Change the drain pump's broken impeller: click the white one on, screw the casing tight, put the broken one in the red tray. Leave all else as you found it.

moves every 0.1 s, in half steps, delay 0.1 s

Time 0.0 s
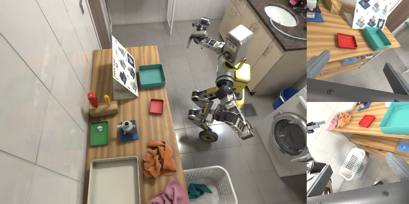C559 R581729508465546419428543555110e611767585 L565732378430545555546470584110e649762351

hold
R500498500 L500498500
R500490500e500490500 L500490500e500490500
R500480500e500480500 L500480500e500480500
R500472500e500472500 L500472500e501470502
R500464500e500464500 L500464500e500464500
R500454500e500456500 L500454500e497458500
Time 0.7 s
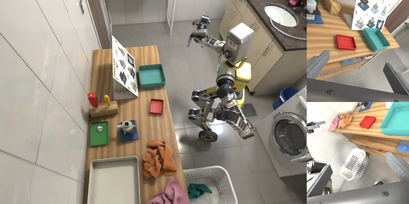C559 R581725508465546419428543555110e610763585 L565727378430545555546470583110e649758351

R500448500e497448500 L500448500e496452498
R500454500e497454500 L500452500e497456500
R500460500e500460500 L500460500e500460500
R500460500e500460500 L500460500e500460500
R500462500e500462500 L500462500e500462500
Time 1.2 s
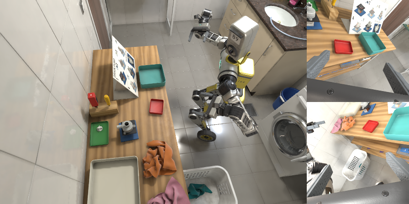C559 R581712508465546419428543555110e610751584 L565715378430545555546470584110e648746351

R500464500e500464500 L500464500e500464500
R500464500e500464500 L500464500e500464500
R500462500e500464500 L500464500e500464500
R500462500e500462500 L500464500e500462500
R500464500e500464500 L500464500e500464500
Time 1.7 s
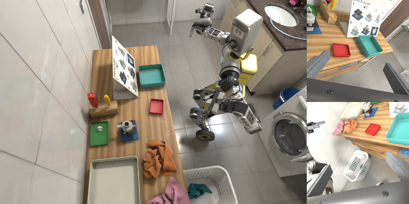C559 R581702508465546419428543555110e610740584 L565705378430545555546470584110e648736351

R500464500e500464500 L500462500e500464500
R500462500e500464500 L500462500e500462500
R500464500e500464500 L500464500e500462500
R500468500e501468502 L500468500e500466500
R500470500e501470502 L500470500e500470500
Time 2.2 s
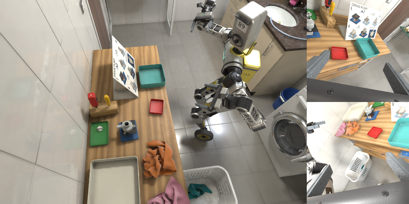C559 R581692508465546419428543555110e610730584 L565694378430545555546470583110e648726351

R500468500e500468500 L500468500e500470500
R500466500e500466500 L500466500e500468500
R500466500e500468500 L500466500e500466500
R500468500e500468500 L500468500e501468502
R500466500e500466500 L500466500e500464500
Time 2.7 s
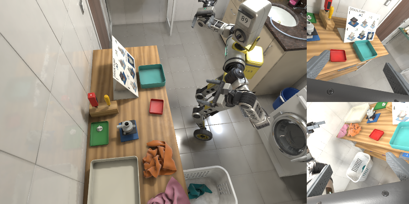C559 R581683508465546419428543555110e610721585 L565686378430545555546470584110e648717351

R500466500e500466500 L500466500e500466500
R500466500e500466500 L500466500e500466500
R500466500e500466500 L500466500e500466500
R500466500e500468500 L500468500e500466500
R500468500e502468499 L500468500e501468502
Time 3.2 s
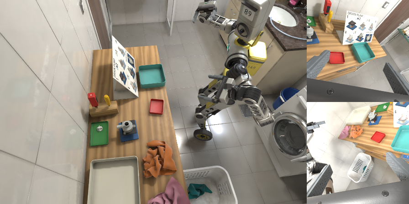C559 R581674508465546419428543555110e610712584 L565676378430545555546470583110e648708351

R500474500e506472501 L500474500e507468502
R500484500e504482502 L500482500e505476504
R500494500
hold
hold
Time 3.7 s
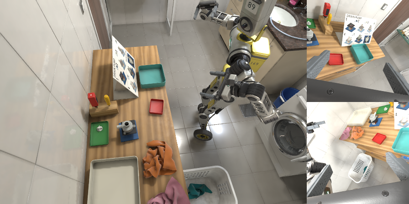C559 R581668508465546419428543555110e611706585 L565671378430545555546470584110e649701351

R500498500
hold
R500500503500500500462 L498500501
R503506520503502498500 L487508509496500498500
R506514542508502494500 L471518521494498495500
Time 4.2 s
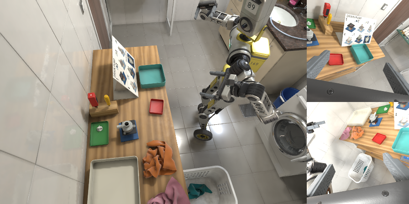C559 R581668508465547419429543556084e610706585 L564671379430546555546471584110e649701351

R509524570513504491500 L453528537490496493500
R512532593517506490500 L438536551486496491500
R513538605519506489500e569502543 L431542555483496490500
R514538607519506489500e588488549 L429542555483494490500
R513536605518508487500e598476549 L430542554484494492500e427474489
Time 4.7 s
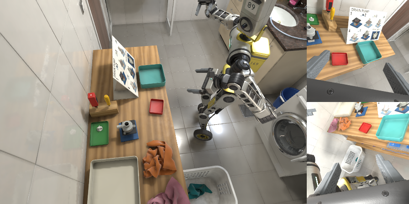C559 R584676531466560428435541564072e623707593 L549680391432558546541478588110e642695349

R514536604519508486500e597470541 L430542554484496492500
R514536604521506487500e598464532 L429544555483496490500
R514536607519506489500e579470519 L427542553483494490500
R514536607518508487500e565474511 L430542554483494490500
R514538607519508486500e550474508 L430542554483494490500
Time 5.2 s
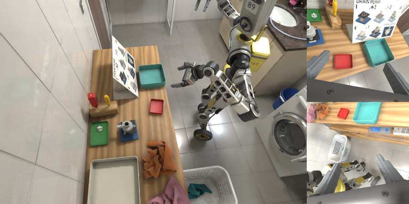C559 R588686559470575441444536575072e649700603 L530692405436570533536489593110e617689349

R515536605521508487500e541476505 L430542554483494490500
R515536605521506487500e527484503 L432540553486496491500
R515536605519506489500e520492500 L445532543487496492500
R513536605519508489500 L461522528489496495500
R514534604521508487500 L481510514
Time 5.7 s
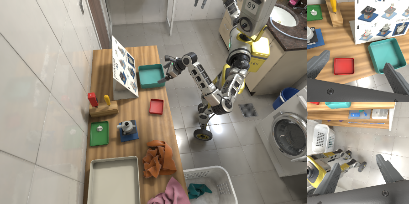C559 R593696589476587457453528584072e659695604 L513702419442579520531499595110e589693359

R515532601521506487500 L494504505
R516532603521506487500 L500500500500500500500
R515534605521508487500
R512534608521508487500
R513534605521506487500e482480499
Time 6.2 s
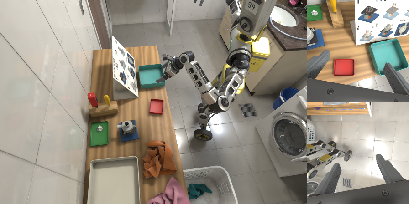C559 R597705617485596474462518591072e662689604 L511703420442579519531500595110e585693362

R510528587517506490500e482484499
R507520564515504494500
R502510536509502496500
R498502514
hold
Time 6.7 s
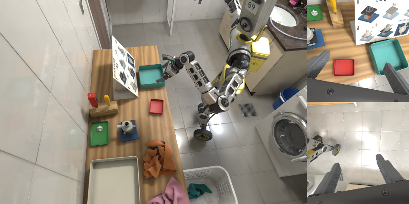C559 R600711635492599485466511593072e658686604 L511703420442579519531500595110e585693362

hold
hold
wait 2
R497500500
hold
hold
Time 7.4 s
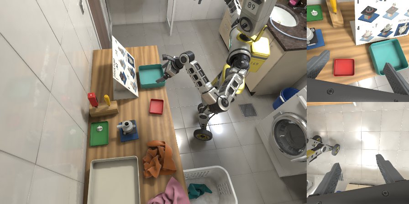C559 R599711635492599486466510594072e657686604 L511703420442579519531500595110e585693362

hold
B500500502
B501500512
B501500526
L500502497 B502500541
R498498497 B503500553
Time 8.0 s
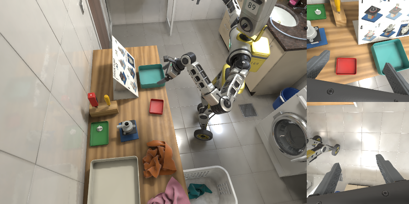C559 R593711633492599486463511592072e652686604 L513703415441579516527500596110e589693359

L500500497 B503500563
R496500498 B503500569
B503500571
L502500499 B503501569
B503501564
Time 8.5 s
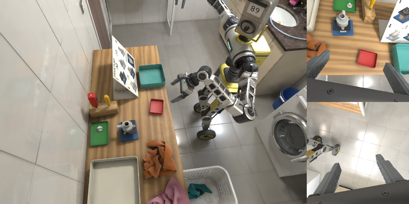C559 R555711613496599484442511581072e619686599 L530703383439579502504500600110e617693347

L500500500 B503500555
R501500502 B502500543
B501500530
R502500503 L500500503 B501500515
R504500502 L497500502 B502500507
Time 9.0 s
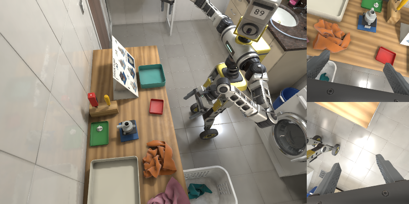C559 R529711592499599484428511568072e595686590 L548703361440579491485500599110e640693342

R502500503 B506500510
B512500520
R496500498 L500500497 B518500531
L500502497 B523501541
R498502497 B527501549
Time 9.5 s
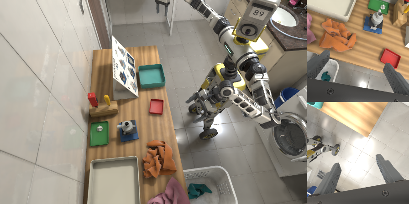C559 R518711583500599483424510564072e583686586 L550703354441579487478500598110e643693340

L500502497 B531502557
R498500497 B535502563
B539502569
B542503574
L500500500 B543503578
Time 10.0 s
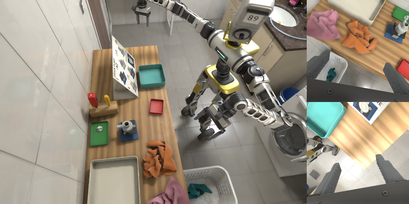C559 R479711545504599484412511545072e543686562 L562703328445579474457500590110e656693336

R500498497 B544503579
B544503580
B544504580
L502500499 B543504578
B542503574
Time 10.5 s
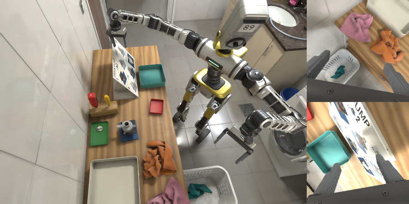C559 R443711482508599486402511517072e498686517 L587703300455579459432500574110e674693335

B539502570
R500500503498500501500 B536502565
B533502559
L500500500 B529501551
R501500502 B523501543
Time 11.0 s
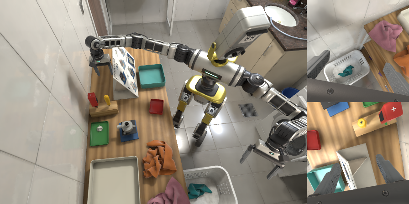C559 R428711421511599488401510491072e473686469 L614703282467579449416500554110e689693339

B518501534
B513500524
R500498503 L500500500 B508500514
R498500504 L496498501
hold
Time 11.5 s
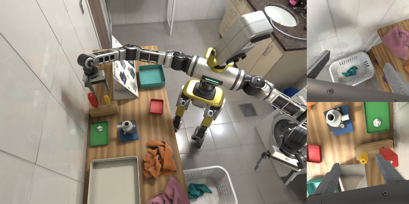C559 R427711393513599489403510480072e465686447 L627703276473579445410500544110e695693341

hold
hold
hold
R488506507501502502500
R471514514504502505500
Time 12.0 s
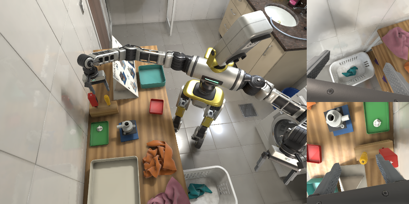C559 R427711393513599489403510480072e465686447 L627703276473579445410500544110e695693341

R451526521508504507500
R436534527510506510500
R429536532511506512500
R432534533511506512500
R446528525508504511500
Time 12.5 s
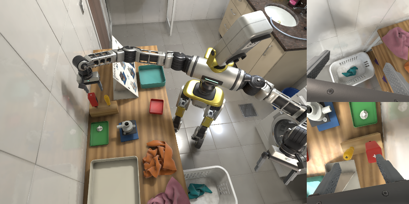C559 R413718400505600495401505484072e465686443 L627703276473579445410500544110e695693341

R463520517506502508500
R482510509
R494502502
hold
hold
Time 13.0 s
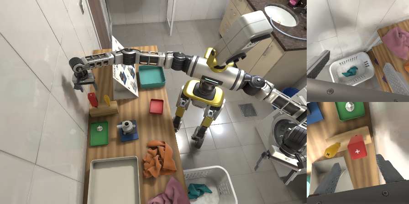C559 R405722404500600500401500486072e465686438 L627703276473579445410500544110e695693341

hold
hold
R498500501
hold
R500500500
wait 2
R500518493500496500500
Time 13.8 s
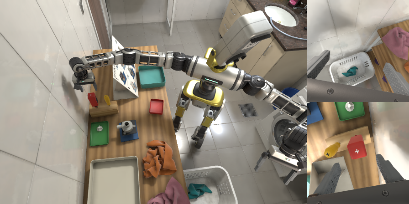C559 R404722404500600500401500486072e465686438 L627703276473579445410500544110e695693341

R499540486500492500500
R498566484500492500500
R499586488
R499594496500498500500
R500590500
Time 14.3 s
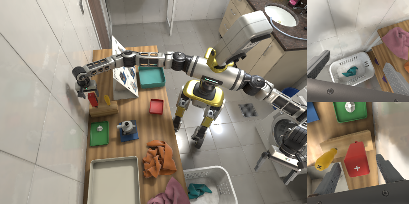C559 R404738401500600500402500482072e465690439 L627703276473579445410500544110e695693341

R500566500
R500540500
R500518500
hold
hold
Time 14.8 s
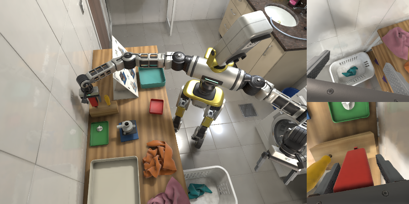C559 R404751401500600500402500481072e465695440 L627703276473579445410500544110e695693341

hold
R500498500500500500460
R500498500500500500460
R500500500500500500460
R500500500500500500460
R500500500500500500490
R500500500500500500490
R500500500500500500490
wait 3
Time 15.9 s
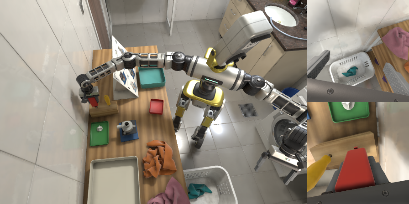C559 R404751401500600500402500481042e465695440 L627703276473579445410500544110e695693341

hold
R500478500
R500452500
R500420500
R503398498
R514400492
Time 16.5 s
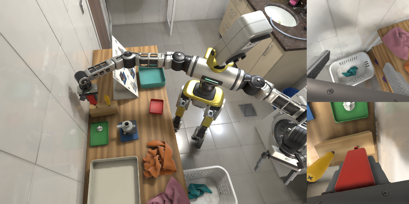C559 R404741401500600500402500481042e465693440 L627703276474579445410500544110e695693341

R528416484500502500500
R553442471500504500500
R577464456500506500500
R590476451500508500500
R594478448499508498500e501496514
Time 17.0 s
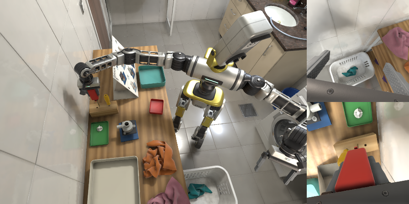C559 R415722395499600500401499484042e465688443 L627703276474579445410500544110e695693341

R594480448499508498500e501492504
R595480447499508498500
R595480447500506497500
R591480448500506497500
R575484457499506498500
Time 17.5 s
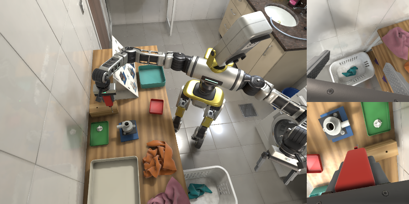C559 R440717381499600500400499491042e465687443 L627703276473579445410500544110e694694341

R555488470500504500500
R530494483
hold
hold
hold
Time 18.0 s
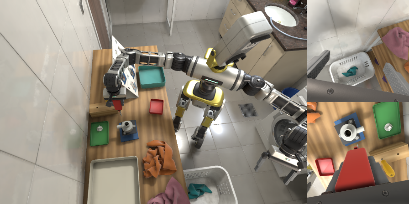C559 R452714374500600500400500494042e465687439 L627703276473579445410500544110e694694341

R500518497
R502542493
R504564492
R502572493
R502558496
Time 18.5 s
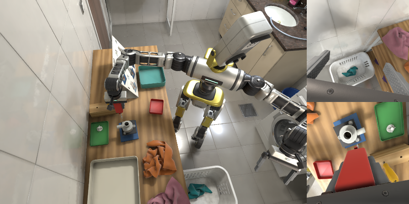C559 R453723372500600500400500494042e465689440 L627703276473579445410500544110e695694341

R500536497
R502514499
hold
R500498500
hold
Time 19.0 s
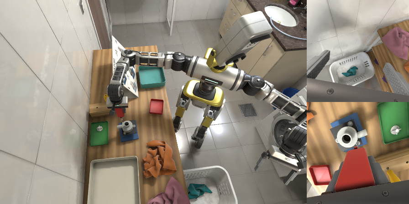C559 R453732372500600500400500494042e465691442 L627703276473579445410500544110e695694341

hold
R500504500
R502508499
R500510500
R500510500
R500512500
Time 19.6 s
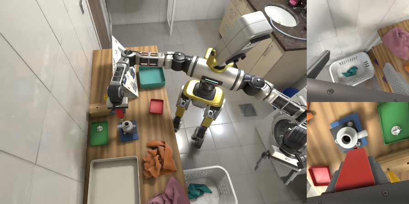C559 R453734372500600500400500494042e465692442 L627703276473579445410500544110e694694341

R500516500
R500518500
hold
R498518501
hold
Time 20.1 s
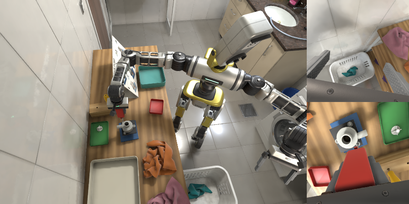C559 R453734372499600500400499494042e465692442 L627703276473579445410500544110e695694341

R498520501
hold
hold
hold
hold
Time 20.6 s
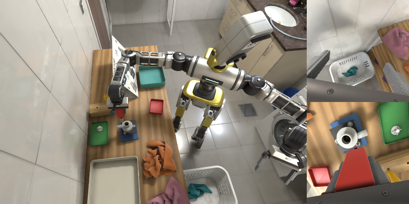C559 R453734372499600500400499494042e465692442 L627703276473579445410500544110e695694341

hold
hold
hold
R497520500
hold
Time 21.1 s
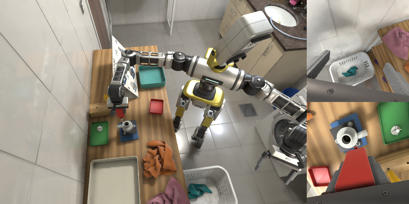C559 R453734372499600500400499494042e465692442 L627703277473579445410500544110e695694341

hold
R500522500
hold
hold
R497522500500500497500
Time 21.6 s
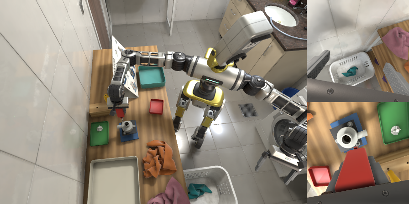C559 R453733372499600500400499494042e465692441 L627703277473579445410500544110e695694341

R497524500
hold
hold
R498524501
hold
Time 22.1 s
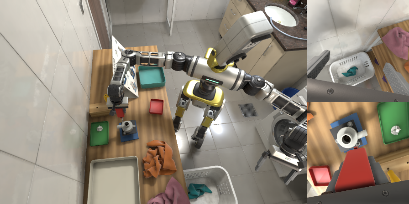C559 R453733372499600500400499494042e465692441 L627703277473579445410500544110e695694341

R498524501
hold
R497522500
hold
hold
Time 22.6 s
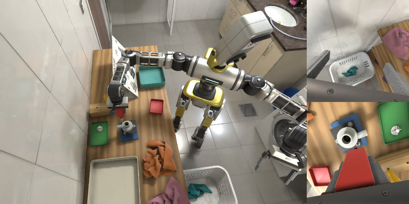C559 R453733372500600500400500494042e465692442 L627703277473579445410500544110e695694341

R500522500
hold
hold
hold
hold
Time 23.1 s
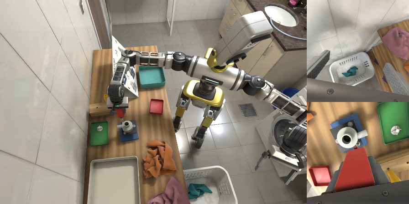C559 R453733372499600500400499494042e465692441 L627703276473579445410500544110e695694341

hold
R498502501
R497478500
R498446497
R498426487
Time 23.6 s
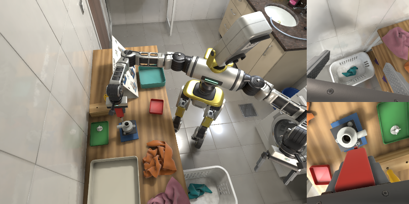C559 R452730371500600500400500494042e465691441 L626703276474579445410500544110e694694341

R492452462
R483490440
R489516431
R504524435
R527528455498500501500
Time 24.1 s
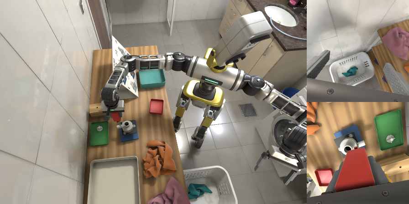C559 R450724359501600501400501494042e465689428 L627703276474579445410500544110e694694341

R539530479e501504494
R530530493
R513524498
R503514500
R501504502
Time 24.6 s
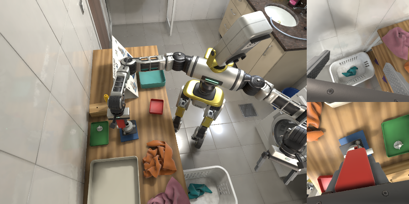C559 R456732354500600500400500494042e466690424 L627703276473579445410500544110e695694341

hold
hold
hold
R499504498
R500510497
R502512499
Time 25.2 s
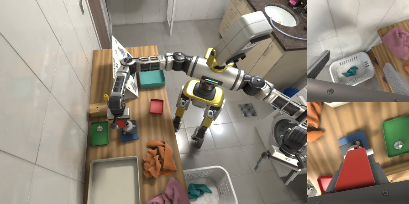C559 R456733354500600500400500494042e466691424 L627703276473579445410500544110e695694341

R502510499
R500512500
R499516498
R499518498
R499520498
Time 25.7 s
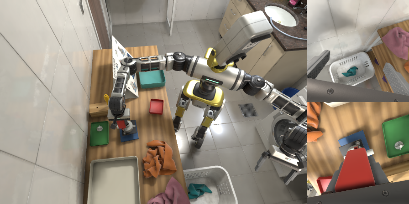C559 R456734354500600500400500495042e466691424 L627703277473579445410500544110e695693341

R500522500
hold
hold
hold
hold
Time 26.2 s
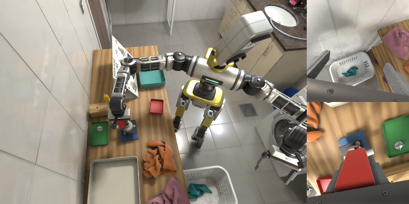C559 R457734354499600500400499494042e466691424 L627703277473579445410500544110e695694341

hold
R499522498
hold
hold
hold
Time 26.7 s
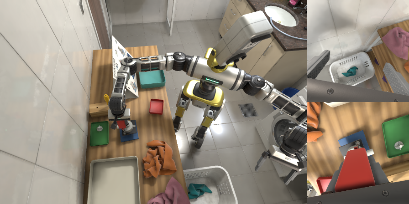C559 R457734354499600500400499494042e466691424 L627703277473579445410500544110e695694341

hold
hold
hold
R497522500
hold
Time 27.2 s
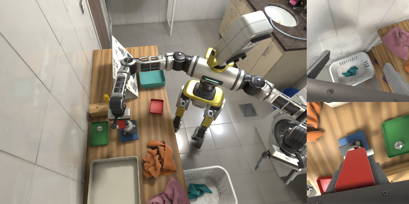C559 R457734354499600500400499495042e466691424 L627703277473579445410500544110e695694341

hold
R499524498
hold
R499524498
hold
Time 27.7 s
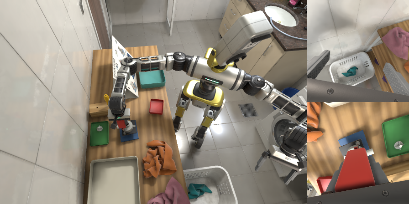C559 R457733354499600500400499495042e466691424 L627703277473579445410500544110e695694341

R499524498
hold
R497524500
hold
R499524498
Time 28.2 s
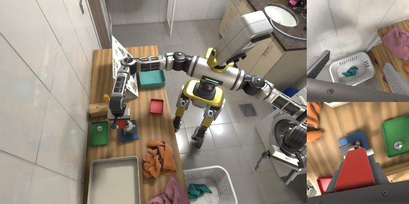C559 R457733354499600500400499494042e466691424 L627703277473579445410500544110e695694341

hold
hold
hold
hold
hold
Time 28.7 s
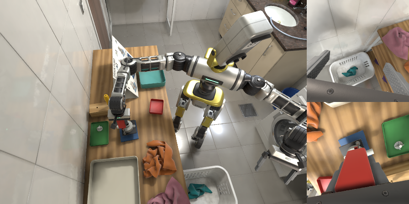C559 R457733354499600500400499494042e466691424 L627703277473579445410500544110e695694341

R497522500
hold
hold
R500520500
R500502500
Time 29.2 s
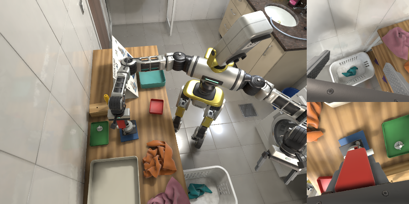C559 R457733354500600500400500494042e466691424 L627703277473579445410500544110e695694341

R497478500
R500438500
R508410504
R519422516
R531454529
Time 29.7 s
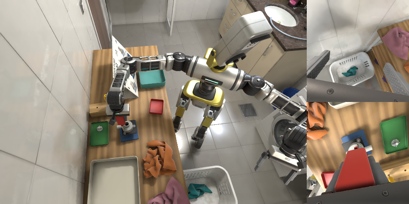C559 R457720354500600500400500494042e466687423 L627703276473579445410500544110e694694341

R546498543
R558532549
R548556542
R532564526
R515556514
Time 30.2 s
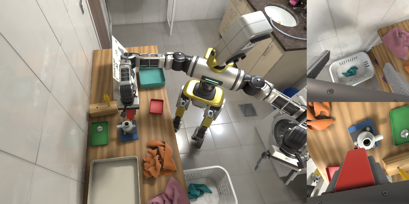C559 R469725365500600500400500494042e465689433 L627703276473579445410500544110e694694341

R505536504
R503516500
hold
R500500500
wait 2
R498504501
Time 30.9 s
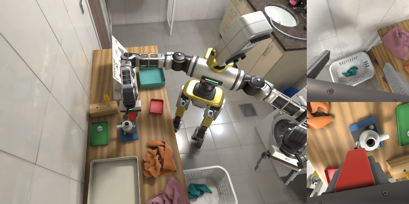C559 R471732366500600500400500494042e465692436 L627703276473579445410500544110e695694341

R497510500
R497512500
R500510500
R500512500
R499516498
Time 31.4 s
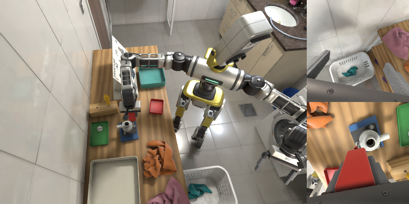C559 R471734366500600500400500494042e465692436 L627703276473579445410500544110e695693341

R499518498
R499520498
hold
hold
hold
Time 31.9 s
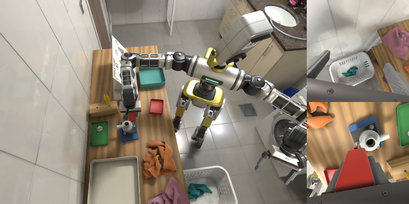C559 R471734366500600500400500494042e465692436 L627703277473579445410500544110e695693341

hold
hold
hold
hold
hold
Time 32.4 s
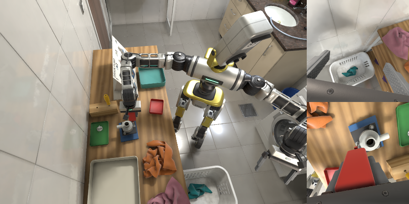C559 R471734366500600500400500494042e465692436 L627703277473579445410500544110e695694341

R497522500
hold
hold
R499522498
hold
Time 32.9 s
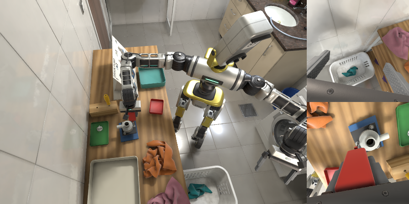C559 R471733366500600500400500494042e465692436 L627703277473579445410500544110e695694341

hold
hold
R497522500
hold
hold
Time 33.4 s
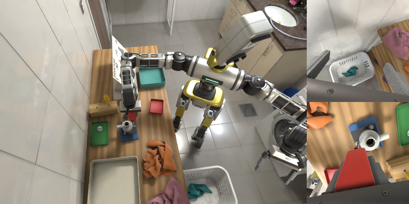C559 R471733366500600500400500494042e465692436 L627703277473579445410500544110e695694341

hold
R499522498
hold
hold
hold
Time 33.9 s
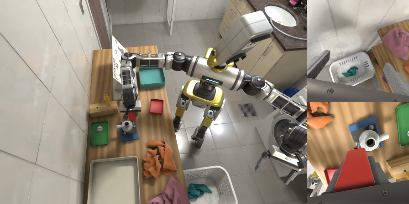C559 R471733366500600500400500494042e465692436 L627703276473579445410500544110e695694341

hold
hold
hold
hold
hold
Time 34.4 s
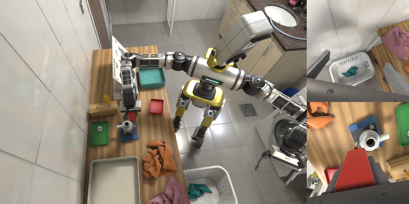C559 R471733366500600500400500494042e465692436 L627703277473579445410500544110e695694341

hold
hold
hold
R497484500
R497452500
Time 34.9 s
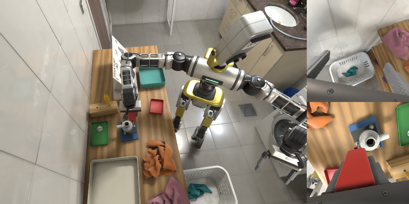C559 R471733366500600500400500494042e465692436 L627703277473579445410500544110e695694341

R500450500
hold
hold
R499500498
R502498496 L496502501
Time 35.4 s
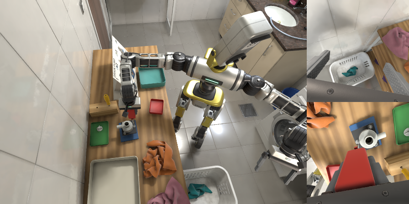C559 R470726366500600500400500494042e465691435 L627703276473579445410500544110e694694341

R515496487 L480506507498508504500
R529492471500502500500 L459510512496516508500
R548488450500504500500 L436516517494524512500
R561486435500506500500 L415520523492530513500
R568486430500506500500e518484417 L406522527492532516500
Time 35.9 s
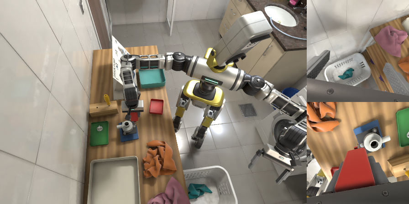C559 R476725360500600500400500496042e465690428 L618705279464576446415497553110e694695341

R569484429500506500500e524480418 L405520530490534517500
R569484429498506501500e529472421 L408520530490534517500
R569484429498506501500e534470425 L407520529490534517500
R568484427e542474422 L407520529492534516500
R568484427500504500500e548484423 L406520532492534516500
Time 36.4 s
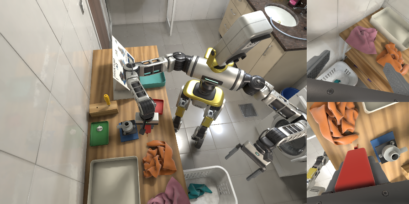C559 R495721340500600500400500502042e472684406 L592710286438565456437491577110e689699337

R569486429500506500500e554484425 L409520532490534517500
R569486429499506498500 L409520532490534517500
R569484429497506500500 L409520532492532516500
R566484431498506501500 L409518532492532516500
R553488446498504501500 L412518532490534517500e447528479
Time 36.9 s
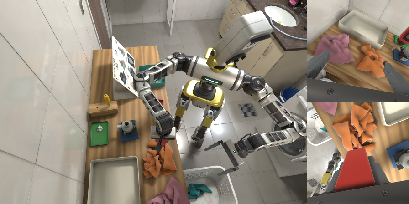C559 R514717320500600500400500507042e488679385 L567716295418551475466491593110e678708330

R537490463 L412520532490534517500
R516494481499502498500 L410518534490534517500
R504496495500502500500 L410520534492532516500
R500498500 L411520528492528513500
L413522524493524510500
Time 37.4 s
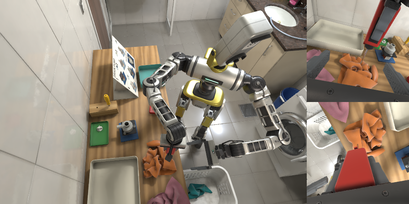C559 R522716311500600500400500510042e498678377 L543721304407536499498496600110e661718325

L416524514496514508500
L421524504498504504500
L440518492
L464510482
L485506479
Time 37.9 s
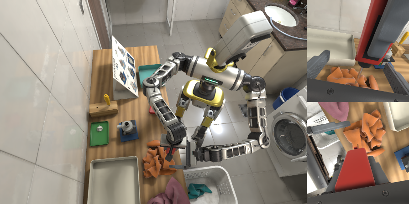C559 R522716311500600500400500509042e498678377 L521727307405531509510500600110e640724325

L496500481
hold
hold
hold
L512498509
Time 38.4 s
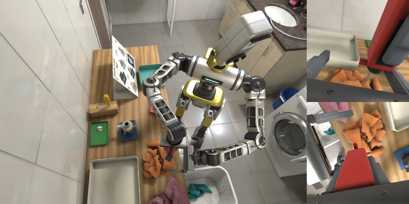C559 R522716311500600500400500509042e498678377 L519727303405531509509500600110e637724325

L525494517
L549486519
L563480518500500497500
L545492517500496490500
R497498502 L509508518501492482500
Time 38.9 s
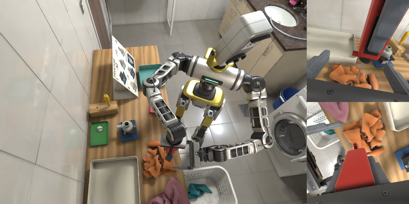C559 R522716311500600500400500509042e498678377 L528725307405531508509500600110e647723324

R478500511500498500500 L474524522503488473500
R459500522 L453532524502486469500
R436500537500496500500 L446534525501484467500
R417502549500494500500 L448536524501482467500
R409502555500494500500 L449536525501482467500
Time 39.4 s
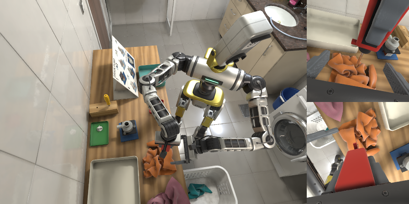C559 R514716316499600500400499508042e491678382 L522731313415553499497498600110e639714321

R409502555502494499500 L450534527501482467500
R410502554502494499500 L461526521501486474500
R410502554500494500500 L473518515501490482500
R410502554500494500500 L488510507
R410502554500494500500 L495502504
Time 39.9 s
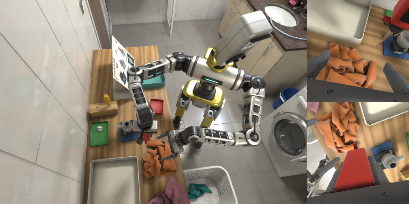C559 R489717331500600500400500502042e476681399 L510739318433573489483500599110e619709323

R409502552500494500500
R409502552501494502500
R409504555501494502500
R413504557500494500500
R417508563500496500500
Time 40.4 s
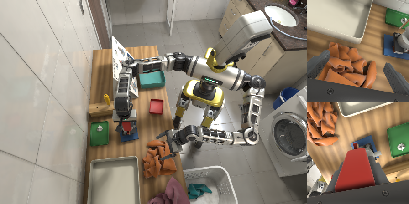C559 R464719345500600500400500496042e469684415 L510739319433574488482500598110e618708323

R423512567500496500500
R425514570500494500500
R423516571500494500500
R425516573501494502500
R426516572501494502500
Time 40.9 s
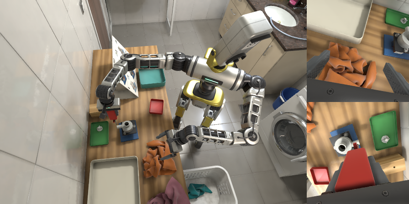C559 R442722364501600500400500491042e465687430 L510739319433574488482500598110e618708323

R426516572500494500500
R425516570500494500500
R425516570500494500500
R426516572500494500500
R426514572500496503500
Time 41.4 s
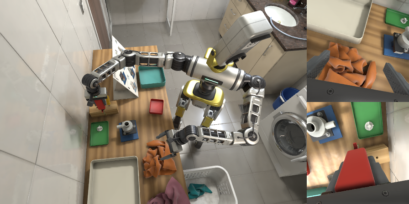C559 R422727384501600500401501485042e465689439 L510739319433574488482500598110e618708323

R429514569500496503500
R441512555501496502500
R458508538500496500500
R479502518
hold
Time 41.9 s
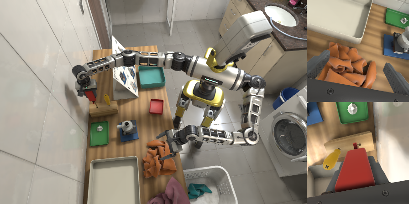C559 R405732400500600500402500481042e465689439 L510739319433574488482500598110e618708323

R502496499
hold
hold
hold
R500506500
R500518500
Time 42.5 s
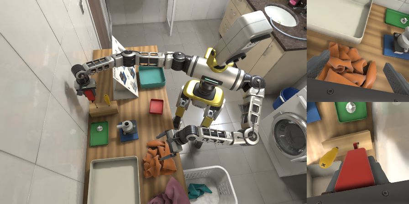C559 R404732401500600500402500481042e465689439 L510739319433574488482500598110e618708323

R500538500e500506507
R498554501
R500564500
R500566500
R500548500
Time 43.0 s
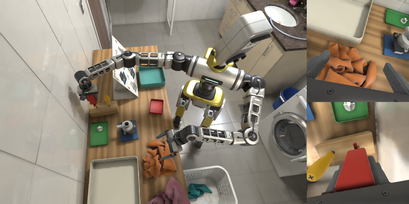C559 R404746401500600500402500481042e465692440 L510739319433574488482500598110e618708323

R500524500
R502508499
hold
R500500500
R500500500500502500500
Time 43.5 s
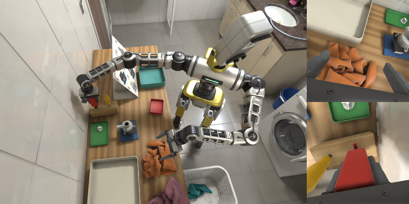C559 R404751401500600500402500481042e465694440 L510739319433574488482500598110e618708323

hold
R500500500500500500500
hold
hold
R500502500500500500530
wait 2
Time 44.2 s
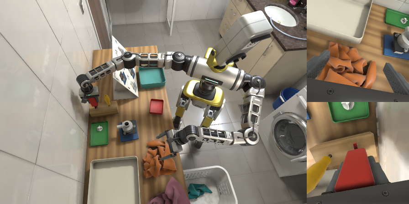C559 R404751401500600500402500481047e465695440 L510739319433574488482500598110e618708323

hold
hold
hold
R500478500 L486510498501496494460
R500452500 L470522493501492492460
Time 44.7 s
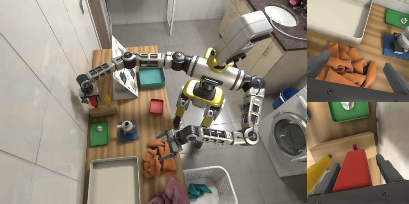C559 R404751401500600500402500481072e465695440 L510739319433574488482500598110e618708323

R500424500 L450536490503486488466
R500404500 L441544487505482484500
R502396499 L446538490504484485500
R509406496 L462526493502488489500
R533438481494504499500 L482512496
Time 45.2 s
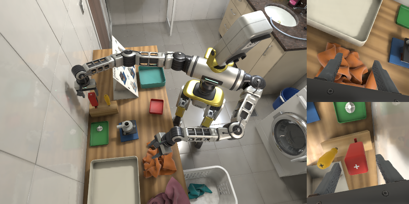C559 R404730401500600500402500481072e465688438 L497749316445582484471499596062e600707332

R556474464488508501500
R574502456483510500500
R588518448482512499500
R593524444482514499500 L499500498
R595526443479514498500
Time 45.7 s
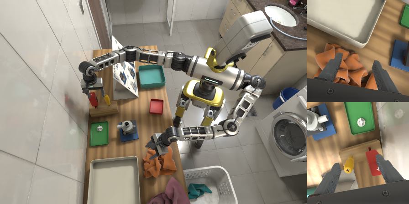C559 R420723391498599489401497489072e466689450 L495750316447583482468500595062e596707335

R595526443479512498500
R595526443479512498500
R593526441479512498500
R595524443479512498500
R595524443479512498500
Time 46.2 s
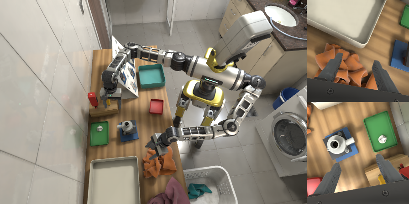C559 R444730376495596471400496501072e468692459 L495750316447583482468500595062e596707335

R593524444479512498500
R593524444479512498500
R591524445479512498500
R591522445480512497500e491498467 Le500502500
R587522446482512499500
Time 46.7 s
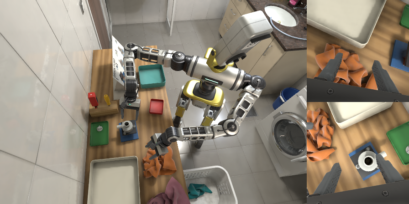C559 R469736360491588454401497514072e467693457 L495750316447583482468500595062e596707335

R571514455483510500500
R550514470489506498500
R527506485
hold
hold
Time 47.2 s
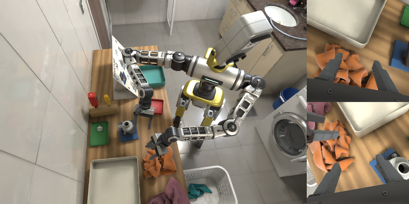C559 R486740350488582444402500521072e465694448 L495750316447583482468500595062e596707335

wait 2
B500500499
B500500491
B500500477
R498500501 B500500460
R497500502498502501500 L498500504 B501500447
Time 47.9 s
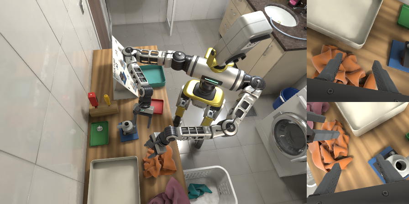C559 R484740353486582445403500524072e466694452 L492750319446583484471500596062e593707335

B501500438
L498500501 B501500433
R501500502 B501500432
B501500435
B500500444
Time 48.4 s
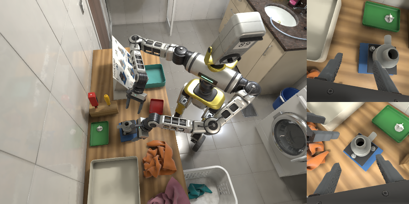C559 R469740381473582449411500546072e475694481 L469750346444583497494500600062e571707338

B500500456
B500500471
R500500497 L500500497 B500500487
R501500494 L502500496
hold
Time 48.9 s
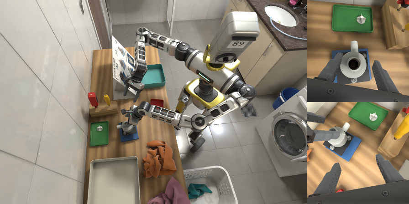C559 R464740400466582453419500559072e484694497 L459750365444583505509500600062e559707342

hold
hold
L500512500
L500526497
L500540497
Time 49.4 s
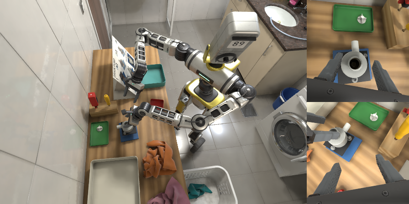C559 R464740399466582453419500559072e484694497 L459751364444583505508500600062e559707341

L500544497500498500500
L500534500
L501520502
L500508500
hold
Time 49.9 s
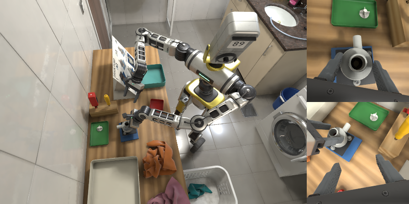C559 R464740399466582454419500559072e484694497 L459760364444583504508500600062e560712343

hold
hold
L500500500500500500460
L500500500500500500460
L500500500500500500460
L500500500500500500490
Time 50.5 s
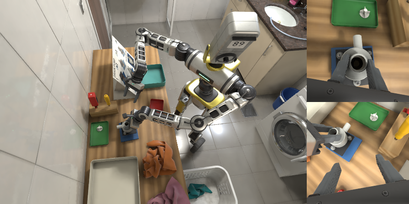C559 R464740399466582453419500559072e484694497 L459760363444583504507500600032e560712343

L500500500500500500490
L500500500500500500490
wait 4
L500496500
L500492500
L500490500
hold
L500496500
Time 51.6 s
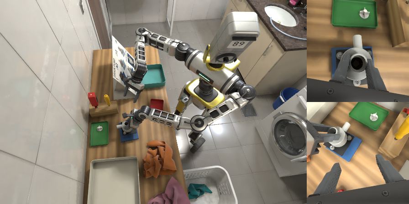C559 R464740399466582453419500559072e484694497 L459759363444583504507500600032e560711342

L500496500
L500494500
hold
L500496500
L500496500
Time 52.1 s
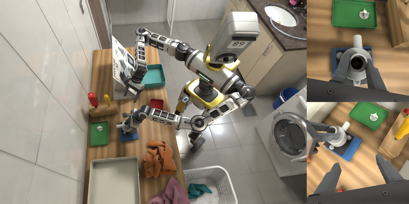C559 R464740399466582453419500559072e484694497 L459758363444583504507500600032e560711342

L500494500
L500494500
L500496500
hold
hold
R498508484500500500472 L500486500
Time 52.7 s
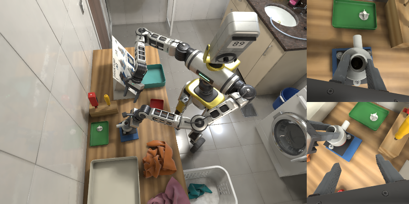C559 R464740399466582453419500559072e484694497 L459757363444583504507500600032e560710342

R496518464 L500470500
R492530439502498499500 L500454497
R490538423 L504446492
R489542414 L514458472
R490542413500498500500 L524480448
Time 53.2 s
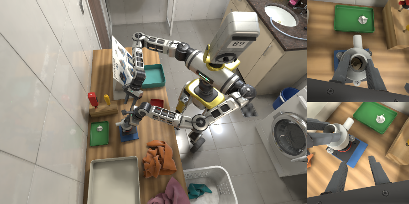C559 R462746387467582454418500558044e478696484 L459748363444583504507500600032e560706340

R490542413 L533502426
R488540417500498500500e489514411 L540512416
R491532434 L542516412
R494520455500500500500 L540518413
R498512477 L533514431
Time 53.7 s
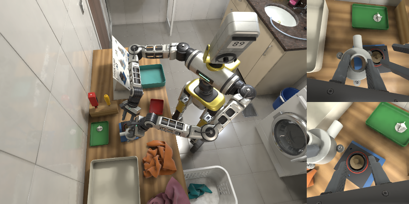C559 R460756365468583454417500557044e474700462 L468747343444583504507500600032e570707327

L524510452
L512504476
hold
hold
R498506501500500500484
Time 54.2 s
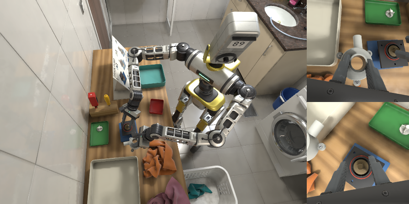C559 R459758362468583454418500557044e474701458 L474750332444583505508500600032e576709321

R498516501
R498524501499498498500
R500526500
R498522501500500500500
R500514500
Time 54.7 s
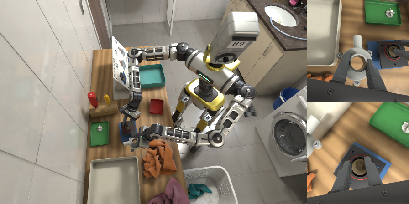C559 R459762362469583453417501556028e474703459 L474750332444583504507500600032e576709321

hold
R500502500
hold
hold
R500500500500500500472
hold
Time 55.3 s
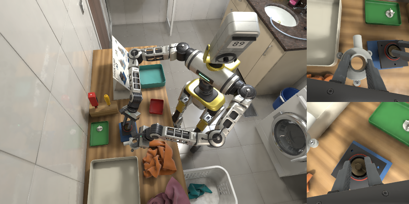C559 R459764362469583454417500556028e474704458 L474750332444583504507500600032e576709321

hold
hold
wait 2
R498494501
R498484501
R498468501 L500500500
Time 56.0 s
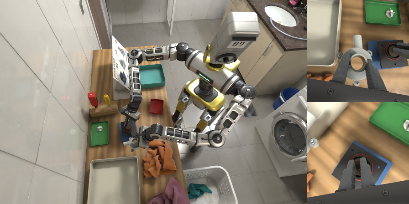C559 R459764362469583454417501556012e474704458 L474750332444583504507500600032e576709321

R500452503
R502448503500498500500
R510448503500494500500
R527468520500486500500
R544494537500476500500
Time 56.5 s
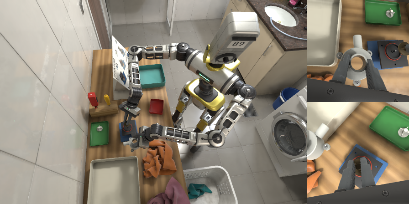C559 R460752363470583452416500553012e473700460 L474750332444583504507500600032e576709321

R556510549500468500500e505494558
R562518554500464500500
R566520556500462500500
R566522556500462497500
R566522556500462497500
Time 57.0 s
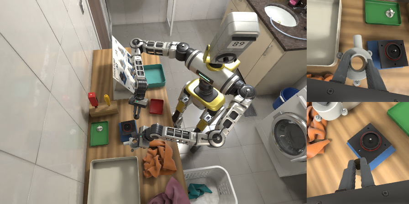C559 R477755377486583445403500525012e476699476 L474750332444583504508500600032e576709321

R566522556500462500500
R564522557500462500500
R565522559502462499500
R565522559502462499500
R565522559500462500500
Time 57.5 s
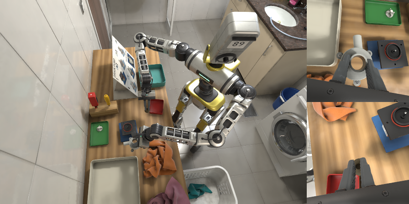C559 R494761393506583444401500489012e481699492 L474750332444583504508500600032e576709321

R565522559500464500500
R561520557500464500500
R550516545500470500500
R536512533502478499500
R519506519
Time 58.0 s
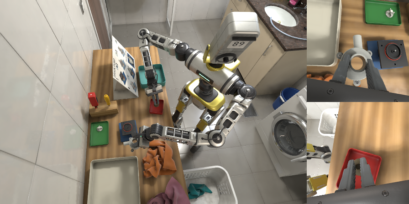C559 R510766407523583449409500459012e488699502 L474750332444583504507500600032e576709321

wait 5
R499500498
hold
hold
hold
R499518498
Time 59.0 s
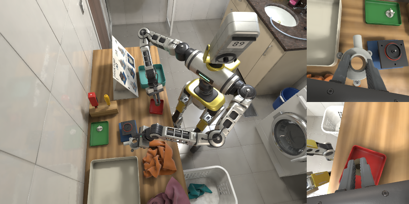C559 R511767408524583450410501457012e489699503 L474750332444583504507500600032e576709321

R499538498498500501500
R499554498e487510479
R500558500
R499546498
R501528502
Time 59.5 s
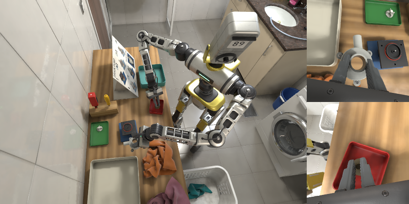C559 R511777407524583449410500457012e486701500 L474750332444583504507500600032e576709321

R500512500
R500502500
hold
hold
R500500500500500500533
hold
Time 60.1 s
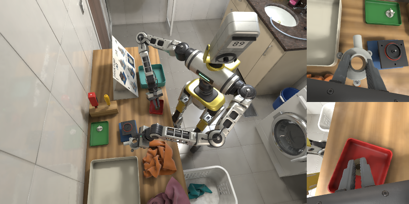C559 R511781407524583449410500457012e485702498 L474750332444583504507500600032e576709321

hold
hold
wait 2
R500478500
R495458496500502500500
R475454489500510500500
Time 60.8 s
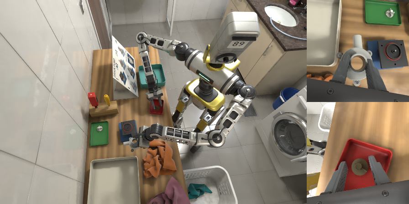C559 R511779407524583449410500457045e486702499 L474750332444583504507500600032e576709321

R453460480498520501500
R431474471498528501500
R421486466497534500500
R416492463496538501500
R416494463497538502500
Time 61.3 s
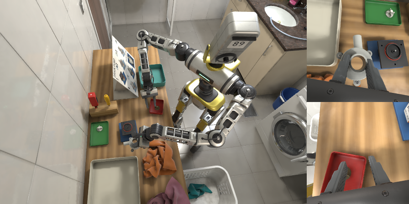C559 R497770402513582445403499476045e486700499 L474750332444583504507500600032e576709321

R417494464498536501500
R415492466498536501500e483500470
R414492467497538502500e483496470
R415492466497538502500e484502467
R415492466497538502500
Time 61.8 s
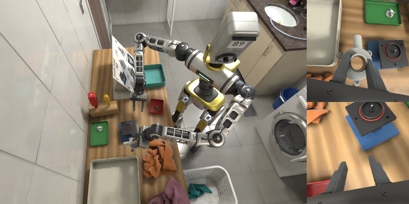C559 R474768392492581442401498511045e482700492 L474750332444583504507500600032e576709321

R415494466497538502500
R415494468498536501500
R416492470498536501500
R416492467497538502500
R416494467497538502500
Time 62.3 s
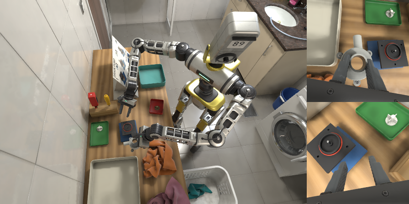C559 R451766383471579446410498544045e477703481 L474750332444583504507500600032e576709321

R416494470498536501500e489506444
R416492470498536501500e489500438
R417496469497538502500e493504433
R417500469497538502500
R419510470498536501500
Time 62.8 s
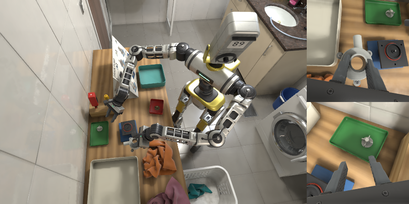C559 R428765374454578458431499573045e474705464 L474750332444583504507500600032e576709321

R421518471498536501500
R436518477497530502500
R454514484498520501500
R475508493500510503500
hold
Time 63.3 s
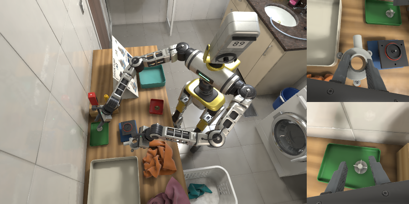C559 R409768368443577471455500589045e476709444 L474750332444583504507500600032e576708321

hold
hold
R502518499502500499484
R503536498
R503546498
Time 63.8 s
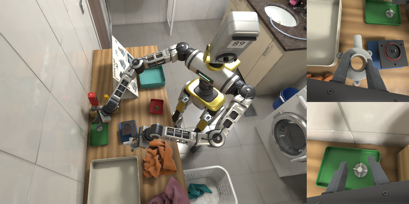C559 R408770367442577472457500590028e477710442 L474750332444583504507500600032e576708321

R502546499
R502538499
R502522499
R500508500
hold
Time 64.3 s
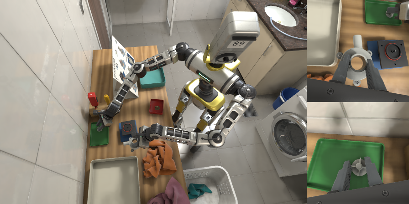C559 R409780367442577473456499590029e479715439 L474750332444583504507500600032e576708321

hold
R500500500500500500472
hold
hold
hold
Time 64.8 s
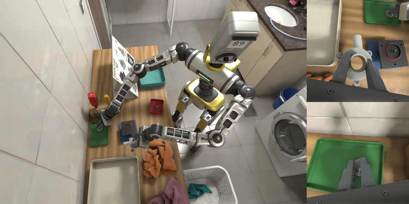C559 R409781367442577472456499590012e479715438 L474750332444583504507500600032e576708321

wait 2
R500486500
R500468500
R506448498500498500500
R519440499500496500500
R542444496500488500500
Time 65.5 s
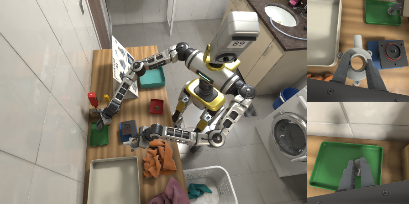C559 R409774367442577472456499590011e478712441 L474750332444583504507500600032e576708321

R568454495500478500500
R586460492499474498500e486470552
R594464490500472497500e491472549
R597466491502470499500
R598466492500470500500
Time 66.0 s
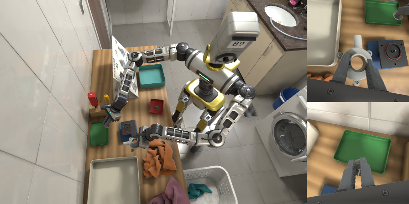C559 R425762365447576463442500582011e474704455 L474750332444583504508500600032e576709321

R598470492500470500500
R597478491502472499500
R584498490500474497500
R568518492499478498500
R542526496500486500500
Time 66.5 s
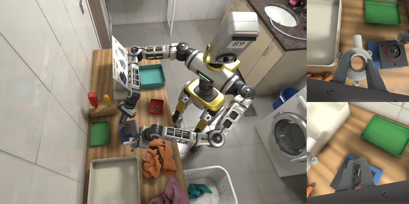C559 R453755363460577450421500561011e474702462 L474750332444583504507500600032e576709321

R519522499
R506514498
R502504499
hold
hold
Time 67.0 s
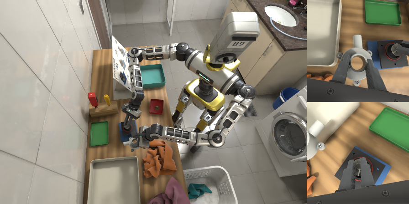C559 R459760362464577447417500556011e474705462 L474750332444583504507500600032e576709321

R500502500
R500506500
R500512500499500498500
R500516500
R500518500
R500518500
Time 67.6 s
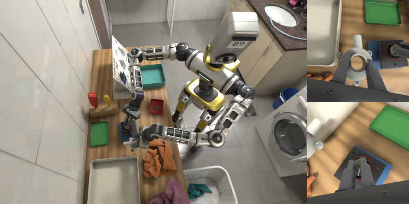C559 R459762362464577447417500556011e474706462 L474750332444583504507500600032e576709321

R500516500
R501512502e499496496
R501510502e499494498
Re500502497
hold
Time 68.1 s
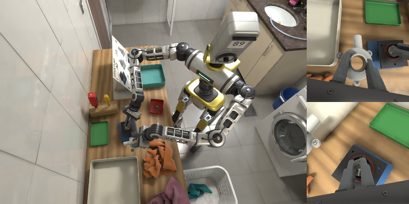C559 R459764362464576446417500556011e474706462 L474750332444583504507500600032e576709321

hold
R500502500
R500496500
hold
R500494500 L500498500
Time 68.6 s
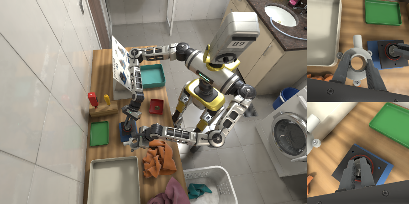C559 R459764362464577447417500556011e474706462 L474750332444583504507500600032e576709321

hold
hold
R500500500500500500500
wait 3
R500500500500500500533
hold
hold
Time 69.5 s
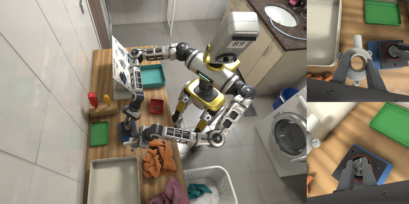C559 R459764362464577447417500556032e474706461 L474750332444583504507500600032e576709321

hold
R501500502
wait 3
R500480500 L492494516
R498458504 L483486537
R491436519498502501500 L472480560
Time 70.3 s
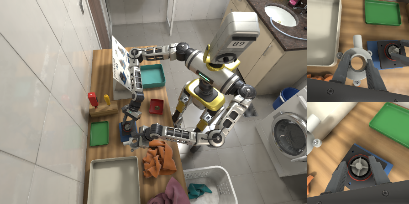C559 R459762362464577447417500556044e474705462 L473749333444583505507500600032e575708322

R487426537500504500500 L465478578
R479422553502506499500 L461488586
R476422562502508499500 L461502586
R474422566502508499500 L464516579
R474422566502508499500e513466558 L468522568
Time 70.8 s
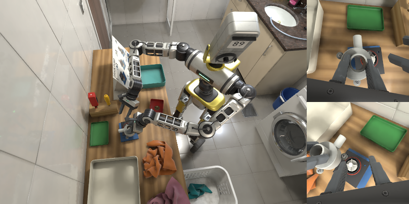C559 R455743373462577449420500560044e475697473 L464746353444583504507500600032e564706333

R474422566503508498500e517468554 L479522543
R474422566503508498500e518472551 L491518522
R474424566502508499500
R474422566502508499500 L500502500
R474424566502508499500
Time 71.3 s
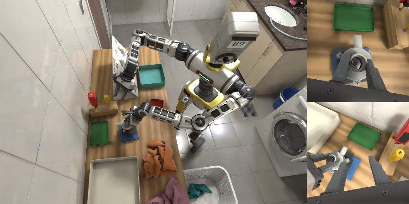C559 R448721391459578453425501566044e479690488 L459751364444583504507500600032e559707341

R475426563502508499500
R479440553502506499500
R486458538502504499500
R491478519
hold
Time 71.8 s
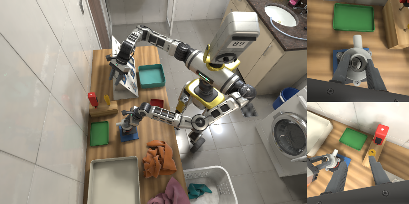C559 R443705406458579456429501570044e483687495 L459751364444583504507500600032e559707341

hold
hold
R500500500 L500504500
L500512500
L500522500
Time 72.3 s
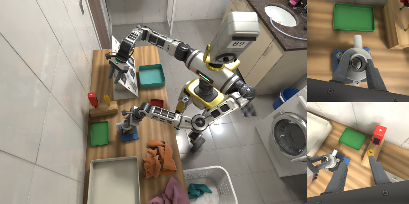C559 R442703407458579457429501570044e483687495 L459752363444583504507500600032e559707341

L500526500501500502500
L500522500
L500514497
hold
L500502500
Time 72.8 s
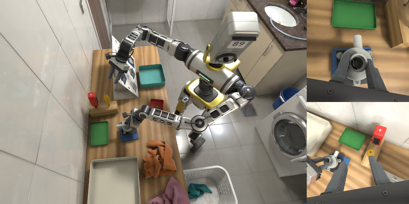C559 R442703407458579457429501570044e483687495 L459757363443582505508499600032e560710342

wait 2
L500502500
L500504500
L501504502
L501504502
L500506500
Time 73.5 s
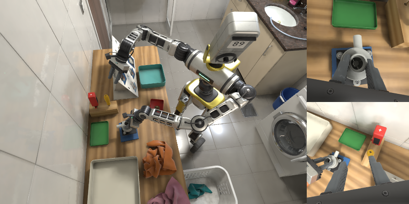C559 R442703407458579457429501570044e483687495 L459758363443582505507499600032e560711342

L499508498
L500508500
L500506500
L500506500
hold
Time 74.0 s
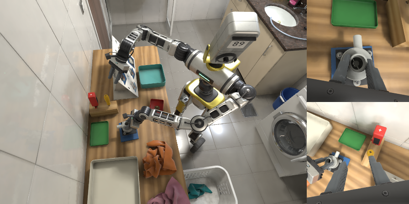C559 R442703407458579457429501570044e483687495 L459760363443582505507499600032e560712342

hold
L500502500500498500530
hold
hold
hold
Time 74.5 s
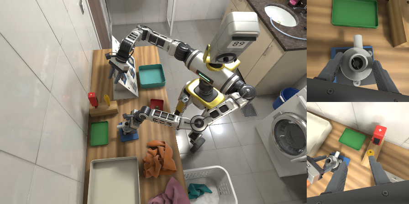C559 R442703407458579457429501570044e483687495 L459760363443582504507499600062e560712342

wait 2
R492504516506496498528 L500488500500502500500
R482508536509492496500 L500472500500502503500
R471512561514486492500 L498452501500508507500
R462516580520482490500 L498438501502514509500
R460518587523480488500 L498432504502518513500
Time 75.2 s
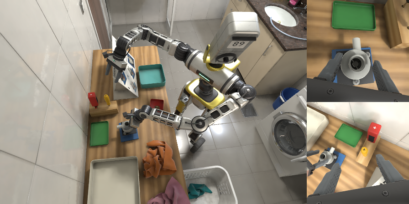C559 R439705415463584460425498566072e485688498 L459755363442581506510500600062e561710340

R458518588523478488500 L498434504502520516500
R458518588522478489500 L498448504502518513500
R456518589522478489500 L497464502502512509500
R456516589523480488500 L498482501501506504500
R458516588523480488500
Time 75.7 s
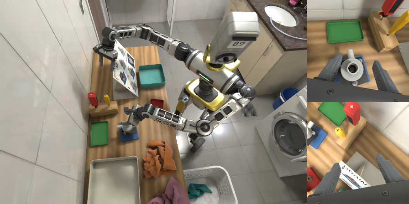C559 R427710439480594472413496549072e486688499 L459739364435574517525500597062e563706334

R458516588523478491500
R458516585523480491500e484484472
R465512568518484491500e487482472
R477506547514488495500
R488502524
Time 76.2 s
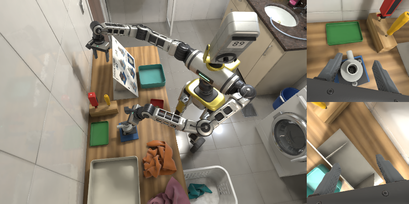C559 R417714461494599488405498531072e482686493 L459739364434573517526500597062e564706334

R496500508
hold
hold
B500500501
B500500509
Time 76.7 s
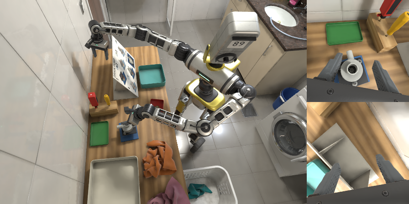C559 R415714465495599491404498529072e482685492 L459739364434573517526500597062e564706334

B501500524
R499500496 L500500497 B501500540
L501502494 B502500554
R499500496502498499500 B502500563
L502500499 B502500567
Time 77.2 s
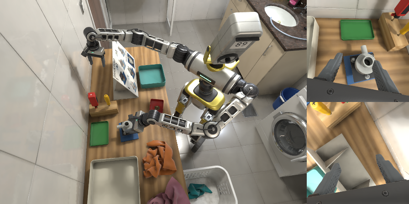C559 R412714444496599490402498518072e475685478 L466739349433573510515500599062e574706331

B502500566
B502500561
B502500552
B501500538
R500500503 L498500501 B501500521
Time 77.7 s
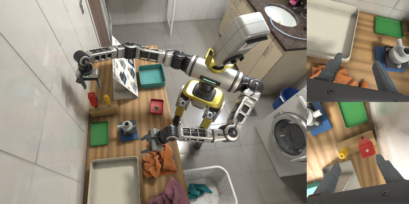C559 R412714399499600491400498494072e465685447 L487739320432573494491500600062e596706328

L497500502498500501500
R499500506498502501500 L495500504
hold
R500500500500500500500
hold
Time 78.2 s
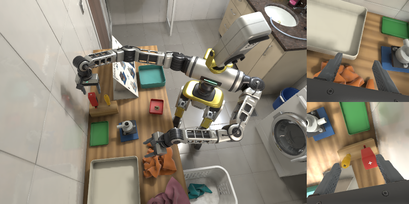C559 R413714393499600490400498491072e464685443 L490739317432573491488500599062e599706328

hold
hold
hold
R490514510503498500500
R477532522507494500500
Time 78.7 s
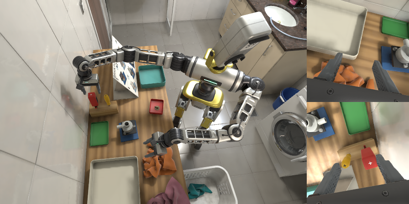C559 R413714393499600491401498490072e464685443 L490739316432573491488500599062e599706328

R463554534512490499500
R458570538512488499500
R470586527509492498500
R485594516506496501500
R493596508
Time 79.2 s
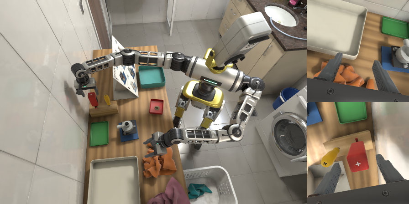C559 R404733401501600500402500482072e464688440 L490739316432573491488500599062e599706328

R498590501
R500566500
R500540500
R500518500
hold
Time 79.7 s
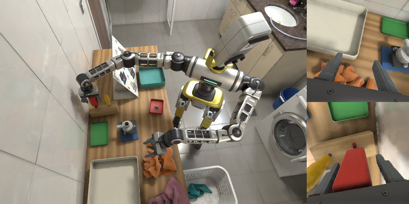C559 R404751402500600500402500482072e464695442 L490739316432573491488500599062e599706328

hold
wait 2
R500500500500500500460
R500500500500500500460
R500500500500500500460
R500500500500500500490
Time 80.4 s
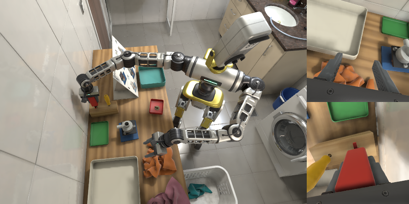C559 R404751402500600500402500482042e464695442 L490739316432573491488500599062e599706328

R500500500500500500490
R500500500500500500490
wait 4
R500478500
R500450500
R500418500
R503400498
R516412481
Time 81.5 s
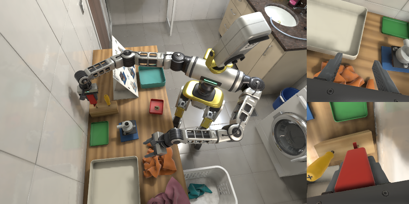C559 R404741402500600500402500482042e464692442 L490739316432573491488500599062e599706328

R533438461
R553466436502498499500
R565486423502496499500
R570496416
R572496415499498498500e501494474
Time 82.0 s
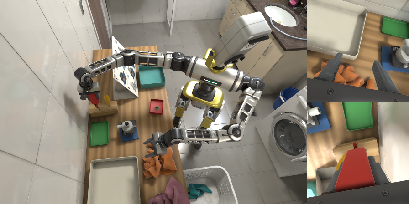C559 R414727389500600501402500481042e464689439 L490739316432573491488500599062e599706328

R572496415499498498500e503492470
R570494416498496501500
R570496416
R571496418499498498500
R578496430499498498500
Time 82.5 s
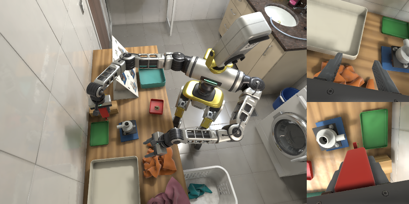C559 R433727366499600500402499478042e464687430 L490739316432573491488500599062e599706328

R584496448500496500500
R581504472
R572514489
R543522498
R516524501
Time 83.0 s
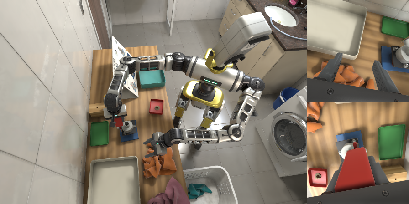C559 R454728354499600500403499476042e465688424 L490739316432573491488500599062e599706328

R501516502
hold
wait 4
R501496502
hold
hold
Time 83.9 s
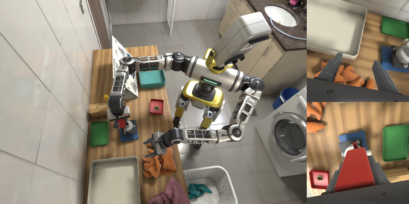C559 R456731354500600500403500477042e465690425 L490739316432573491488500599062e599706328

R500498500
hold
R500502500
R498506501
R498510501
R500510500
R500510500
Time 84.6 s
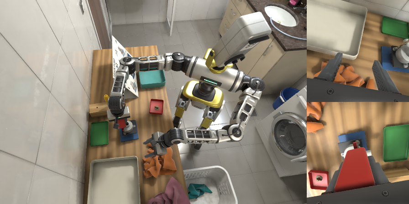C559 R456733354500600500403500477042e464690425 L490739316432573491488500599062e599706328

R500514500
R500518500
hold
R499520498
R499522498
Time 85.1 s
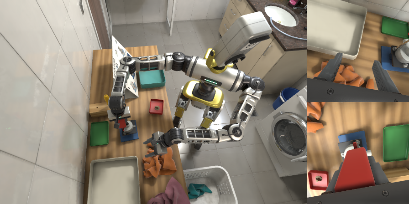C559 R456733354499600500403499477042e464690425 L491739317432573491488500599062e599706328

hold
hold
hold
hold
hold
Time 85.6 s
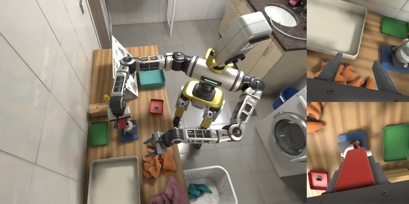C559 R456733354499600500403499477042e464690425 L491739317432573491488500599062e599706328

R497522500
hold
hold
hold
R500522500
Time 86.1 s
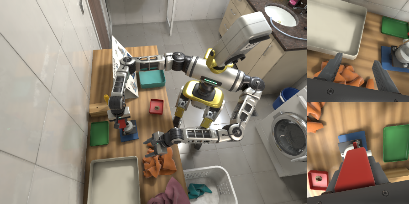C559 R456733354499600500403499476042e464691425 L491739317432573491488500599062e599706328

hold
hold
hold
hold
hold
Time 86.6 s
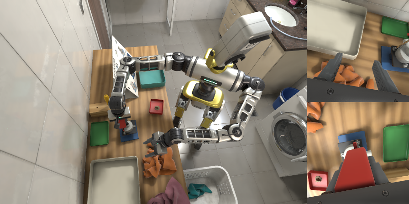C559 R456734354499600500403499477042e464691425 L491739317432573491488500599062e599706328

R497522500
hold
hold
hold
hold
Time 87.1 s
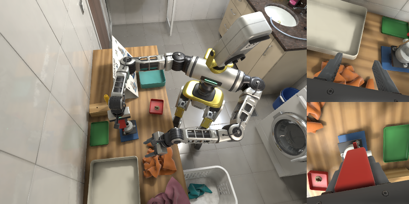C559 R456734354499600500403499476042e464691425 L491739317432573491488500599062e599706328

hold
R500520500
R497522500
R497522500
hold
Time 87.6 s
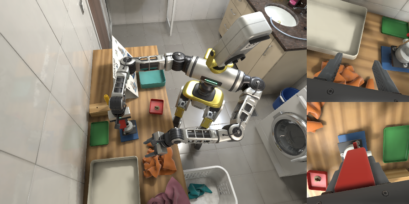C559 R456734354499600500403499475042e464691425 L491739317432573491488500599062e599706328

hold
hold
R496502501
R497480500
R498442501
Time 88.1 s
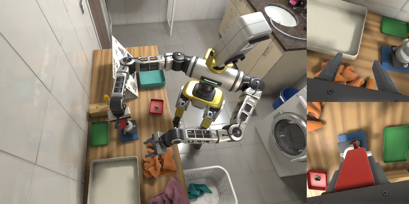C559 R456734354499600500403499474042e464691425 L490739316432573491488500599062e599706328

R505404504
R522416516
R533450528
R546490543
R557522550
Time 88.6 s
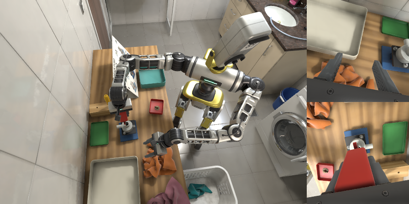C559 R461718359500600500403499477042e465686426 L490739316432573491488500599062e599706328

R549548543
R532560526
R515554514
R505536504
R501516502
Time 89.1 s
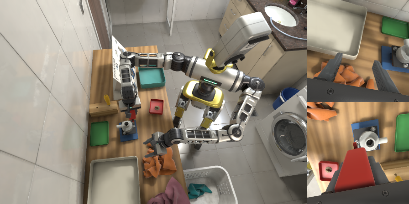C559 R470730367500600500403500477042e463690437 L490739316432573491488500599062e599706328

hold
hold
hold
R502502499
R500506497
R500510497
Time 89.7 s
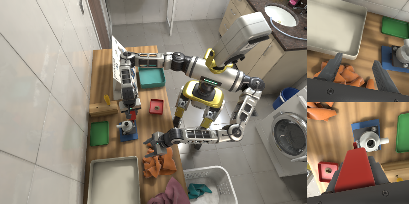C559 R470732367500600500403500477042e463691437 L490739316432573491488500599062e599706328

R500512500
R500512500
R500512500
R499516498
R499518498
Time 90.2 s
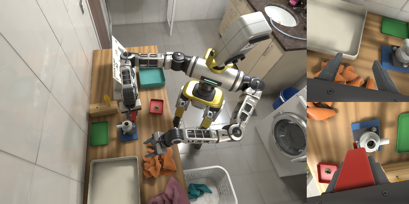C559 R470733367499600500403499477042e463692437 L490739316432573491488500599062e599706328

hold
R500520500
hold
hold
R499520498
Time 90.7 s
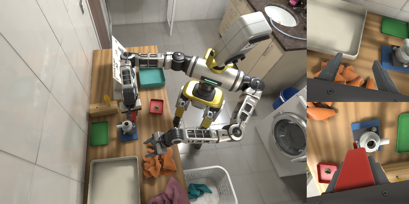C559 R470733367499600500403499477042e463692437 L491739317432573491488500599062e599706328

hold
R499520498
hold
R499520498
hold
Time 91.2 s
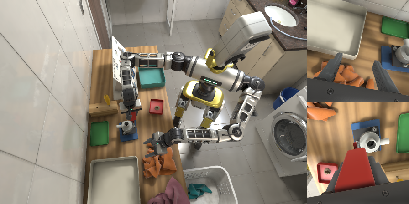C559 R470734366499600500403499477042e463692437 L491739317432573491488500599062e599706328

R500520500
hold
R499520498
R499520498
hold
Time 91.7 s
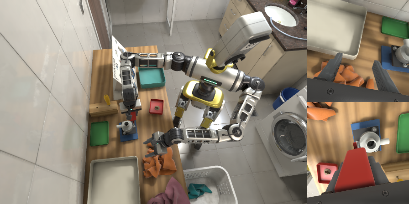C559 R470734366499600500403499477042e463692437 L491739317432573491488500599062e599706328

hold
hold
R500520500
hold
hold
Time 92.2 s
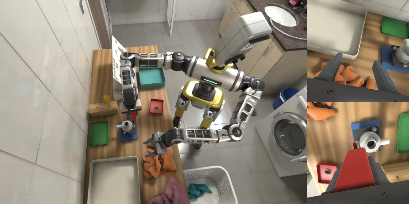C559 R470734367499600500403499477042e463692437 L491739317432573491488500599062e599706328

R499520498
hold
hold
R497520500499504496500
hold
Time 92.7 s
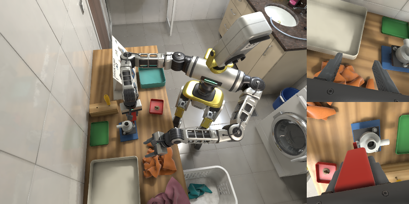C559 R471734366498600501403499474042e463692436 L491739316432573491488500599062e599706328

hold
hold
hold
R500502500
R498480501
R497444500
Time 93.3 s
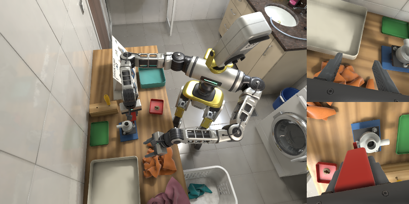C559 R470734366499600501403499475042e463692437 L490739316432573491488500599062e599706328

R494408502
R482408509
R457446516
R437490519
R432522523
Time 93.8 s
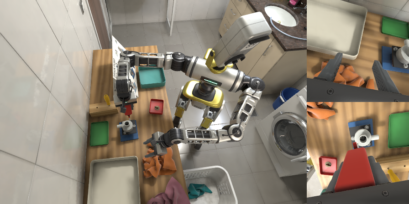C559 R463718369500600500403500476042e464688436 L490739316432573491488500599062e599706328

R445546520
R461554514
R479546505
R494532502
R501514502
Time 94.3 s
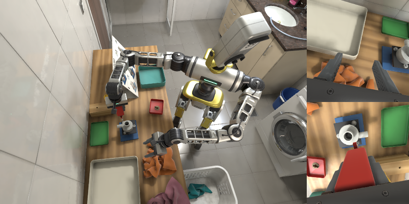C559 R452730372500600500403500476042e464691441 L490739316432573491488500599062e599706328

hold
R500498500
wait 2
R503498500
R504498502
hold
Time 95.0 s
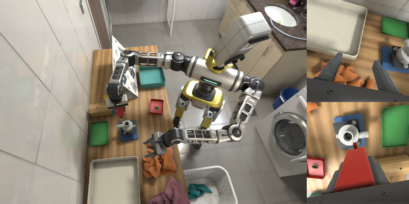C559 R453731372500600500403500476042e464692442 L490739316432573491488500599062e599706328

hold
hold
R500502500
R500506500
R501510502
R501512502
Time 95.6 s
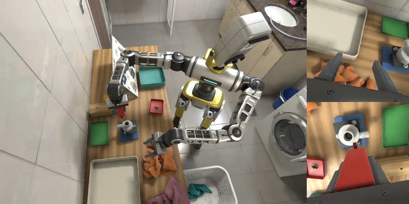C559 R453732373500600500403500476042e464692442 L490739316432573491488500599062e599706328

R500510500
R499512498499498498500
R499516498
R500518497
R500520497
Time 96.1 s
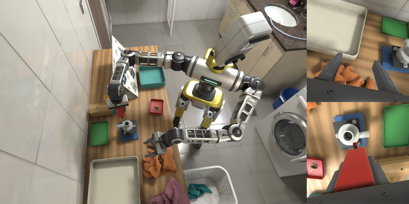C559 R453733373500600500403500476042e464692442 L491739317432573491488500599062e599706328

hold
R499520498
hold
R499522498
hold
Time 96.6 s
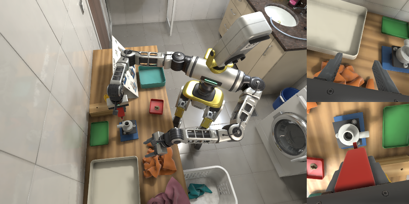C559 R453733373500600500403500476042e464693442 L491739317432573491488500599062e599706328

R499520498
hold
hold
hold
hold
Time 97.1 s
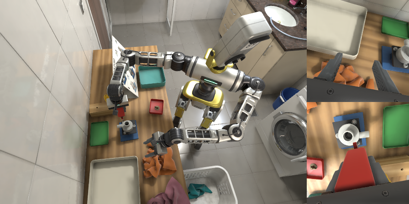C559 R453734373500600500403500476042e464693442 L491739316432573491488500599062e599706328

hold
R500520497
hold
hold
hold
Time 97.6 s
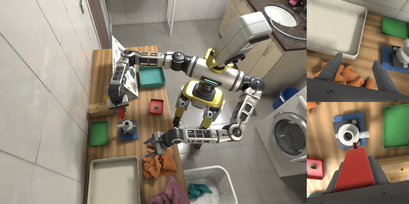C559 R453734373500600501403500476042e464693442 L491739317432573491488500599062e599706328

R499520498
hold
hold
R499520498
hold
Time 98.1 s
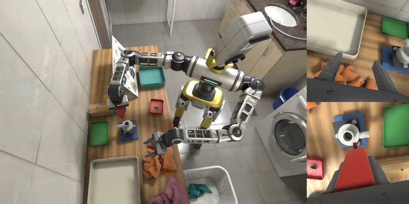C559 R453734373500600501403500476042e464693442 L491739317432573491488500599062e599706328

hold
R500520497
hold
R499518498
R499520498499504498500
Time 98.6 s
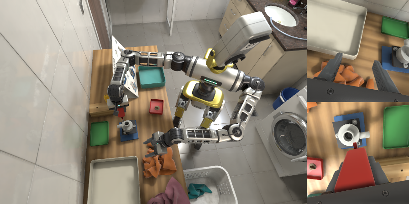C559 R453734373500600500403500474042e464693442 L491739317432573491488500599062e599706328

hold
hold
R497478500
R497442500
R499434498
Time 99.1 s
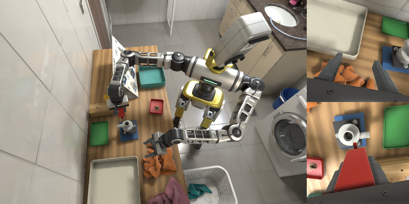C559 R453732373500600500403500475042e464693442 L490739316432573491488500599062e599706328

hold
hold
hold
hold
hold
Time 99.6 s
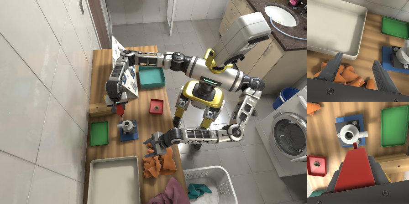C559 R453726373500600500403500476042e464691441 L490739316432573491488500599062e599706328

R503498500
hold
hold
hold
R481498511
R459498525
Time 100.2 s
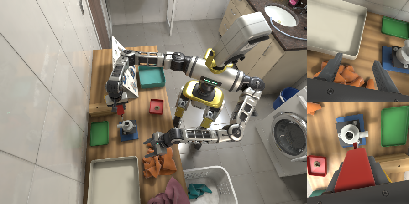C559 R453726373500600500403500476042e464691441 L490739316432573491488500599062e599706328

R435498540500502500500
R417498549500504500500
R410498554500504500500
R409498555498504501500
R409496555498504501500
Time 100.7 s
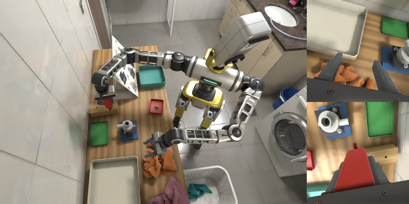C559 R433726385501600500402501478042e464691446 L490739316432573491488500599062e599706328

R409498555
R412508552501502502500
R416518547501504502500
R436524537
R456524525
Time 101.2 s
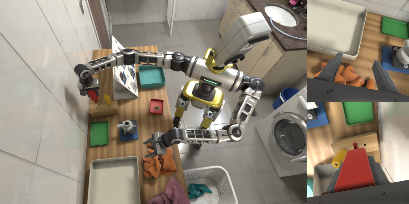C559 R409729399502600500402501482042e464691444 L490739316432573491488500599062e599706328

R477514512
hold
hold
hold
R499506498
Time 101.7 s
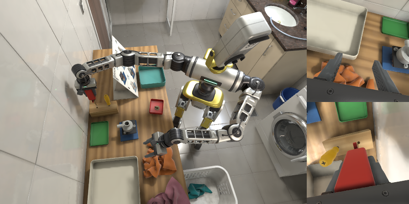C559 R405732402501600500402501482042e464691441 L490739316432573491488500599062e599706328

R496516498501502502500
R496536498
R499554498
R500566500
R500568500
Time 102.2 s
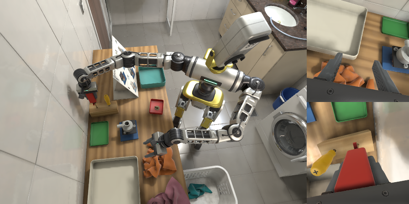C559 R404742401500600501402500482042e464694441 L490739316432573491488500599062e599706328

R501550502498500501500
R501526502
R500508500
hold
hold
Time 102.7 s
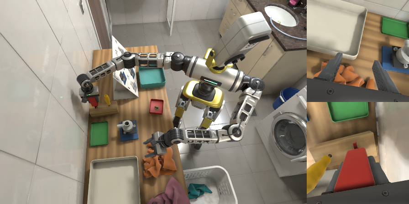C559 R404751401499600500402499482042e464697443 L490739316432573491488500599062e599706328

hold
R500502500500500500530
hold
hold
hold
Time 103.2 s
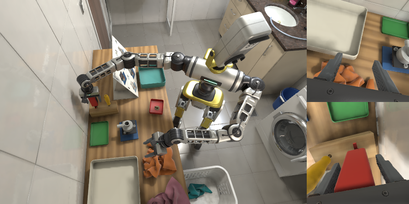C559 R404751401499600500402500482072e464697443 L490739316432573491488500599062e599706328

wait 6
R498480501
R500456500
R500428500e498472494 Le500500500
R500410500
R502404499
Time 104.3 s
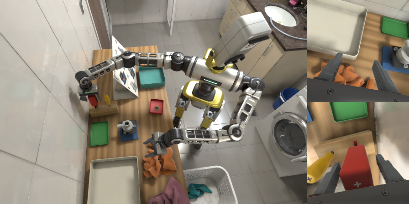C559 R404742402499600500402499482072e464694442 L490739316432573491488500599062e599706328

R506412501498504501500
R517438503494512502500
R528466507491522504500
R536486508488528507500
R542496509486530505500
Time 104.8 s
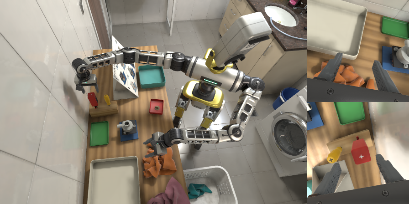C559 R407723402497600496400497491072e464689446 L490739316432573491488500599062e599706328

R544500510485532503500
R543500508485532506500
R543498508485532506500
R544498510485532506500
R543500511485530506500
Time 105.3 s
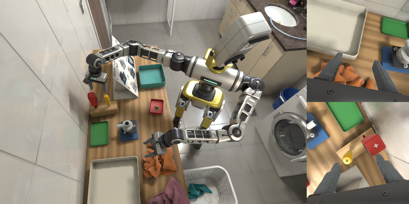C559 R419722404487598485403491522072e469692466 L490739316432573491488500599062e599706328

R540500510485530503500
R532500506487524502500
R524500505491516502500
R512500503496508501500
hold
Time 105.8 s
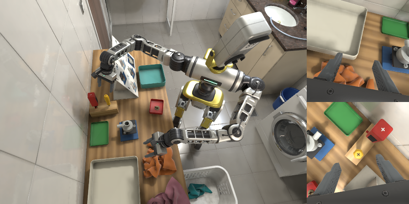C559 R429722407478595477411491545072e476693478 L490739316432573491488500599062e599706328

hold
R499500498500500500500
hold
hold
hold
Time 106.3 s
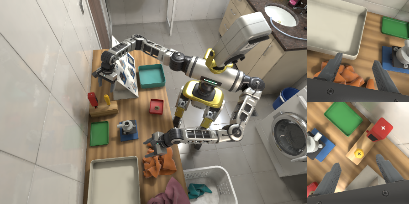C559 R429722407478595477412491547072e476693478 L490739316432573491488500599062e599706328

hold
hold
hold
hold
hold
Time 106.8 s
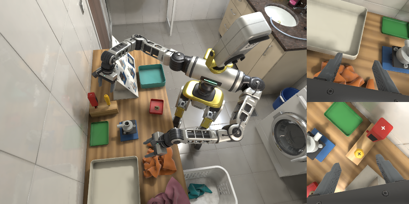C559 R429722407478595477412491547072e476693478 L490739316432573491488500599062e599706328

done
